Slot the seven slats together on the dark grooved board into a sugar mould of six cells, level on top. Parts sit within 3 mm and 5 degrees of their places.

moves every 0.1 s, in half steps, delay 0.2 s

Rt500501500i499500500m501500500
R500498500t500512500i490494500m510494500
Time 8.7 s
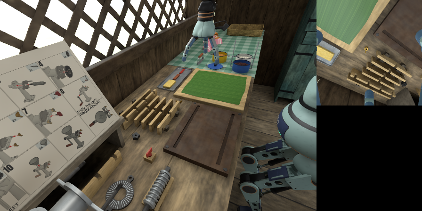C537 R541566431499600500459500409142t500418647i571541647m429541647e617475398

R500494500
R500494500t500510499i491495499m509495499
R500496500t500507499i491495499m509495499
Rt500506500i490495500m510495500
Rt500506500i490494500m510494500
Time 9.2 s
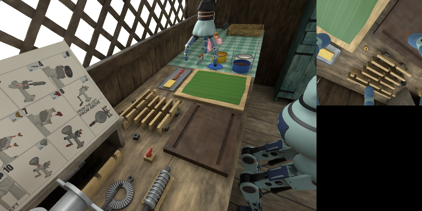C537 R541565431499600500459500409124t500430647i560535647m440535647e617475398

Rt500506500i489494500m511494500
Rt500507500i490494500m510494500 B500501500
Rt500508500i490494500m510494500 B501503500
Rt500508500i490494500m510494500 B501506499
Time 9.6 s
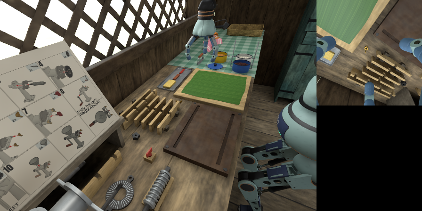C537 R541565431499600500459500409097t500439646i547527647m453527647e617475398

Rt500509500i490494500m510494500 B502509499
Rt500509500i490494500m510494500 B502512499
Rt500511500i490494500m510494500 B503515499
Rt500512500i490494500m510494500 B503518498
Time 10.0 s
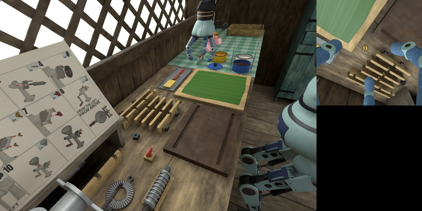C537 R540565429499600500459500409073t500449647i536521647m465521647e615475395

Rt500512500i496497500m504497500 B504520498
Rt500512500i495497500m505497500 B504523498
Rt500512500 B504525498
Rt500507498i487493496m513493496 B505528498
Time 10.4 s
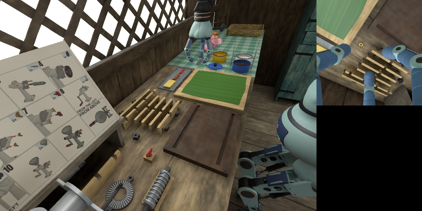C537 R535565423499600500459500409049t500464647i526515647m474515647e610475388

Rt500504500i498499500m502499500 B506530497
Rt500509497i489494495m511494495 B506531497
Rt500517494i483490491m517490491 B506533497
Rt500499501i504503502m496503502 B506535497
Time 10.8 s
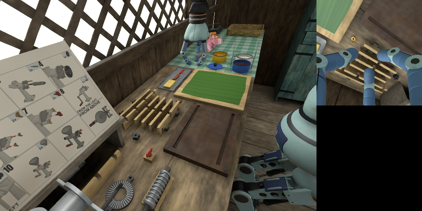C537 R528565413499600500458500409031t500473646i519511645m481511645e603475378

B507537497
B507538497
B507538496
B507539496
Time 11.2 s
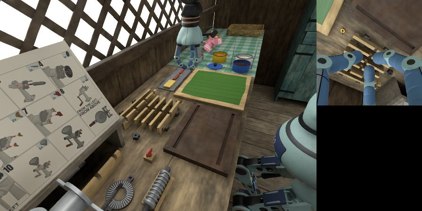C537 R520565402499600500457500410030t500476646i519511646m481511646e594475365

Ri501500500m499500500 B507539496
B508540497
B508540497
B507540496
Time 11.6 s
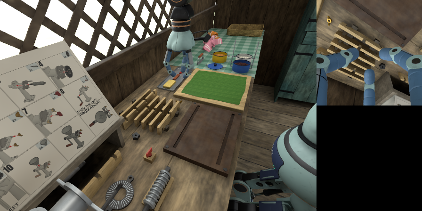C537 R510565389499600500456500410036t500474647i522513647m478513647e584475351

B507539496
B507539496
B507538497
B507536497
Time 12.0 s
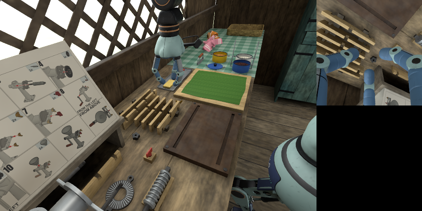C537 R500565376499600500455500411036t500474647i523513647m477513647e573475338

B507534497
B506533497
B506532497
B505530497
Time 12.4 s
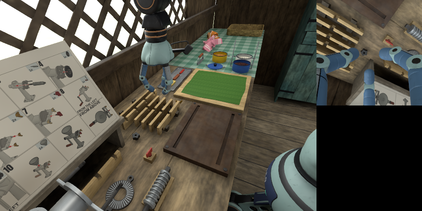C537 R492565366499600500454500411036t500474647i523513647m477513647e566475328

B505528497
B505526498
B504523498
B504520498
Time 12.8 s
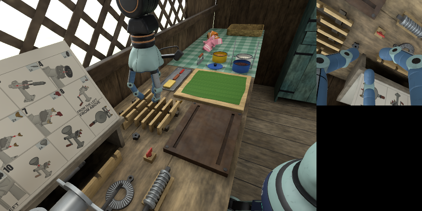C537 R484565356499600500454500411036t500474647i523513647m477513647e558475318

B503517498
B503515499
B502513499
B502510499
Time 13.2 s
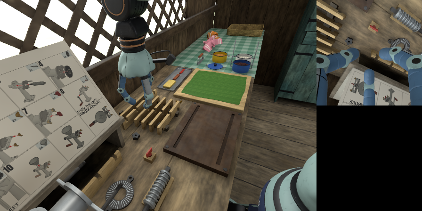C537 R479565349499600500453500412036t500474647i523513647m477513647e552475310

B501506499
B501503500
hold
hold
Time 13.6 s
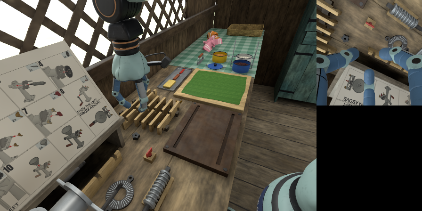C537 R476565346499600501453500412036t500474647i523513647m477513647e550475307

hold
R498508518500512500500
R494516541500526500500
R488524563500542500500
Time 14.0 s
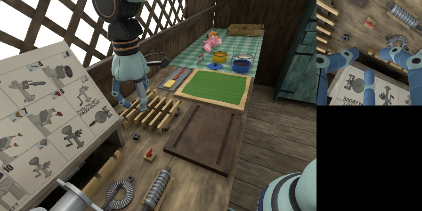C537 R476565347499600500450500413036t500474647i523513647m477513647e549476308

R486530580500552500500
R487534590500558500500
R485536596500562500500
R483536596502562500500
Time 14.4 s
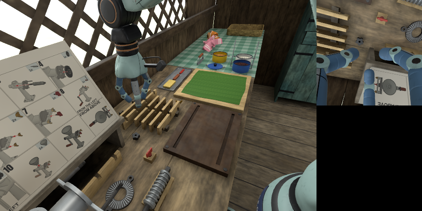C537 R473571363500600500422500437036t500474647i523513647m477513647e541481316

R483536596502562500500
R485536596502564500500
R485538596500562500500
R483538598502562500500
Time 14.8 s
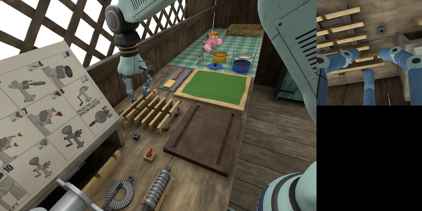C537 R470579384500600500402500480036t500474647i523513647m477513647e532492329

R483540598502562500500
R485546590502560500500
R488554582502558500500
R490562563502546502500
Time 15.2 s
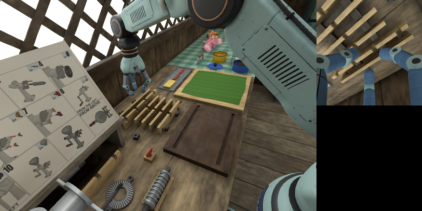C537 R466588405501600499403501526036t500474647i523513647m477513647e525509344

R492564545502530502500
R494554525
R497542510500504500500
R500524502
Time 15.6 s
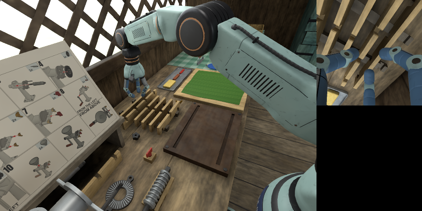C537 R465601416500600500412500548036t500474647i523513647m477513647e522522352

R500508500
hold
hold
R496518504502498502500
R495536509
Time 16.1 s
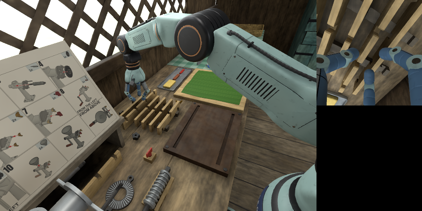C537 R465604416500600500413501549036t500474647i523513647m477513647e521524353

R497542506
R498538504
R500536502
R500532500
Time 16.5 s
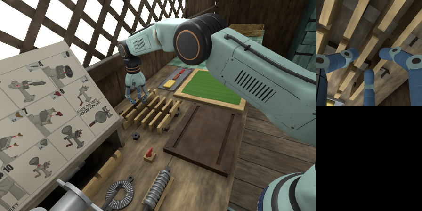C537 R464611417500600500412500548036t500474647i523513647m477513647e520528354

R500518500
R500506500
hold
hold
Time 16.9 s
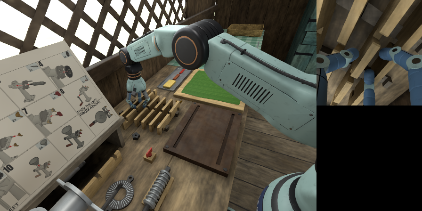C537 R464616417500600500412499548036t500474647i523513647m477513647e520530355

R502500498t500512500i489494500m511494500
R504500498
R504500498t500512500i489494500m511494500
Rt500508496i489493494m511494494
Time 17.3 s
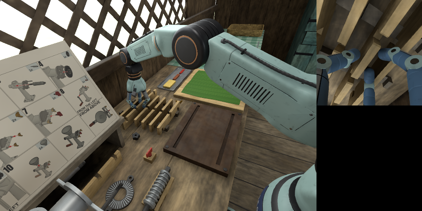C537 R464616417500600500412499548021t500482647i516509647m484509647e520529354

R502500500t500518490i479487485m521487485
Rt500523485i475483479m525483479
Ri483485486m516486486
Rt500524485i484485486m516485486
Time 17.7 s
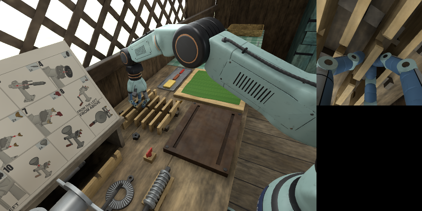C537 R465617417500600500412500548006t500484646i506507643m494507643e520529354

Rt500525484i483483485m517483485
Ri483482484m517482484
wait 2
R500478500
R502454498i484481484m516481484
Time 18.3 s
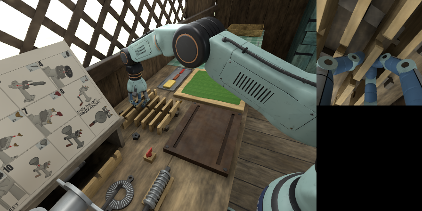C537 R465617417500600500412499548006t500485646i506507643m494507643e520529354

R511430493
R529422483t500526483
R555436469498500496500i485481485m515481485
R580462456495500490500
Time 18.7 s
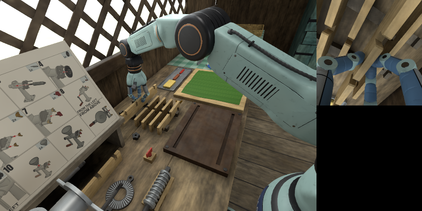C537 R467606416500600501412499548006t500485646i506506643m494506643e522524353

R594484449493500489500i485480485m515480485
R597494446493500491500
R597498446495500490500t500527482i486480485m514480485
R599500446495500490500
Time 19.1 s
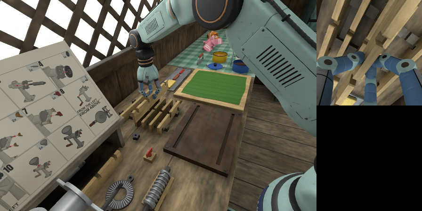C537 R486599405505600497412506548006t500484646i506506643m494506643e532502344

R597500446493500491500
R597500446493500491500i487480486m513480486
R597500446495500488500
R597498446495500488500t500528481
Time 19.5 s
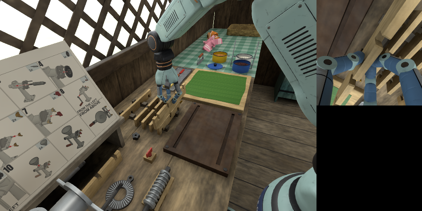C537 R508599393511599494413513548006t500484646i506506643m494506643e541490336

R597498446493500491500
R595500447493500491500i488479486m512479486
R595502447495500490500t500529480
R596504449495500490500
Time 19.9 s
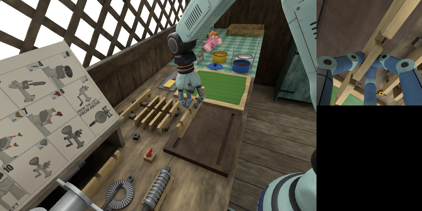C537 R529599381518598490414520547006t500484646i506506643m494506643e549482328

R582518454495500490500
R565534464495500492500t500530479i488478486m512478486
R540540480
R517538492i489478486m511478486
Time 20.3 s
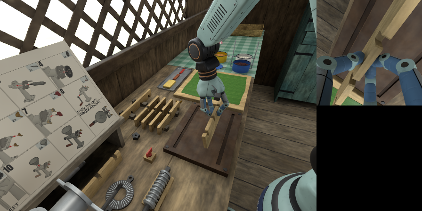C537 R546603371523597487415526546005t500484646i506506643m494506643e554479324

R504524498t500531478
R500508498500500498500i490478486m510478486
hold
Ri490477487m509477487
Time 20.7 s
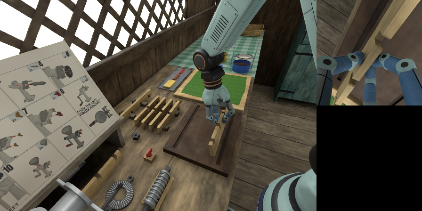C537 R549608370524596487416527546005t500484646i506506643m494505643e553480327

R502500500
R511510493500498502500
R521520486502500504500
R525522484
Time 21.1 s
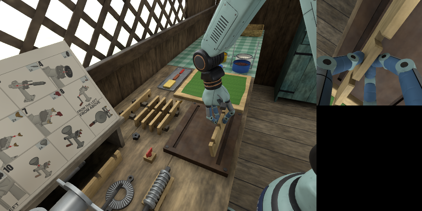C537 R550609369524596487415527546005t500484646i506505643m494505643e553480327

R523518486
R513514493
R504512498
R498508500i491478487m509478488
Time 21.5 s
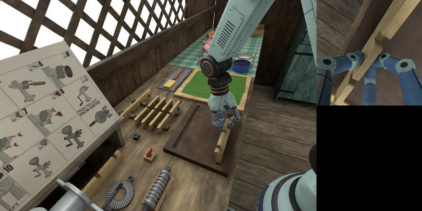C537 R554613367522597488415525547005t500484646i506505643m494505643e554481328

R496506502
R496504502
R494502503
R494500503502498502500
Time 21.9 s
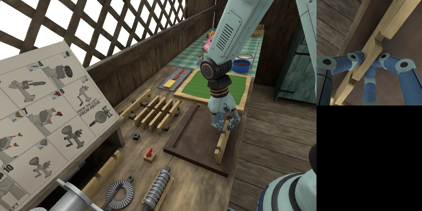C537 R554615367523597488415526547005t500484646i506505643m494505643e553481329

R496500502503500506500
R502500500507500511500
R506500499510500517500
R510500499510500519500t500532477
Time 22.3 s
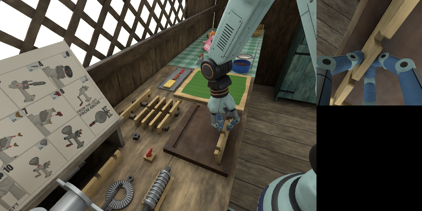C537 R553615367520597489415523547005t500483646i506505643m494504643e553481329

R512502501510500517500
R510504501510500517500t500533476m509478487
R510506499510500517500
R510508497507500511500t500534475i490477486m510477486
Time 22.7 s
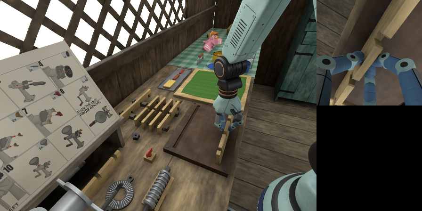C537 R555615367506600497412507548005t500483645i506505643m494505643e558478325

R506508497505500506500
Ri489477485
hold
hold
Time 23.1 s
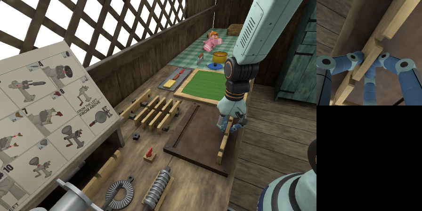C537 R556616366500600501412500548005t500484645i506505643m494505643e559477324

R502502500t500519489i493488493m507489493
R502498500t500499500i499500500m501500500
Rt500498500i502501500m498501500
Rt500496500i504502500m496502500
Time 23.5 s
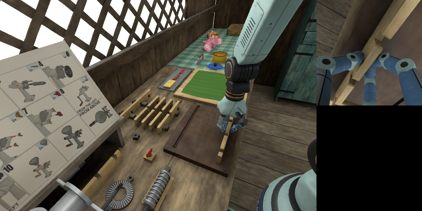C537 R556616366500600501412500548007t500482645i506505644m494505644e560477324

Rt500490500i513506501m487506501
R500498500t500484500i520510502m480510502
R500482500t500490500i516508502m484508502
R496466498500500502500t500497501m490505502
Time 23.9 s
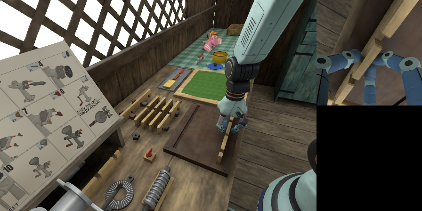C537 R556616366500600501412500548030t500472646i517511645m483511645e560477324

R481450490498498504500i503501501
R460446480497498506500i501500501
R435462470495498511500t500501500
R414484462496496516500
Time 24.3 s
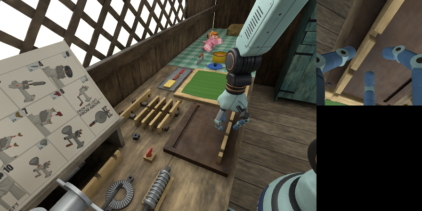C537 R552606364498600500412498547046t500469647i526515646m474516647e562473314

R406498461496496518500
R404502459496496518500
R404506459496496518500
R404508459496496518500
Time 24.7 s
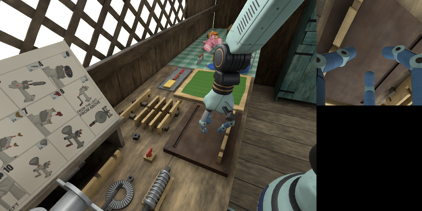C537 R532604356486599497411489545046t500469647i526515647m474516647e561472310

R404508459496496518500
R406508459496496520500
R405506457496498520500
R405506457496498518500
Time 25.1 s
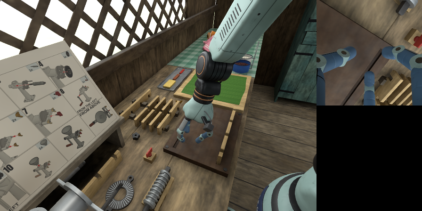C537 R511605347474596494412479543046t500469647i526515647m474516647e557474311

R403506457496496518500
R404506459496496520500
R404504461494496521500
R402504461494496519500
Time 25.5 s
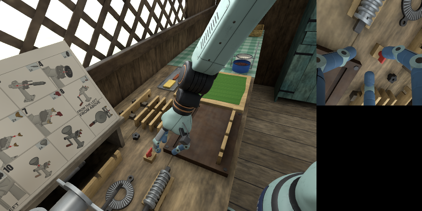C537 R490606337462592491415469541046t500469647i526515647m474516647e550476312

R402504461494496519500
R402506461496496520500
R404506461496496520500
R408508461496496518500
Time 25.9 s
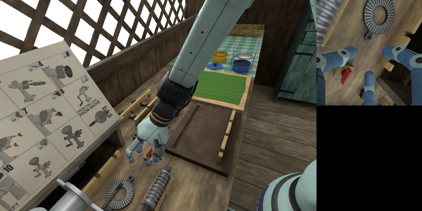C537 R469607329450586486418459540046t500469647i526515647m474516647e541481314

R416510460498498516500
R428510463499498514500
R445508469501500510500
R464508479501500506500
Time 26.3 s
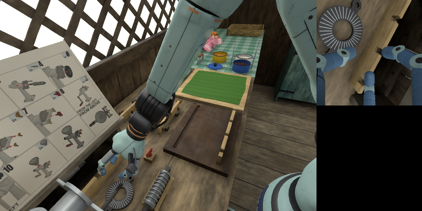C537 R452608321442580483422452539046t500469647i526515647m474516647e533485314

R483506490
hold
R500500500
hold
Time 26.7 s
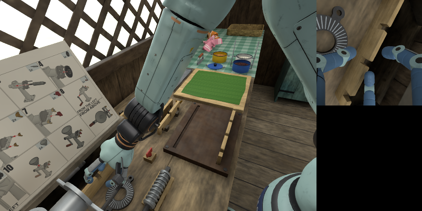C537 R445609317439578483424449539046t500469647i526515647m474516647e528488312

R498500500
R488502499502502500500
R478506498
R470508497
R468512499
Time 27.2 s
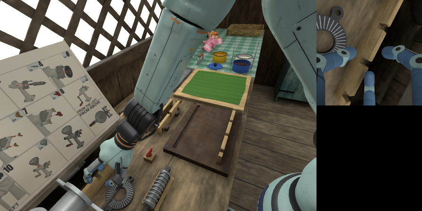C537 R444610317439578484424448539046t500469647i526515647m474516647e527489312

R472514501
R478518502
R484518504
R488520503
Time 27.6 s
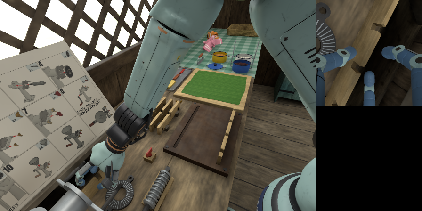C537 R437612316439578484424448539046t500469647i526515647m474516647e522492313

R492522505
R492522505
R492518505
R494516503
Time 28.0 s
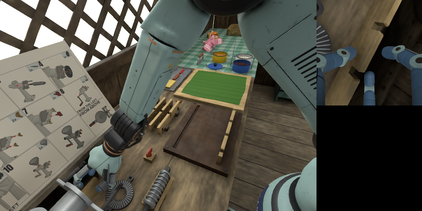C537 R435617317439578484424448539046t500469647i526515647m474516647e518496314

R498512502
R500510502
R500506500
hold
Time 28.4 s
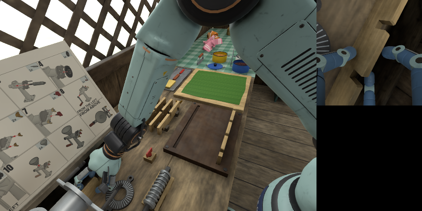C537 R434620318439578484424448539046t500469647i526515647m474516647e516498315

hold
hold
Rt500512500i489494500m510494500
hold
Rt500512500i489493500m511494500
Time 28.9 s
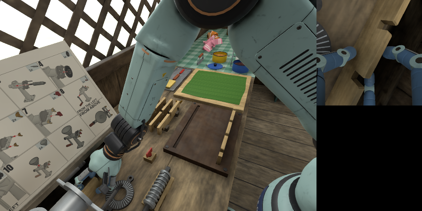C537 R434621318439578484424448539045t500469647i526515647m474516647e516498315

Rt500500499i492495499m508495499
Rt500511494i486492491m513492492
Rt500522487i475485480m524486481
Rt500530481i470482471m530483472
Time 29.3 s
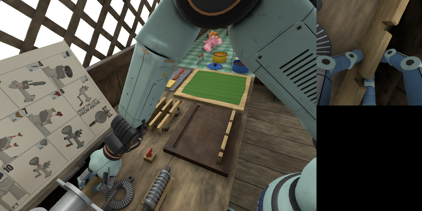C537 R434621318439578484424448539020t500479647i514509647m486508646e516498315

Rt500527483i478485480m522484480
Rt500527483i477483478m523484479
hold
R502500500
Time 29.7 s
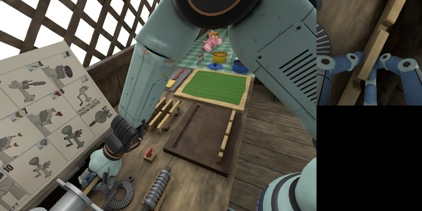C537 R434621318439578484424448539006t500484644i505506641m494506640e516498315

R504500498
R506498497
R506498497
R506500497
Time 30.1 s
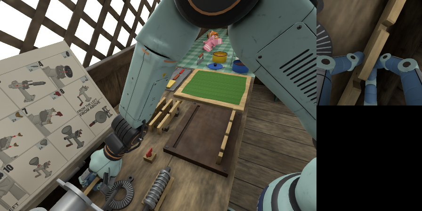C537 R435621317439578484424448539006t500484644i505506641m495507640e517498315

R506500497
R504500498
R502500498
R502500498
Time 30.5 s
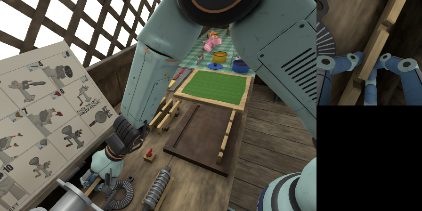C537 R436621317439578484424448539006t500484644i505506641m495507640e517498315

hold
hold
hold
R512480501
R526464503500500498500
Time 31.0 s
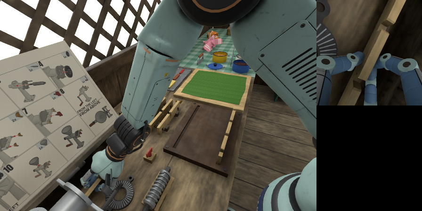C537 R436621317439578484424448539006t500484644i505506641m495507641e517498314

R547458526495500492500i476483478
R561464550491500485500
R569468570488498479500
R574470577490498477500
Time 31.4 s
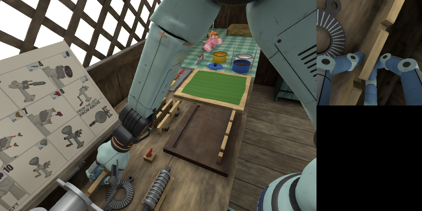C537 R445613322443580482421454541006t500484644i505506641m495507640e525491316

R576470581490500477500
R574472581490500477500
R576474581490500477500
R578478581490500477500
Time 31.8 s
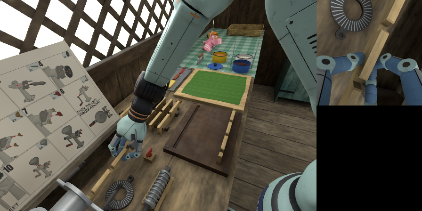C537 R459607336455586475416468543006t500485644i505506641m495507640e532487320

R578482581488498477500
R580490579486498477500
R582496579484500477500
R582500579484500479500
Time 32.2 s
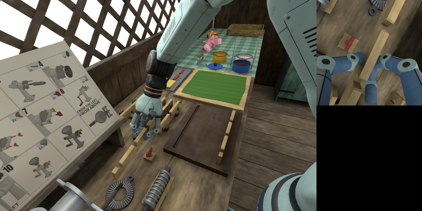C537 R479603355471590466411488545006t500485644i505507641m495507640e539487329

R582508577484500479500
R580514579484500479500
R578518581486502477500
R574522581490502477500
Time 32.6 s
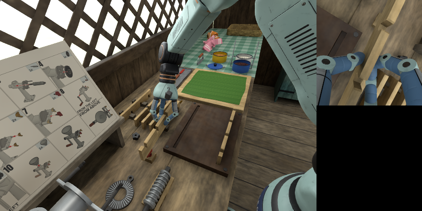C537 R497604371484588456411507545006t500485644i505507641m495507640e540494341

R566524578492504479500
R555526571494504480500
R539526554496504484500
R526520536499504490500
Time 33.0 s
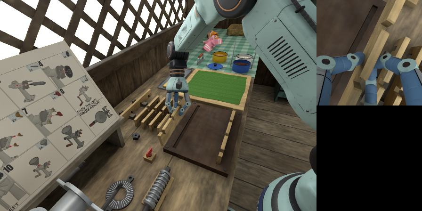C537 R511609388496586450415524547006t500485644i505507641m495507640e542505354

R514510519499502494500
hold
hold
hold
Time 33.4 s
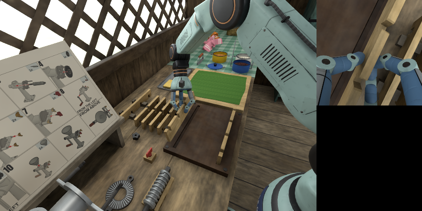C537 R515611393500586449417528548006t500485644i505507641m495507640e542509358

hold
R511508493498500504500
R523518484497502506500
R527520483
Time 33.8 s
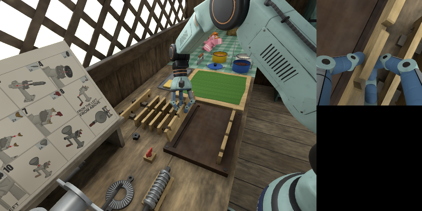C537 R516612392499586449417528548006t500485644i505507641m495507640e543509358

R525516488
R515514492
R504512498
R498510500
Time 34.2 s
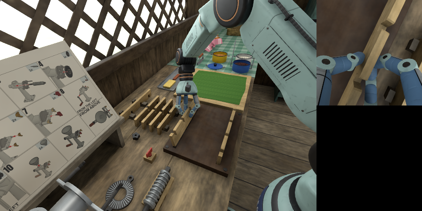C537 R521616389497585448416527548006t500485644i505507641m495507640e545508358

R496506502
R494502503
R494502503
R496502502502500502500
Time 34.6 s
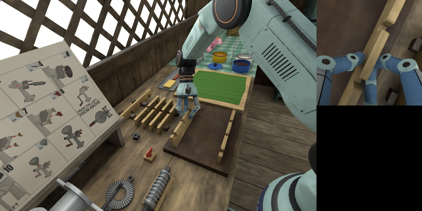C537 R520618390497585448416527548006t500485644i505507641m495507640e544509359

R496500502503500506500
R500500502507500511500
R504502502510500517500
R508502501510500519500
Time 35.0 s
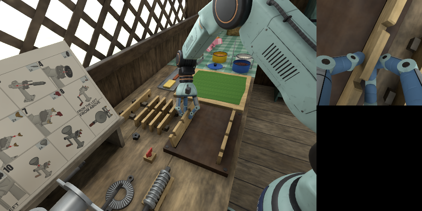C537 R520618390494586450415523548005t500484644i505506641m495506640e545508358

R508502503510500519500
R508504503510500517500
R508506499510500517500
R506508497507500511500
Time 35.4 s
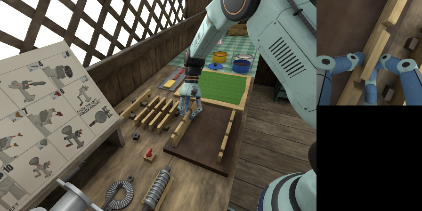C537 R521618390483588455413508549005t500485644i505506641m495506640e548504357

R504506498505500506500
R502506498502500504500
hold
hold
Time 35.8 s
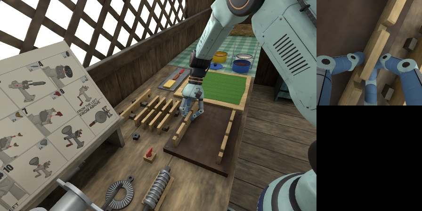C537 R522619389478588459413501549005t500485644i505507641m495507640e550502356

R500502500t500520488i482486484m518487485
R500500500t500507497i493495496m507495496
Rt500499500i501500500m499500500
R500500500t500497500i502502500m498501500
Rt500496500i504502500m496502500
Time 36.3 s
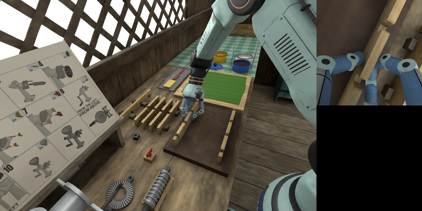C537 R522619389477588459413501549007t500484644i505507642m494507641e550502356

R500498500t500492501i511504503m491504503
R500482500t500491502i512504504m488504504
R498462500t500495501i511504504m489504504
R489440507504500498500t500499501i507503503m492502503
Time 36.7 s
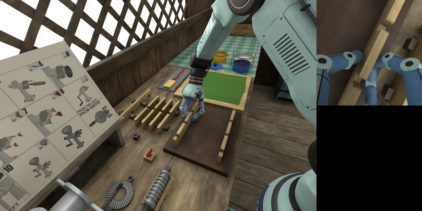C537 R522618389477588459413501549020t500477645i512510643m488510643e550501355

R475432516511500493500i505502502
R455448530529500483500i503501501m497501501
R438474540544498476500
R430492545546498476500
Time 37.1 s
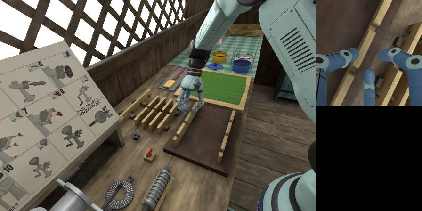C537 R518606392481592465413501550035t500474646i521513647m478512646e549494347

R434504543540498480500
R455514530531500485500t500499500
R475518514519500490500
R490514505
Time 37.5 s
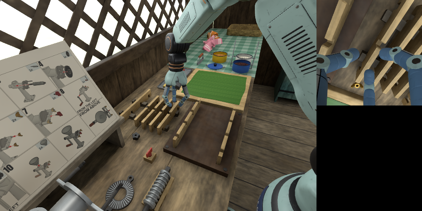C537 R506605401496600492413500549036t500474646i522513647m477513646e542494342

R498506502
hold
hold
R502518498
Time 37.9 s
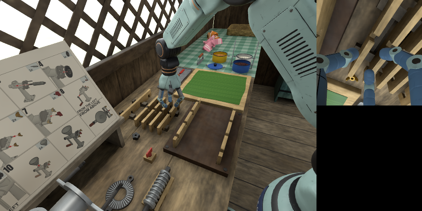C537 R503607403500600500413500549037t500473646i522513647m477513647e540495342

R502534498
R502540500
R500538500
R502536498
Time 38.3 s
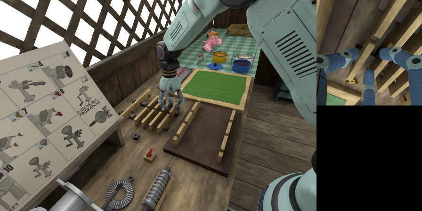C537 R503612403500600500413500549037t500473646i522513647m477513647e538497344

R500530500
R500518500
hold
hold
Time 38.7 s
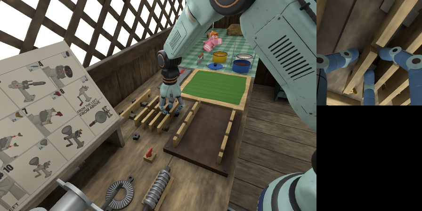C537 R503618403500600500413500549037t500473646i522513647m477513647e537500346

hold
Rt500512500i489493500m510494500
hold
Rt500512500i489494500m511494500
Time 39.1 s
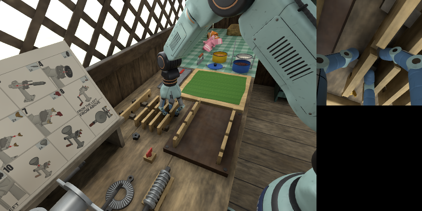C537 R503619403500600500413500549037t500473647i522513647m477513647e537500346

Rt500505498i493496496m506496497
Rt500515492i481488487m518489488
Rt500524484i472482476m527483477
Ri476484480m524484480
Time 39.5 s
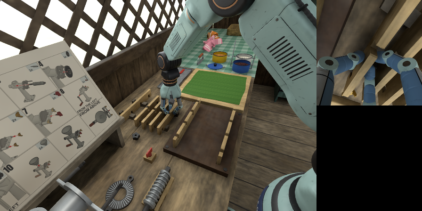C537 R503619403500600500413500549014t500484647i511508646m488508646e537500346

Rt500526484i478483480m523484480
Rt500526484i476482478m524482479
Rt500527483i475481477m525482478
hold
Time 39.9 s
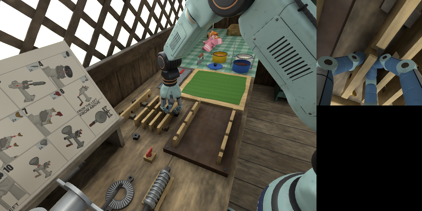C537 R503619403500600500413500549006t500485645i505507643m494507642e537500346

R500488500
R500468500i476481477m524482478
R504444500t500526484i476482478m524482479
R510424501i477482478m523483479
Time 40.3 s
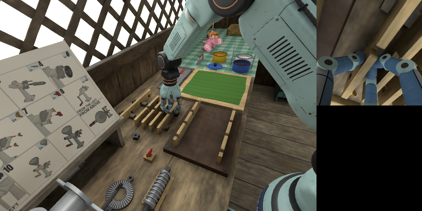C537 R503617403500600500413500549006t500485646i505507643m494507643e538499345

R520422502500488500500
R532442501500470500500t500525485i477482479m523483480
R540466502500454498500
R547480504498444498500
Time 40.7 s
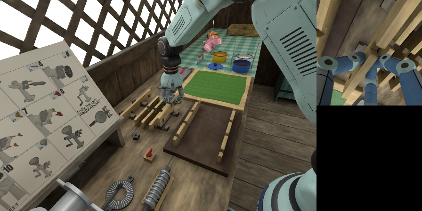C537 R505604403500600500411500546006t500485646i505507643m494507643e542493340

R551490503498440498500
R557496503498438498500m522483480
R558500502500438498500
R558500502500440498500
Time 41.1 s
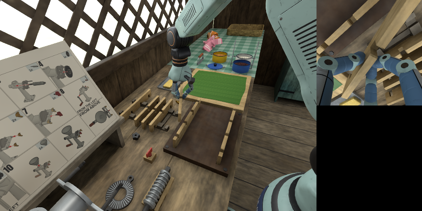C537 R517598404501600500400501502006t500485646i505507643m494507643e548488338

R560500502498438498500
R560500502498438498500
R563500504500438498500
R571502503500438498500i478483480
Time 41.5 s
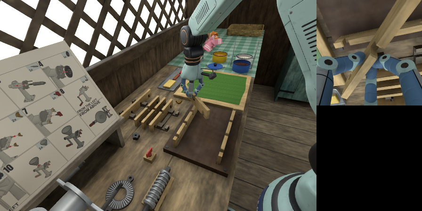C537 R530599404502600500409502458006t500485646i505507643m494507643e552486337

R567504504500442498500
R553506503500446498500
R532510501500456498500
R518512500500470498500
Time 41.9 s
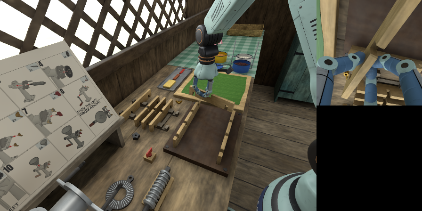C537 R544599405503600501436503423006t500485646i505507643m494507643e557484337

R510510499500484498500
R504506500
hold
R500500500
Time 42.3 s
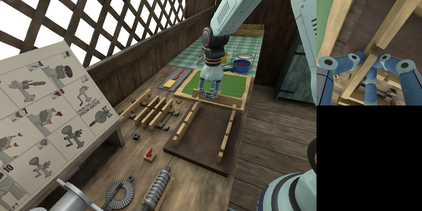C537 R548601405504600502452503412006t500485646i505507643m494507643e558484338

hold
R500504498
R500512496
R499520494503500506500
R500524498507500511500
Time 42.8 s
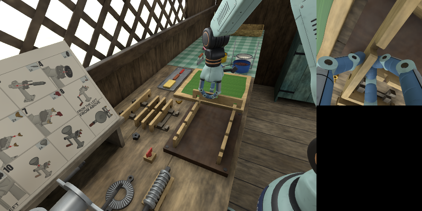C537 R548602405504600502452503412006t500485646i505507643m494507643e557485338

R502522500507500513500
R502522500507500511500
R500520500505500508500
R500518500
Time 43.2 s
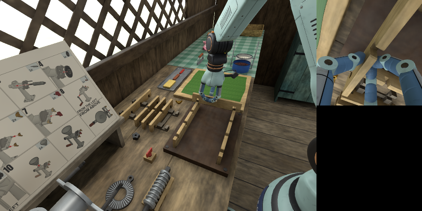C537 R548607405496600506452503412006t500485646i504507643m494507643e558485339

R500516500
R500512498
R500510498
R500508502
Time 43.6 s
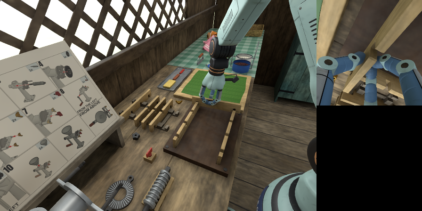C537 R548610405494600507452504412006t500485646i504507643m494507643e558486340

R498506502
R498506502500500498500
R498508502
hold
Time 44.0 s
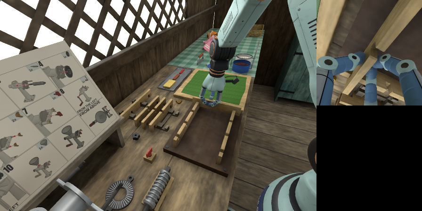C537 R548611404494600507452504412006t500485646i505507643m494507643e558486341

hold
hold
R496508502495500490500
R496514502490500481500
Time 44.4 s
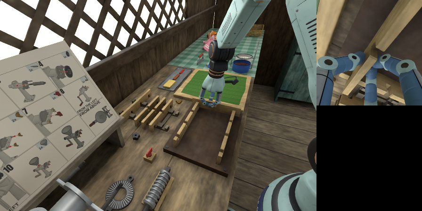C537 R548612404495600507452504412006t500485646i505507643m494507643e558486341

R498520502491500485500
R500520500495500492500
R500514500
Rm522483481
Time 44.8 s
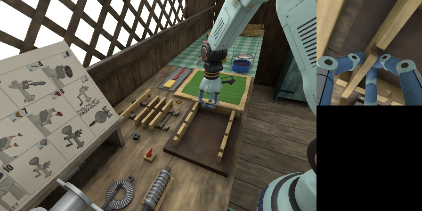C537 R548616404505600501452503412006t500485646i505507643m495507643e555490345

hold
Ri477482479
Rt500519489i482486485m517487486
R498502500t500507497i493495496m506495496
R498500500t500499500i501500500m499500500
Rt500497500i502502500m497502500
Rt500495500i504502500m496502500
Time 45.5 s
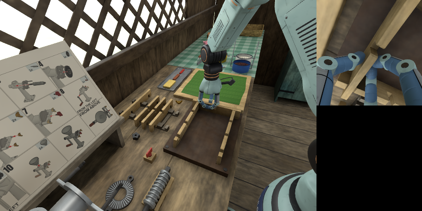C537 R548616404505600501452504412008t500484646i506508644m494508643e555490345

Rt500490500i512505502m489504502
R500496500t500490501i514504503m488504503
R500480500t500495501m489503503
R496462500500502500500t500499500i507501501
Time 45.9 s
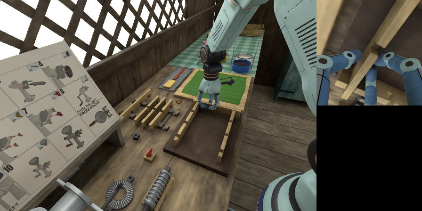C537 R548616404505600501453504412022t500476646i513511645m487511644e555490345

R480450502500512500500m496501501
R464448503500526502500
R448464505500544502500i501501500
R438484504500558502500
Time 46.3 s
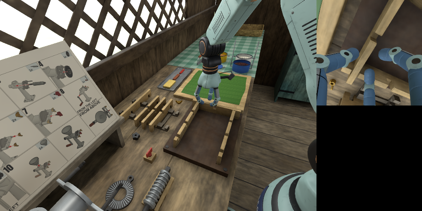C537 R544606405505600501444504417036t500474646i522513646m478513646e555487340

R428496505500564502500i501500500
R424500505502564502500
R424500505502564502500
R424500505500564502500
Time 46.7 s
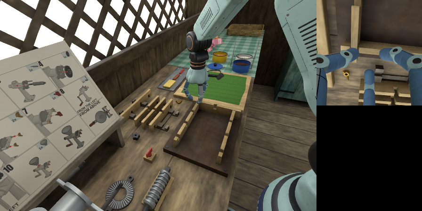C537 R529604406504600500413503450036t500474646i523513646m478513646e550489340

R424500505500564502500
R424502505502564502500
R424500505502564504500
R422502505502564504500
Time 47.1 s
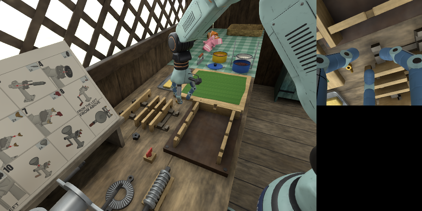C537 R512604407503600500400502495037t500474646i523513646m478513646e544493342

R428506505500560502500
R438510504500554502500
R458514502502538502500
R478516500502522502500
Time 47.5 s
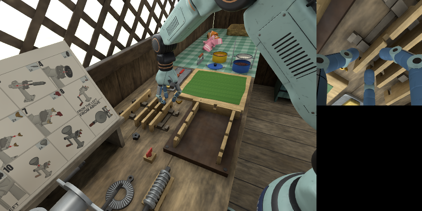C537 R497605408501600499408501539037t500474646i523513646m478513646e537499345

R492512501500510502500
hold
hold
hold
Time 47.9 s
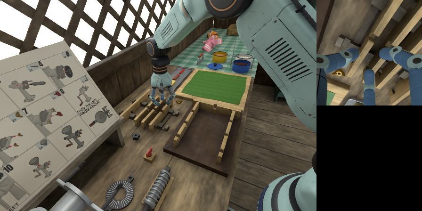C537 R494607408500600500412500548037t500474646i523513646m478513646e535501345

R502518500
R504534500
R502540500
R502536500
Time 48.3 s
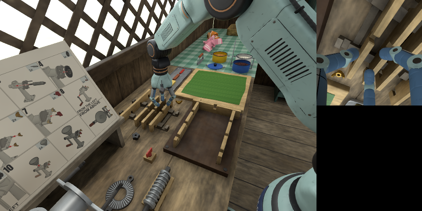C537 R494610408500600500412500548037t500474646i523513646m478513646e535501346

R500534500
R500530500
R500518500
hold
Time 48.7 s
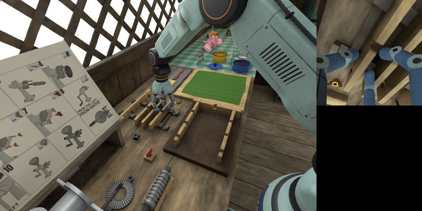C537 R494618408500600500412500548037t500474646i523513646m478513646e533506349

hold
Rt500505500i495498500m505497500
Rt500511500i490495500m510494500
Rt500511500i490494500m510494500
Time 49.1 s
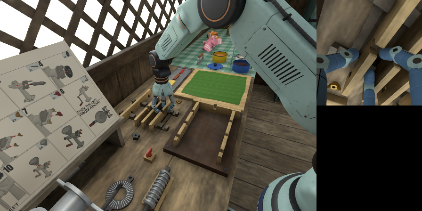C537 R494619408500600500412500548036t500474646i523513646m478513646e533506349

Rt500506500i495497500m504497500
Rt500508497i490494495m510494495
Rt500519489i478486484m523486483
Rt500528481i468481472m533480471
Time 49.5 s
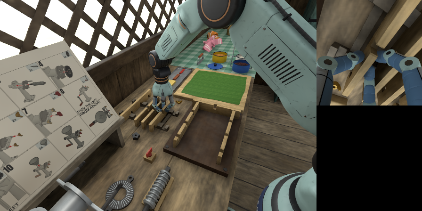C537 R494619408500600500412500548016t500483647i513509646m487508646e533506349

Rt500529480i476482478m525482477
Rt500529480i475482476m526481475
Rt500529481i474481476
Ri474481475m527480474
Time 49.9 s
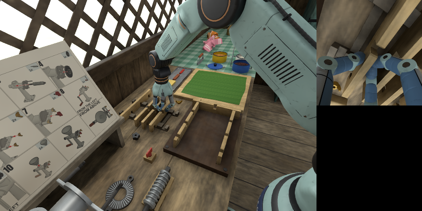C537 R494619408500600500412500548006t500485645i505507642m495507642e533506349

R500498500
R500480500
R502458498
R508434497
R513422493500498498500
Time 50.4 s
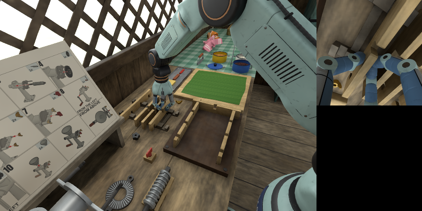C537 R494614408500600500412500548006t500486645i505507642m495507642e534503347

R525432488500480498500
R534454483500460500500
R544474480498446500500m526480474
R550486477498442498500
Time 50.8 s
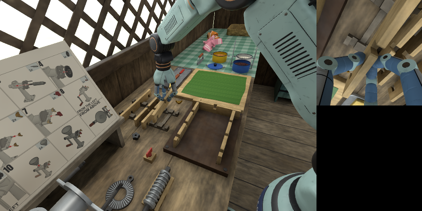C537 R500601405500600501406500534006t500486645i505507642m495507642e539495341

R554494475498440498500
R558498472498438498500
R557500470498438498500
R557500470498440498500
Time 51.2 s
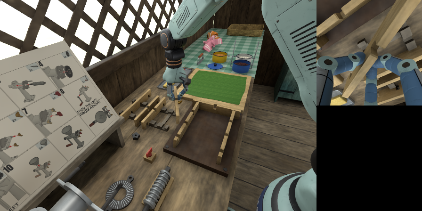C537 R511599400501600500400501490006t500486645i505507642m495507642e545488336

R558500472498440498500
R560500472498438498500
R565500468498438500500
R569502465498440500500
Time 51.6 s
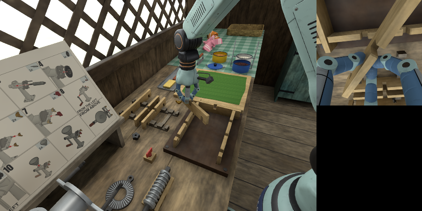C537 R524599394502600500415501448006t500486645i505507642m495507642e550483331

R558504472500444498500
R542508480500450498500
R525512488498464498500
R513512493500478498500
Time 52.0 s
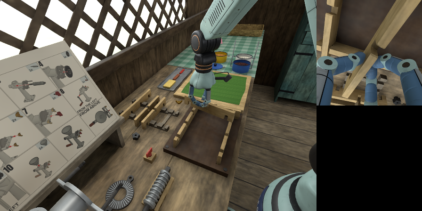C537 R536600388502600500443502418006t500486645i505507642m495507642e555479327

R506508497
hold
hold
hold
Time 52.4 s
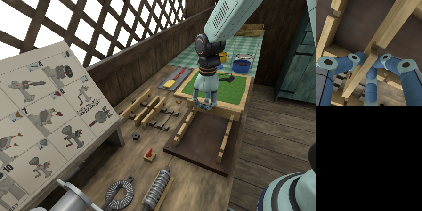C537 R538602387503600500452502413006t500486645i505507642m495507642e555479327

R498504500500500502500
R498512500500498504500
R498518498505498510500
R500522498507500513500
R502522500507500513500
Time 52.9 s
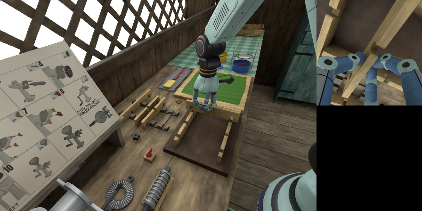C537 R537605387500600502452501412006t500486645i505507642m495507642e555480328

R502522500505500510500
R502520500
R502516502502500502500
R500514500
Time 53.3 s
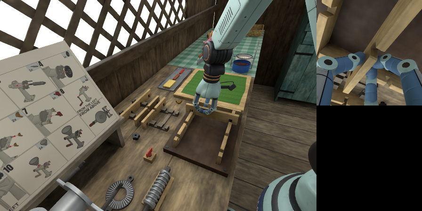C537 R538609387493600506452502412006t500486645i505508642m495507642e556480329

R498510498
R500510500
R500510502
R500510502
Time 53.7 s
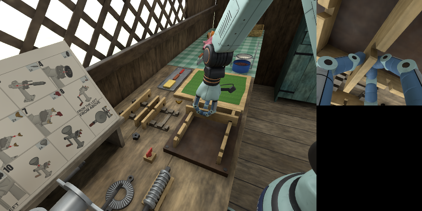C537 R538610387492600506452502412006t500486645i505508642m495507642e556481330

R498510502498500498500
hold
hold
R500500502500500502500
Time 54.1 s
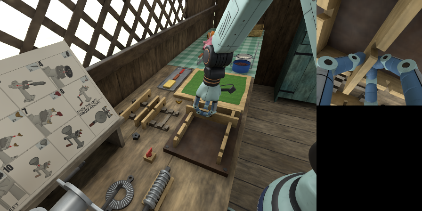C537 R538611387493600506452502412006t500486645i505508642m495507642e555481330

R500494502
R500492502
R502494500
R502500498
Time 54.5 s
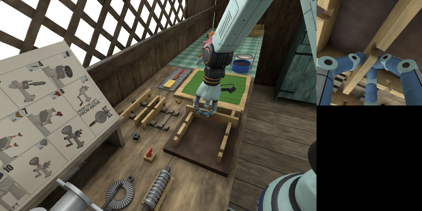C537 R538610387492600505452501412006t500486645i505508642m495508642e556481330

R500506498
R500508500
R502506502
R502506502
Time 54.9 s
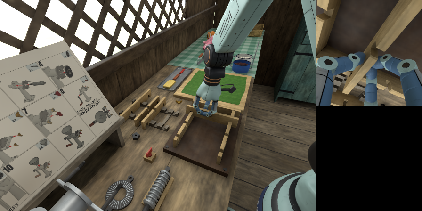C537 R538611387492600506452501412006t500486645i505508642m495507642e556481330

R500508500
R500508500500500498500
hold
hold
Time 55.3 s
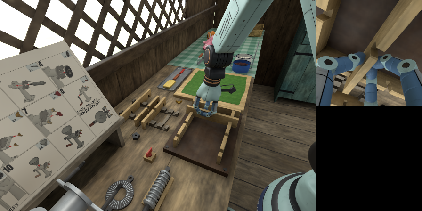C537 R538611387493600506452502412006t500486645i505508642m495508642e555481330

R502506500495500492500
R506506501491500485500
R504504498492500485500
R503502494
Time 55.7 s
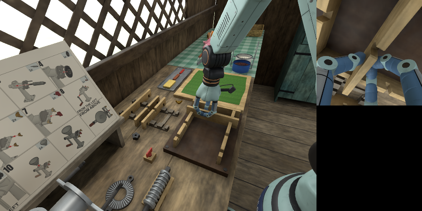C537 R538612387498600502452501412006t500486645i505508642m495508642e554482332

R506500497498500496500
R506500499498500496500
R506502497498500496500i475480476
R503502494498500496500
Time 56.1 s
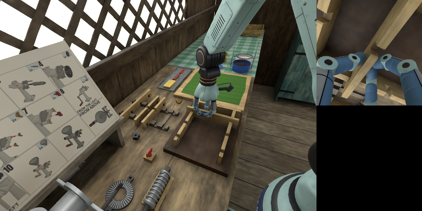C537 R538612386502600501452502412006t500486645i505508642m495508642e553483332

R506502497498502496500
R506502501498502496500t500528482m526480475
R504502500498500496500
R502504500m526480475
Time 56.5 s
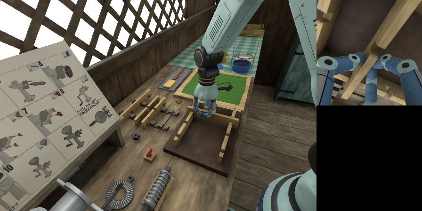C537 R538612386504600500452502412006t500486645i504508642m495508643e553483333

Ri476481476
Rt500527482
R502502498
hold
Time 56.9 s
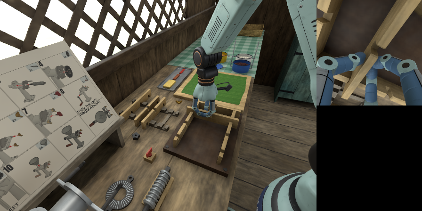C537 R538612386505600499452502412006t500486645i505508642m495508643e552484333

hold
R502506500500500504500
R502514500503500506500
R502518500
R500520500
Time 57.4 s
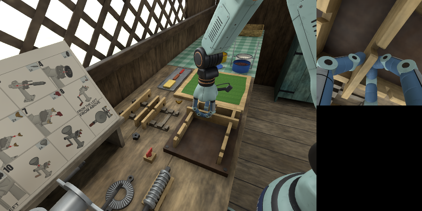C537 R538613387503600500452502412006t500486645i505508642m495508643e553484334

R500514500
hold
hold
Rt500521487i481485483m520484482
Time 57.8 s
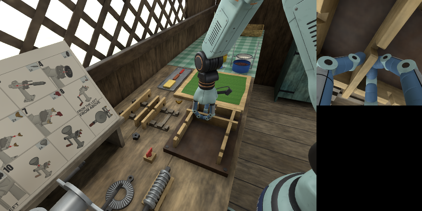C537 R538616387503600501452502412006t500486645i505508642m495508643e552485335

R502498500t500508496i493494495m508494495
Rt500499500i501500500m499500500
Rt500497500i502501500m497502500
R500498500t500495500i504502500m496502500
R500496500t500490500i511504502m489504502
R498480500t500491501i515504503m486504503
R496462502500502500500
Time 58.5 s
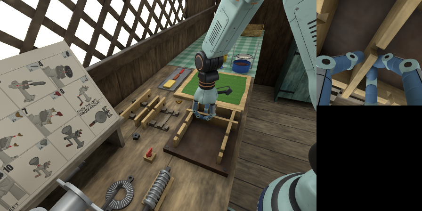C537 R538616387503600500452502412014t500481645i508510643m491510643e552485335

R483448510500512500500t500498501i507501502
R466446517500526500500
R448462525500544500500m498500501
R439484530500556500500
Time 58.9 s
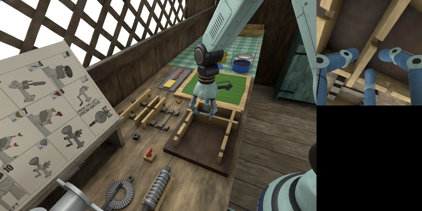C537 R537608387503600500449502414035t500473646i521513646m479513646e553482331

R429496535500564500500i501500500
R425500537500566502500
R425502537502564502500
R425502537502564502500
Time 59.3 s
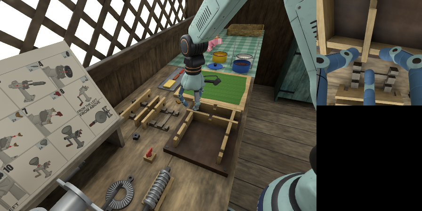C537 R522603394503600499417502445037t500473647i523513646m477513647e548486335

R427500537502564502500
R427500537502564502500
R425500537502566502500
R423502538500564502500
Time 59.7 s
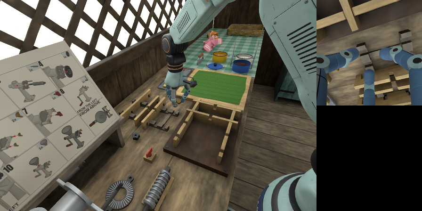C537 R506603403502600499401501489037t500473647i523513646m477513647e541494341

R429506535500560502500
R439510530502554502500
R460516520502538502500
R477518510500520502500
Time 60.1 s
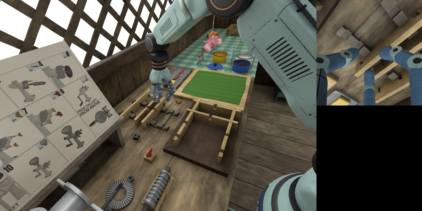C537 R490604410501600499406501535037t500473647i523513646m477513647e533504347

R492512505500510502500
hold
hold
R500500500
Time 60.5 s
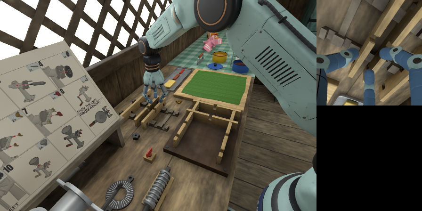C537 R486607412500600499413500549037t500473647i523513646m477513647e532507349

R500504500
R498518502502498498500
R498532502
R498540502
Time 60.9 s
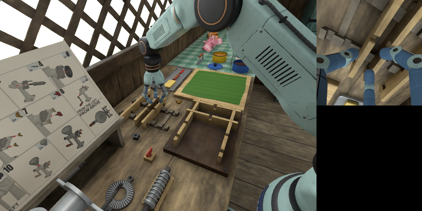C537 R486607413500600500413500548037t500473647i523513646m477513647e531508349

R500538500
R502534500
R502530500
R500520500
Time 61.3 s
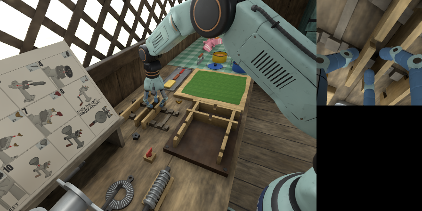C537 R485615413500600500412500548037t500473647i523513646m477513647e529512351

hold
hold
hold
Rt500512500i490495500m511494500
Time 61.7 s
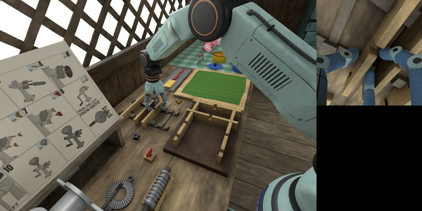C537 R485619413500600500412500548037t500473647i523513646m477513647e529513352

hold
Rt500512500i490494500m511494500
Rt500505498i495497498m506496497
Rt500515492i483489489m518489488
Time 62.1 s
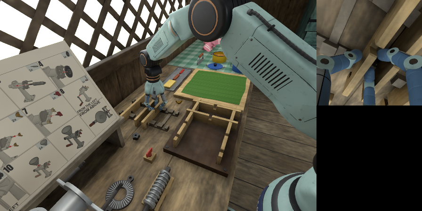C537 R485619413500600500412500548019t500483647i516509647m485509647e529513352

Rt500525484i472483478m528482477
Rt500525484i476484480m524483480
Rt500528483i481484485m519483484
Rt500527483i483483485m518482484
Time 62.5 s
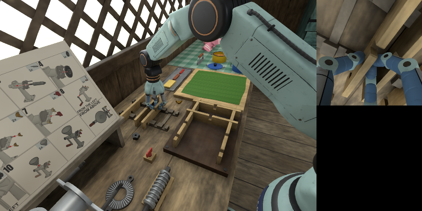C537 R485619413500600500412500548006t500485646i506507642m495507643e529513352

Rt500526484
Ri483482485m517481484
R500488500i484482485m516481484
R500468500i485482486m515481485
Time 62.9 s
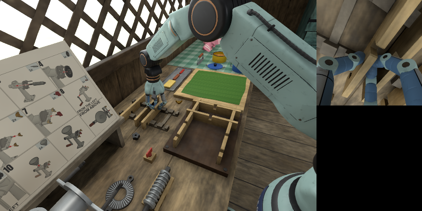C537 R485619413500600500412500548006t500485646i506507643m495507643e529513352

R502444498
R507424493t500526484i486482487m514481486
R516424482500488500500i487482487
R529440469498468500500m513481487
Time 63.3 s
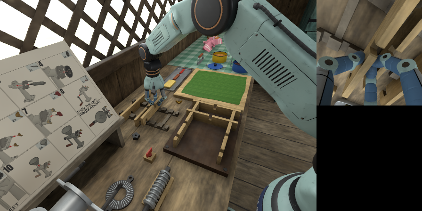C537 R486608412500600501412500548006t500485646i506507643m495507643e531507349

R540462458498452500500
R548480451498444500500i488482488m512480488
R555492444498440498500
R557498442498438498500
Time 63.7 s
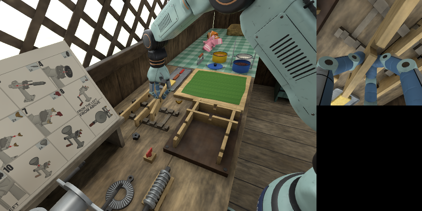C537 R494599404500600500402500518006t500485646i506507643m495507643e538495341

R557500440498438500500i490482489m510480488
R557500440498440500500
R557498440500440498500t500526484i491482490m508480489
R559498440500438498500
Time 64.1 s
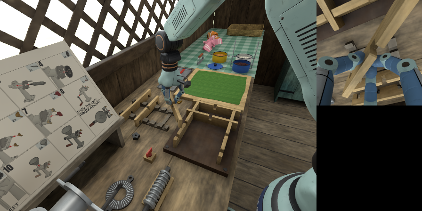C537 R506599391500600500404500473006t500485646i506506643m495506643e544486332

R559500440498438498500i493482491m507480490
R562500438498440498500
R558502438498444498500t500526484m506480491
R551506447498448500500
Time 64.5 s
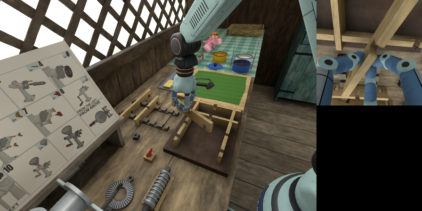C537 R519599378501600500426501433006t500484646i507506643m495506643e552479322

R537510462498456500500i494482491m505481491
R520512478498470498500
R509512491498484498500
hold
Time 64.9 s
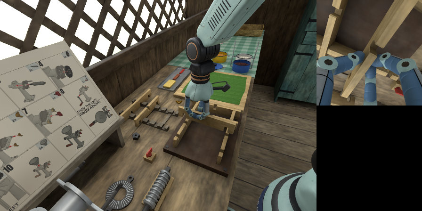C537 R527601369501600500450500413006t500484646i507506643m495506644e555476316

hold
Rt500527483
hold
R498504498502502500500
R497510494504504500500
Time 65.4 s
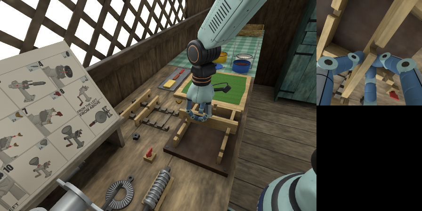C537 R528602369501600499453500412006t500484646i507506643m495506644e555476317

R497518494504504504500
R500522498507502509500t500524487i481487485m519486484
R502524500507500513500
R502522500507500511500
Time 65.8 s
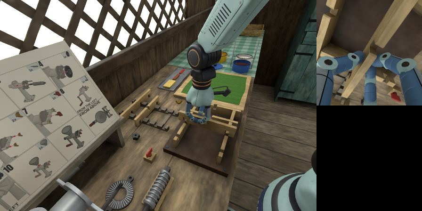C537 R527605368498600503451502413006t500484646i506506643m495506644e555476317

R502520498
R502518498t500523487i483487486m518486484
R500516498500500502500t500522487
R498512498m517486485
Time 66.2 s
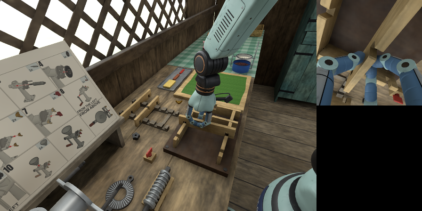C537 R528609368494600506451502413006t500485646i506507643m495507643e554476319

R498508498
R500508500m518486485
R500508500t500523487m518486484
R500508500500500498500
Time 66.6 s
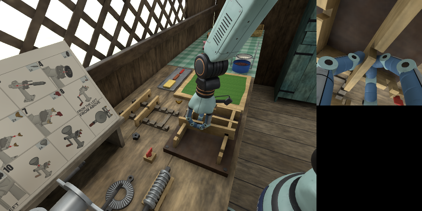C537 R527611368493600506451502413006t500485646i506507643m495507643e554477320

R500506498
hold
hold
R500500498t500512494i491493493m510492493
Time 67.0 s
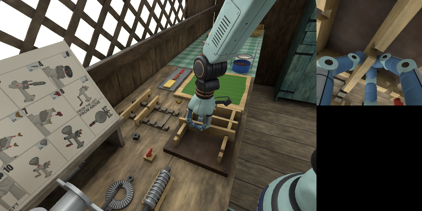C537 R528612368494600506451502413006t500484646i506507643m495507643e553478320

R500498498t500499500i499500500m501500500
Rt500498500i502501500m498501500
R500498500t500496500i503502500m497502500
Rt500493500i508504501m491504501
R502500500t500492499i510504502m489504502
R515500491498500498500t500496500i510503503m489503502
R532502481496500496500i507502502
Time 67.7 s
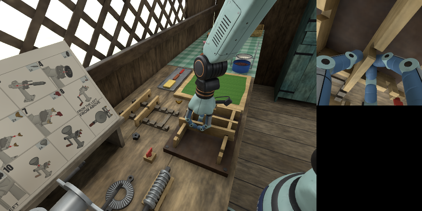C537 R528611368494600506451502413019t500478647i511510644m489510644e553477320

R546500474493498495500i505501501m496501501
R552496473493498495500i503500501
R546496476495500494500m498500501
R536498480495500494500
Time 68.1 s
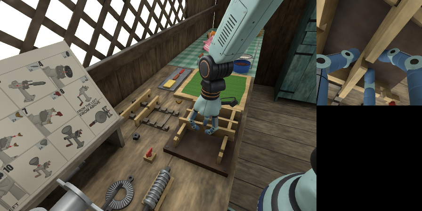C537 R535611364496600503451501413032t500475647i520512646m480512646e556476318

R519498490m499500500
hold
hold
hold
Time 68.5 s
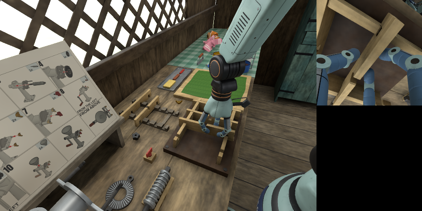C537 R542611360499600500451500413033t500475647i521512647m479512647e558475316

Rt500512500i489494500m510494500
hold
Rt500505499i497498499m503498499
Rt500509495i488493493m511494493
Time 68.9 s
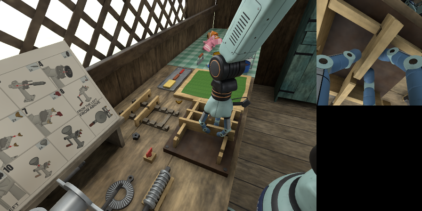C537 R542611361499600500451500413019t500483647i515509647m485509647e558475316

R500500498t500520488i477486483m523486483
Rt500528482i469481473m531481474
Rt500530479i476481477m524482478
Rt500531479m526482476
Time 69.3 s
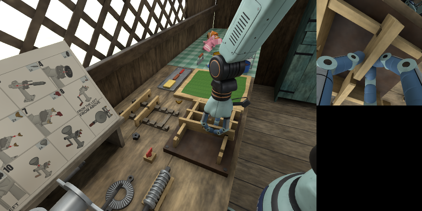C537 R541611360499600500452500413006t500484646i505506642m494506642e558475316

Rt500530480i474482475
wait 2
R502504500
R502506500
R502506500
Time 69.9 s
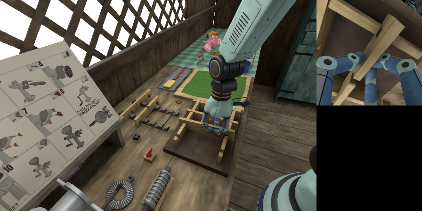C537 R542611360499600500452500413005t500485645i505507642m495507642e558475317

R500508498i474481475
R500508500
R502506502
R502506502
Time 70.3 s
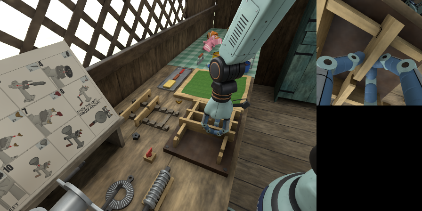C537 R542612360499600501452500413005t500485645i505507642m495507642e557475318

R500506498
R500506498t500529481
hold
hold
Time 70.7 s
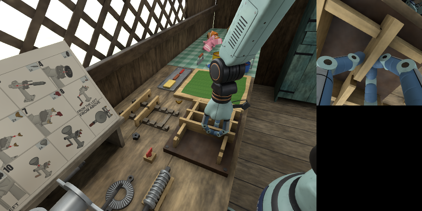C537 R542613360499600501452500413005t500485645i505507642m495507642e557476318

R502506500
R502510500502500500500
R502516500500500500500
R500520498
R502516498
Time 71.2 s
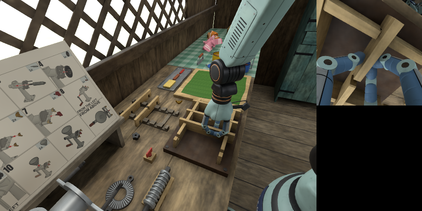C537 R542615360499600501451501413005t500485645i505507642m495507642e556476320

hold
hold
R502500500t500516492i485489489m514490490
R502498500t500501500i499500500m501500500
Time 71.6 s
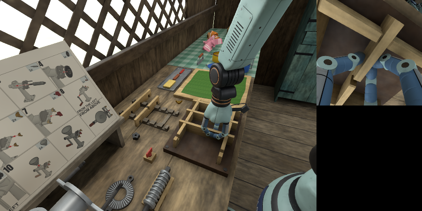C537 R542617360499600501452500413005t500485645i505507642m495507642e555477321

Rt500498500i502501500m498501500
Rt500496500i503502500m497502500
R500500500t500491500i510504501m491504501
R500496500t500490500i513504502m487504503
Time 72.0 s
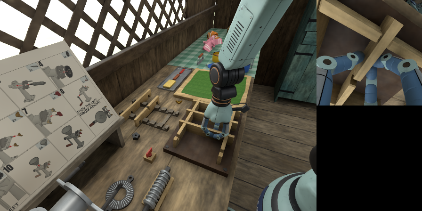C537 R542616360499600501452500413011t500482646i507509643m493509642e555477321

R500480500t500494501i513504503m487504504
R498464502500502500500i512503503
R485448513500508500500i511502503
R468440527500520500500i504501501
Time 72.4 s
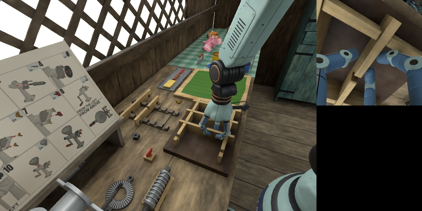C537 R542614360499600500451500413032t500473646i518512645m481513646e556476319

R446458547500536498500i500500501m499500500
R428482563500550498500i498500500m499500500
R419496572498556500500
R419500572500558500500m499500500
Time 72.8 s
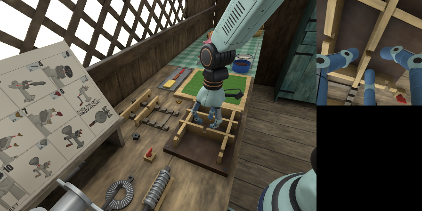C537 R534603368500600501435501424037t500474647i524514647m478513646e558474315

R419500572500558500500
R418500570500556502500
R417502572500558502500
R421502572502556500500
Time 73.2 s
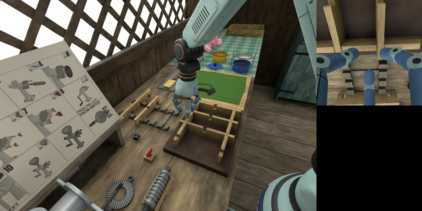C537 R513603385500600500407500463037t500474647i523514647m477513646e547484329

R421502572502556500500
R419500572500558500500
R417500572500558502500
R418502570502556502500
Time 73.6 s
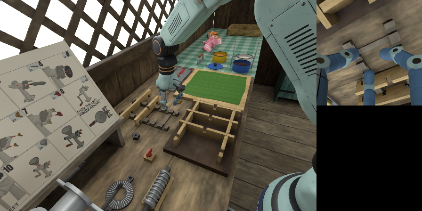C537 R496603401501600499400501505037t500474647i523514647m477513646e537495340

R426506565502550500500
R435508556502542500500
R455514538502530502500
R476518520500518502500
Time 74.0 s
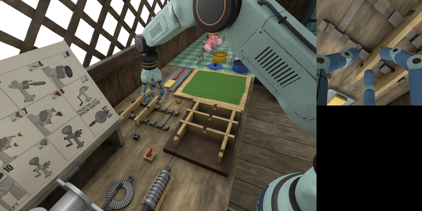C537 R480604415501600499409501541037t500474647i523514647m477513646e529511350

R491512509500508502500
hold
hold
hold
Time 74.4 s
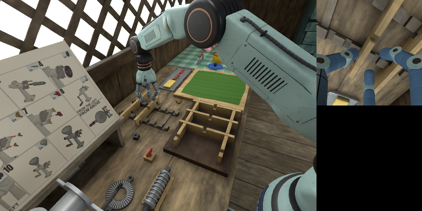C537 R477607417500600499413501548037t500474647i523514647m477513646e527516353

R500518500502498502500
R498536502
R498542500
R498540500
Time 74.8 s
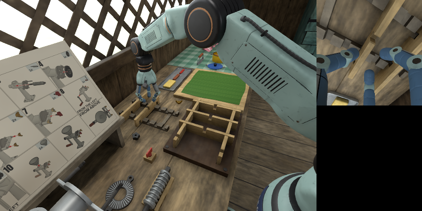C537 R477610418499600500412499548037t500474647i523514647m477513646e527517353

R500536500
R500530500
R500518500
hold
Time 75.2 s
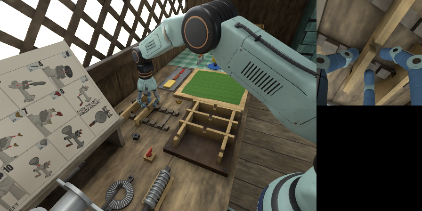C537 R477618418500600500412500548037t500474647i523514647m477513646e525521354

hold
hold
Rt500513500i489493500m510494500
hold
Rt500512500i489493500m510494500
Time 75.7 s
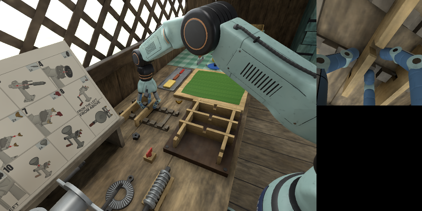C537 R477619418499600500412499548033t500476647i521513647m478513647e525521355

Rt500501499
Rt500507497i493495496m506496497
Rt500516491i484489489m515490490
Rt500523488i479486484m520487485
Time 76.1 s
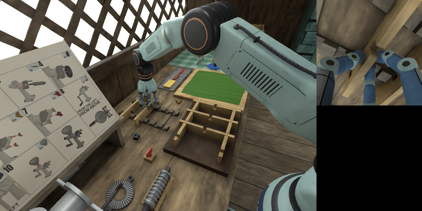C537 R477619418499600500412499548015t500483648i512508648m487508647e525521355

Rt500521488i485487488m514488489
Rt500520489i490487491m510489492
Rm509488492
Ri491486491m510487492
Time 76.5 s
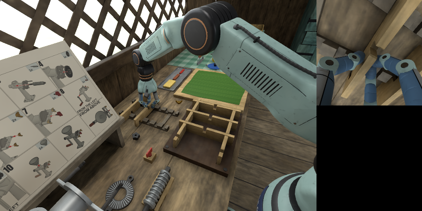C537 R477619418500600500412500548007t500485647i505507644m493507643e525521355

R500488500
R500468500t500521489i491485491m509486492
R502442498
R505420491t500521488i492484491m508486492
R516422476500488500500i493484492m507486492
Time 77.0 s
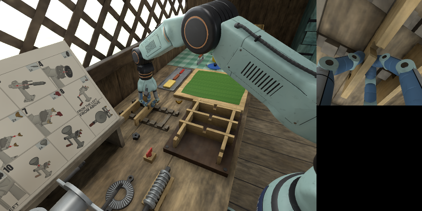C537 R477614418499600500412499548006t500484647i506507644m493507644e526518353

R528438455500466498500
R540462434500450498500i495485493m506486493
R548484419498442498500
R554496412498440498500i495484493m505486494
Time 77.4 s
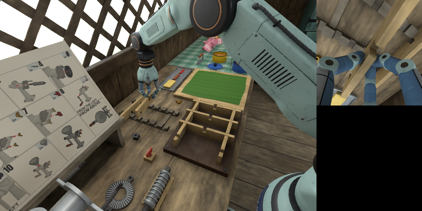C537 R481600411500600501405499532006t500484647i506506644m493506643e532503345

R556498410498438498500
R555498408498438498500i496484494m504486494
R555500408498438498500
R557500408498438498500i497484494m503486495
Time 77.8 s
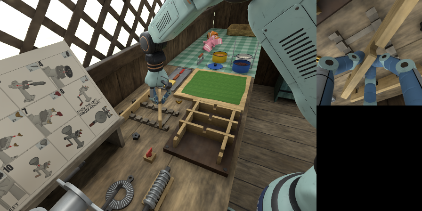C537 R493599392500600501401500487007t500484647i506506644m493506644e539489332

R557498408498438498500
R555498408498440496500i498485494m502486495
R555500408498440496500
R554502414496444498500
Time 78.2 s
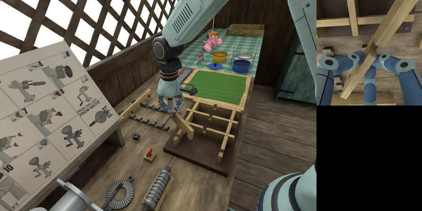C537 R505599372501600501417501444007t500484647i506506644m493506644e548479319

R547504423496452498500
R537510442498462498500
R521514466500474498500
R509512485500484498500
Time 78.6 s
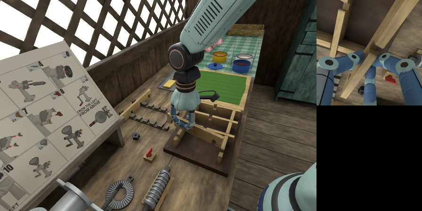C537 R516600354502600500444501417007t500484647i506506644m493506644e555474310

R502506496
R502502498498500500500
hold
Rt500523487
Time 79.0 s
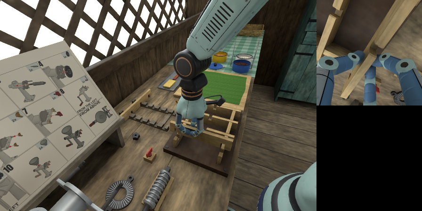C537 R518602351503600501453502412007t500484647i506506644m493506644e556474309

R498504500
R496512500504502498500
R496520498506502501500
R500526498507502509500
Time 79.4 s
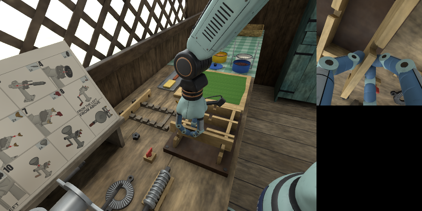C537 R517602351502600500453502412007t500484647i506506644m493506644e555474310

R502524498507500513500
R504522498507500511500
R502520500505500508500
R502518502t500524486m503485494
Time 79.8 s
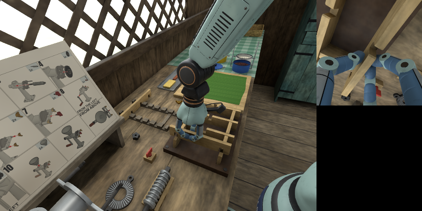C537 R517607350496600506452503412007t500484647i506506644m493506644e554474310

R500516502
R500512500
R500510500
R500510502t500525485i497483494m504484493
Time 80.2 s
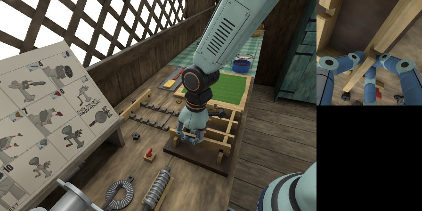C537 R517610350494600507452503412007t500484647i506506644m493506644e553475312

R500510504
R498508502500500500500
R498506500500500498500
R498504502
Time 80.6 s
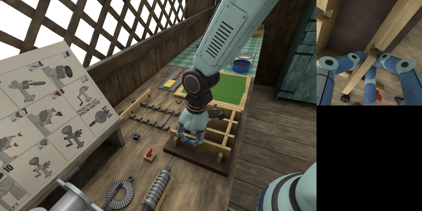C537 R517612350494600507452503413007t500484647i506506644m493506644e552476313

hold
hold
R498500502t500513493i497494497m504494497
R498498502t500500501i499500500m501500500
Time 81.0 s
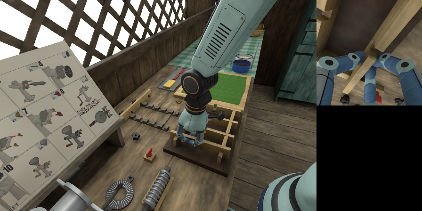C537 R517612350495600507452504413007t500484647i506506644m493506644e551476313

Rt500498500i502501500m498501500
R500498500t500496500i504501500m496501500
Rt500491499i511504501m490504501
R502500500i514505502m487504502
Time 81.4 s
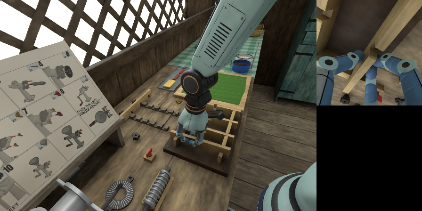C537 R517612351495600507452504413012t500482647i508508644m492508644e552476313

R515500492496500498500t500496500i512504502m489504502
R533502483493500495500i506502501m494502501
R546500476491502491500t500501500i502500501
R551496471489502489500
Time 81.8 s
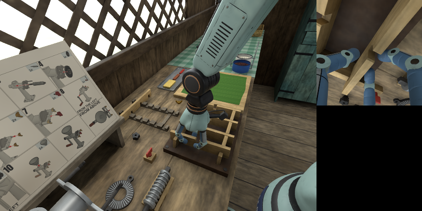C537 R521612349497600504452502412033t500475647i521513646m479512646e553475312

R546496476489500489500
R534496483493500491500
R517498490
R506500495498500498500
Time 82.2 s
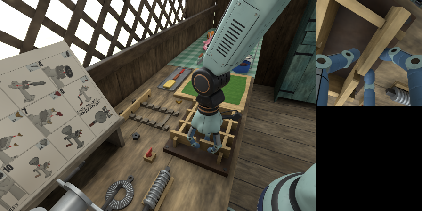C537 R530611344504600498451500413033t500475647i521512647m479513646e555474311

hold
hold
Rt500507500i495497500m504497501
Rt500513500i489494500m509494501
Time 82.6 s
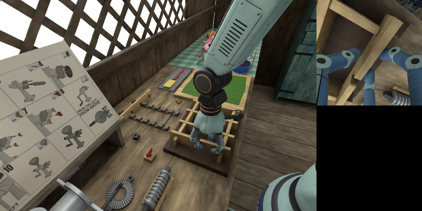C537 R531611343505600497451499413033t500475647i521512647m479513646e556474311

Rt500511500m510494500
Ri495497500m505497500
Rt500507496i493495496m507495496
Rt500517490i482487487m518488488
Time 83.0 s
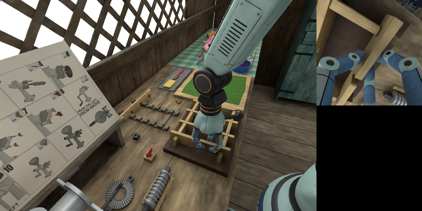C537 R531611343505600497451499413016t500484648i513509648m486509648e555474311

Rt500522487i477484482m523484483
Rt500520489i484486488m516486488
Rt500519489i490487491m510487491
Rt500519490i491486492m509487492
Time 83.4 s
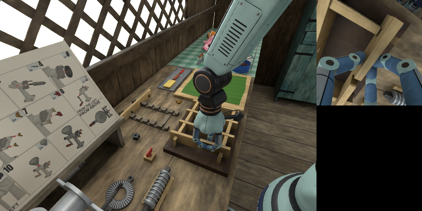C537 R531611343505600497451500413007t500485647i506507644m494507644e555474311

Rm508486492
R500500500i492485492
R500502500502500500500
R502504502504500498500t500519489i493485492m507486492
R500506500t500518490i487489490m513489490
R498506498
R500504502
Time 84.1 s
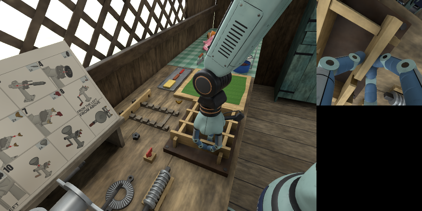C537 R531612343506600498451502413007t500485647i506507644m494507644e555474311

R502504504
R502506502
R502506500t500518490i486487489m513488489
R500504498
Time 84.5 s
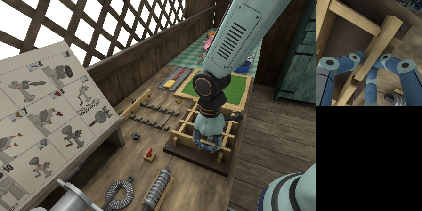C537 R531613343506600498451502413007t500486646i506508644m494508643e554475311

hold
hold
Rt500519489i485487488m514487488
hold
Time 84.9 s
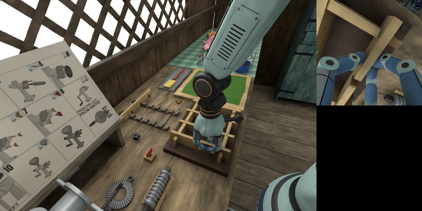C537 R531614343506600498451502413007t500486647i506508644m494508643e554475312

R502502500502500500500
R502506500
R502514500
R500518500
R500514500t500520489i485486487m515487488
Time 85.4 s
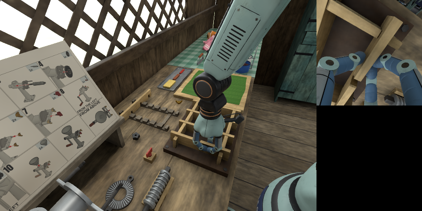C537 R532614343506600499451502413007t500486646i505508643m494508643e553475313

Ri484486487
Rm516486487
R500504500498500500500t500521488
hold
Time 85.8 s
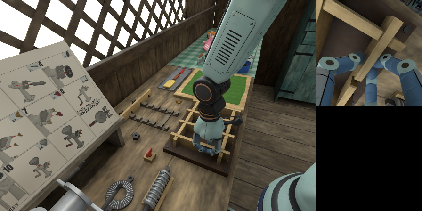C537 R532616343506600499451502413006t500486646i505508643m494508643e552476314

hold
R502500500t500516492i488489491m512489491
R502498500t500505497i496496497m504496497
R500498500t500499500i501500500m499500500
Rt500497500i503501500m498501500
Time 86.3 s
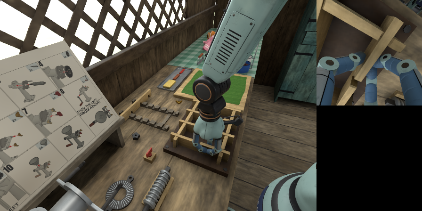C537 R532616343506600499451502413007t500485646i505508644m494508643e552476314

Rt500496500i504502500m496502500
R500496500t500489499i514505501m487505501
R500482500t500490500i517505502m483505502
R498464504t500494500i512503502m488503502
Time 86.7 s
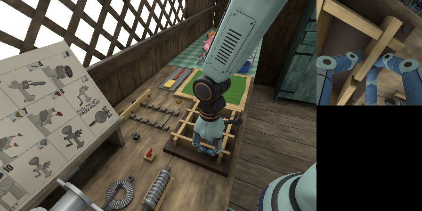C537 R532616343506600499451502413018t500480646i511511644m489511644e552476313

R486448517500508500500
R467442533500518502500i501500501m499500501
R447460553500530502500
R434484569500540502500
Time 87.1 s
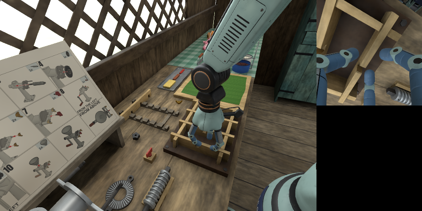C537 R528606346505600498446501416037t500473646i523514646m477514646e558473308

R427498577500544504500
R425500578503546506500
R429500575503544506500
R427502577502544504500
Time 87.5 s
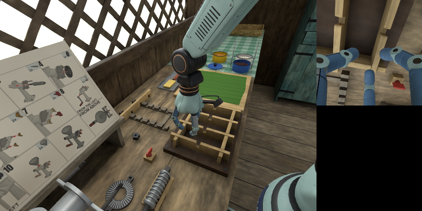C537 R513603362502600498422500437037t500473646i523514646m477514646e550478317

R427502577502544504500
R427502577503544506500
R427500577503544506500
R427500575501544506500
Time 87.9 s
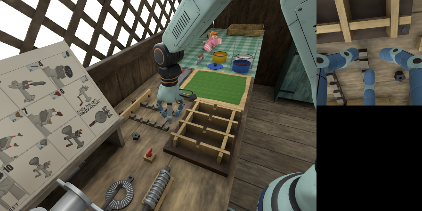C537 R497604379499600498406498466037t500473646i523514646m477514646e541486328

R427500575501542506500
R429502575503542506500
R429502575502544504500
R427500575502544504500
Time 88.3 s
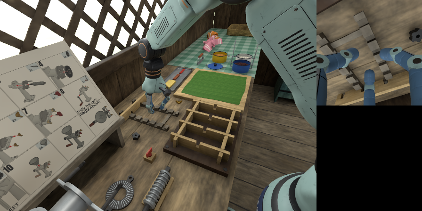C537 R484603393495600499400495494037t500473646i523514646m477514646e535494336

R425500576503544506500
R427502575503542506500
R434506571503538506500
R442510562502532504500
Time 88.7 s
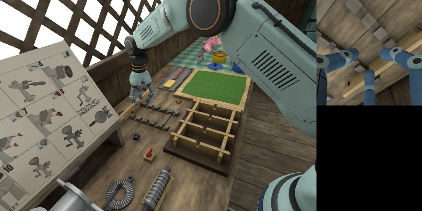C537 R468603410493600502404493527037t500473646i523514646m477514646e527509346

R460516542502524504500
R476520522502514504500
R491512509502506502500
hold
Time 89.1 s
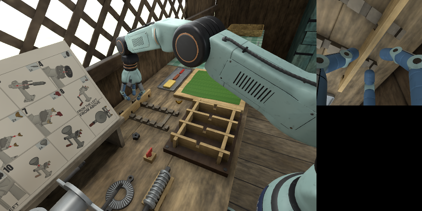C537 R457607421491600504412490547037t500473646i523514646m477514646e520530355

hold
hold
R498516502500500502500
R496534502500502502500
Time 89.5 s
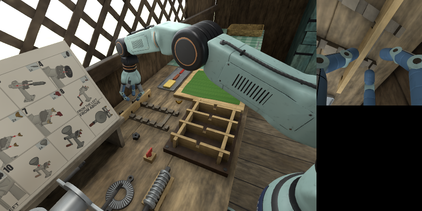C537 R457607421491599505413490548037t500473646i523514646m477514646e520531355

R496540500
R498536500
R500534500
R500528500
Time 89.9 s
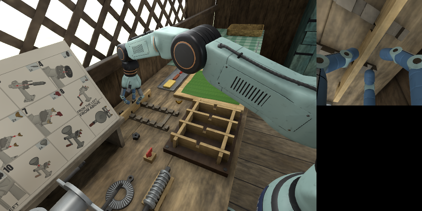C537 R456615422490599505413489548037t500473646i523514646m477514646e519534356

R500516500
R500506500
hold
hold
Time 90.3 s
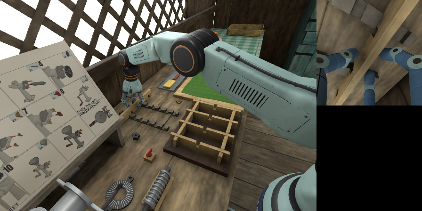C537 R456619422490599505413489548037t500473646i523514646m477514646e519536356

Rt500512500i491494500m509494500
hold
Rt500512500i490494500m510494500
Rt500504498i495497498m505497498
Rt500515492i482489489m518489489
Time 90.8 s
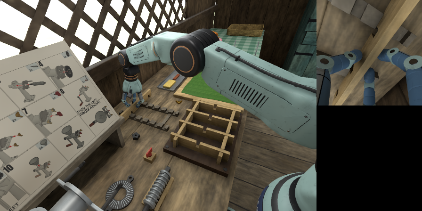C537 R456619422490599505413489548020t500483647i516509647m484509647e519536356

Rt500525483i471482476m529483476
Rt500528482i471482475m528482475
Rt500530480i477482479m523482479
Rt500531479i477481478m523481479
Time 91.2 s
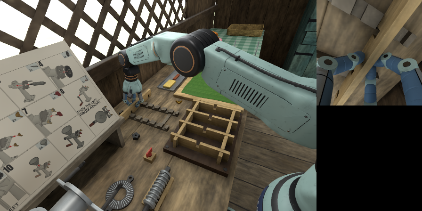C537 R456619422491599505413489548006t500485646i506507642m495507642e519536356

hold
Rt500530480
R498486500i478480479m522480479
R498466500m521480479
R502442500
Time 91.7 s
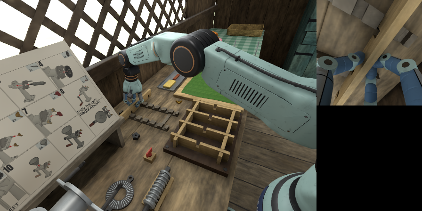C537 R456619421491599505413490548005t500485646i505507642m495506642e519535356

R508422497
R529422485t500529481i475482477m524483477
R555438469
R578460454
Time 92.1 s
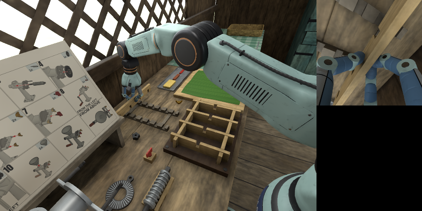C537 R457606421490599505413489548005t500485646i505506642m495506642e521525353

R592482449500500498500i476482477
R595494447498500496500t500529482
R595500447
R593500447m524482478
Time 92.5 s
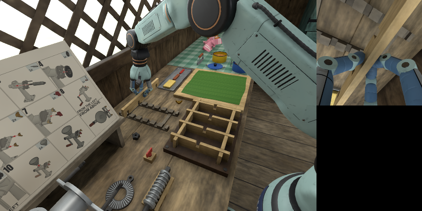C537 R475599412490599506413489548005t500485646i505507642m495507642e532502344

R593500447498500498500
R593498447498500496500t500528482i476483478m523483478
R596498449
R596500449498500496500
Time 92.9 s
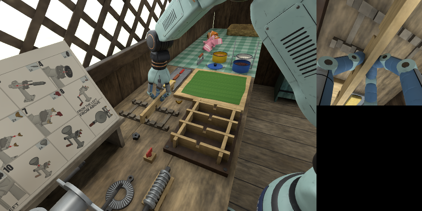C537 R495599400491599505413490548005t500485646i505507642m495507642e542489335

R593500447m523483479
R593500447496500498500i477483479
R593498447
R588500451498500496500
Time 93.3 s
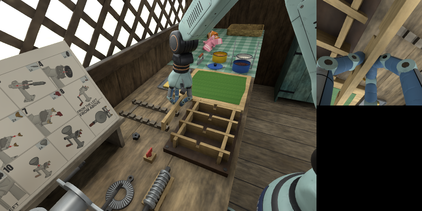C537 R515599389492600504413491548005t500485646i505507642m495507642e552480326

R580504456
R565510466
R544516476
R523514488
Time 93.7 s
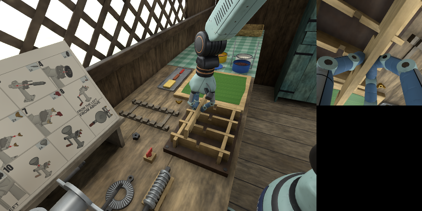C537 R534600378493600503413493548005t500485646i505507642m495507642e558475319

R508506495
hold
R500500500
hold
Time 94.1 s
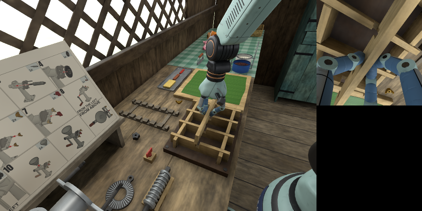C537 R538602376494600502413494548005t500485646i505507642m495507642e559475318

R500504500498500496500
R500512498497502490500
R500520500497502490500
R500526500499500494500
R502526500502500498500
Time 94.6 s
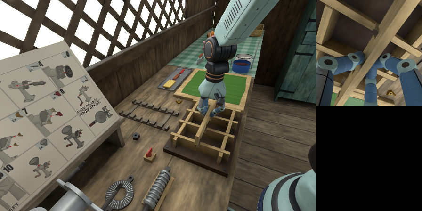C537 R538604376498600501413498549005t500485646i505507642m495507642e557477321

R502522498
R502518498502500500500
R498516500
R498512500
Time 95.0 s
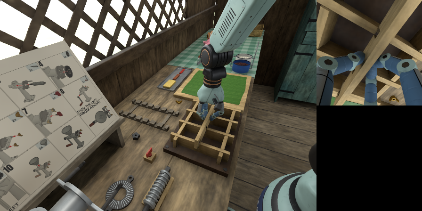C537 R538609376500600502413499549006t500485646i505507642m495507642e555478324

R502510498502500500500
R502508498
R498508500500500500500
R498508502498500500500
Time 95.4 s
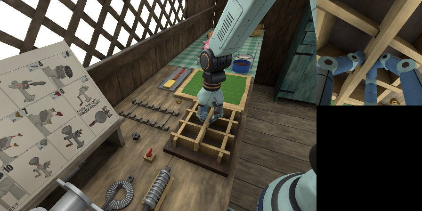C537 R538611376500600503413499549006t500485646i505507642m495507642e555479325

R502506500
R502504500498500502500
R500504502
hold
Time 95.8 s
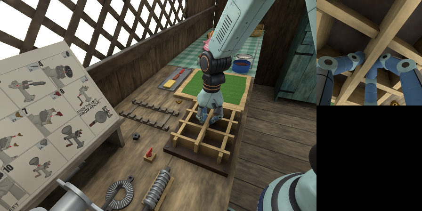C537 R538612376500600502413499549006t500485646i505507642m495507642e554479326

hold
hold
R500506500498500500500
R502512500
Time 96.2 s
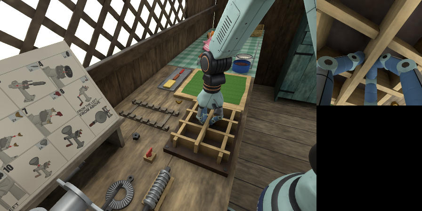C537 R538613376499600501413499549005t500485646i505507642m495507642e554480327

R502516502
R500520502
R500514502
hold
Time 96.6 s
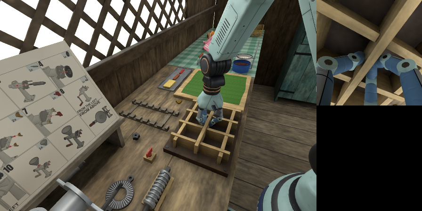C537 R538616376499600500413499549005t500485646i505507642m495507642e553481329

hold
R500500502t500522488i482486485m518487485
R500498502t500508497i493495496m507495496
Rt500499500i501500500m499500500
Rt500497500i502502500m497502500
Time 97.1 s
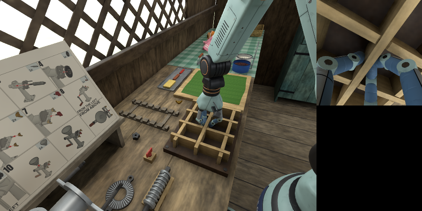C537 R538616376499600500413499549006t500484646i506507643m495507642e553481330

Rt500496499i504502500m496502500
R502496500t500494500i508503502m491503502
R500480500i510503503m487503504
R500460498i509502502m485504504
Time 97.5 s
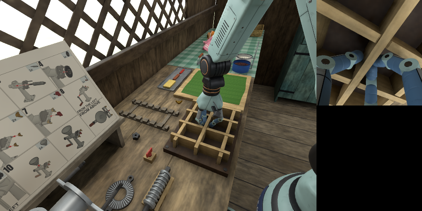C537 R538616376499600500413499549013t500480646i509509643m493509642e553481330

R495434490498500500500t500499500i506501502m487503504
R490414481m496501501
R482406464i502501501m501500500
R477410452
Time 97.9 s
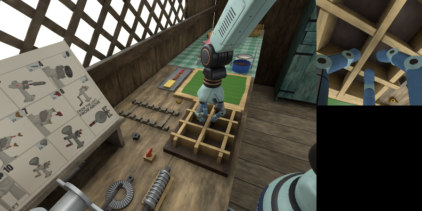C537 R537602374499600500413499549032t500476647i519511646m477512647e558476319

R475414448
R476424454
R483442466
R488460475
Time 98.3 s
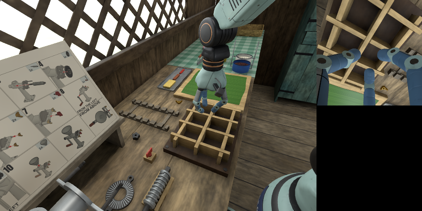C537 R532584363499600500413499549031t500476646i520512646m479512647e565470301

R493480487
hold
hold
hold
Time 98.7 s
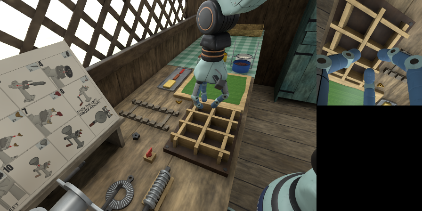C537 R531578360499600500413499549031t500476646i520512646m479512647e568469297

hold
hold
hold
hold
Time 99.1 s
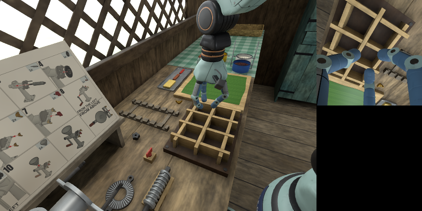C537 R531578360499600499413499549031t500476646i520512646m479512647e568469297

hold
hold
hold
hold
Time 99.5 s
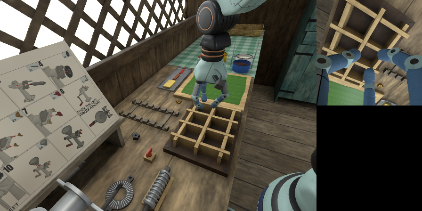C537 R531578360499600499413499549031t500476646i520512646m479512647e568469297

done
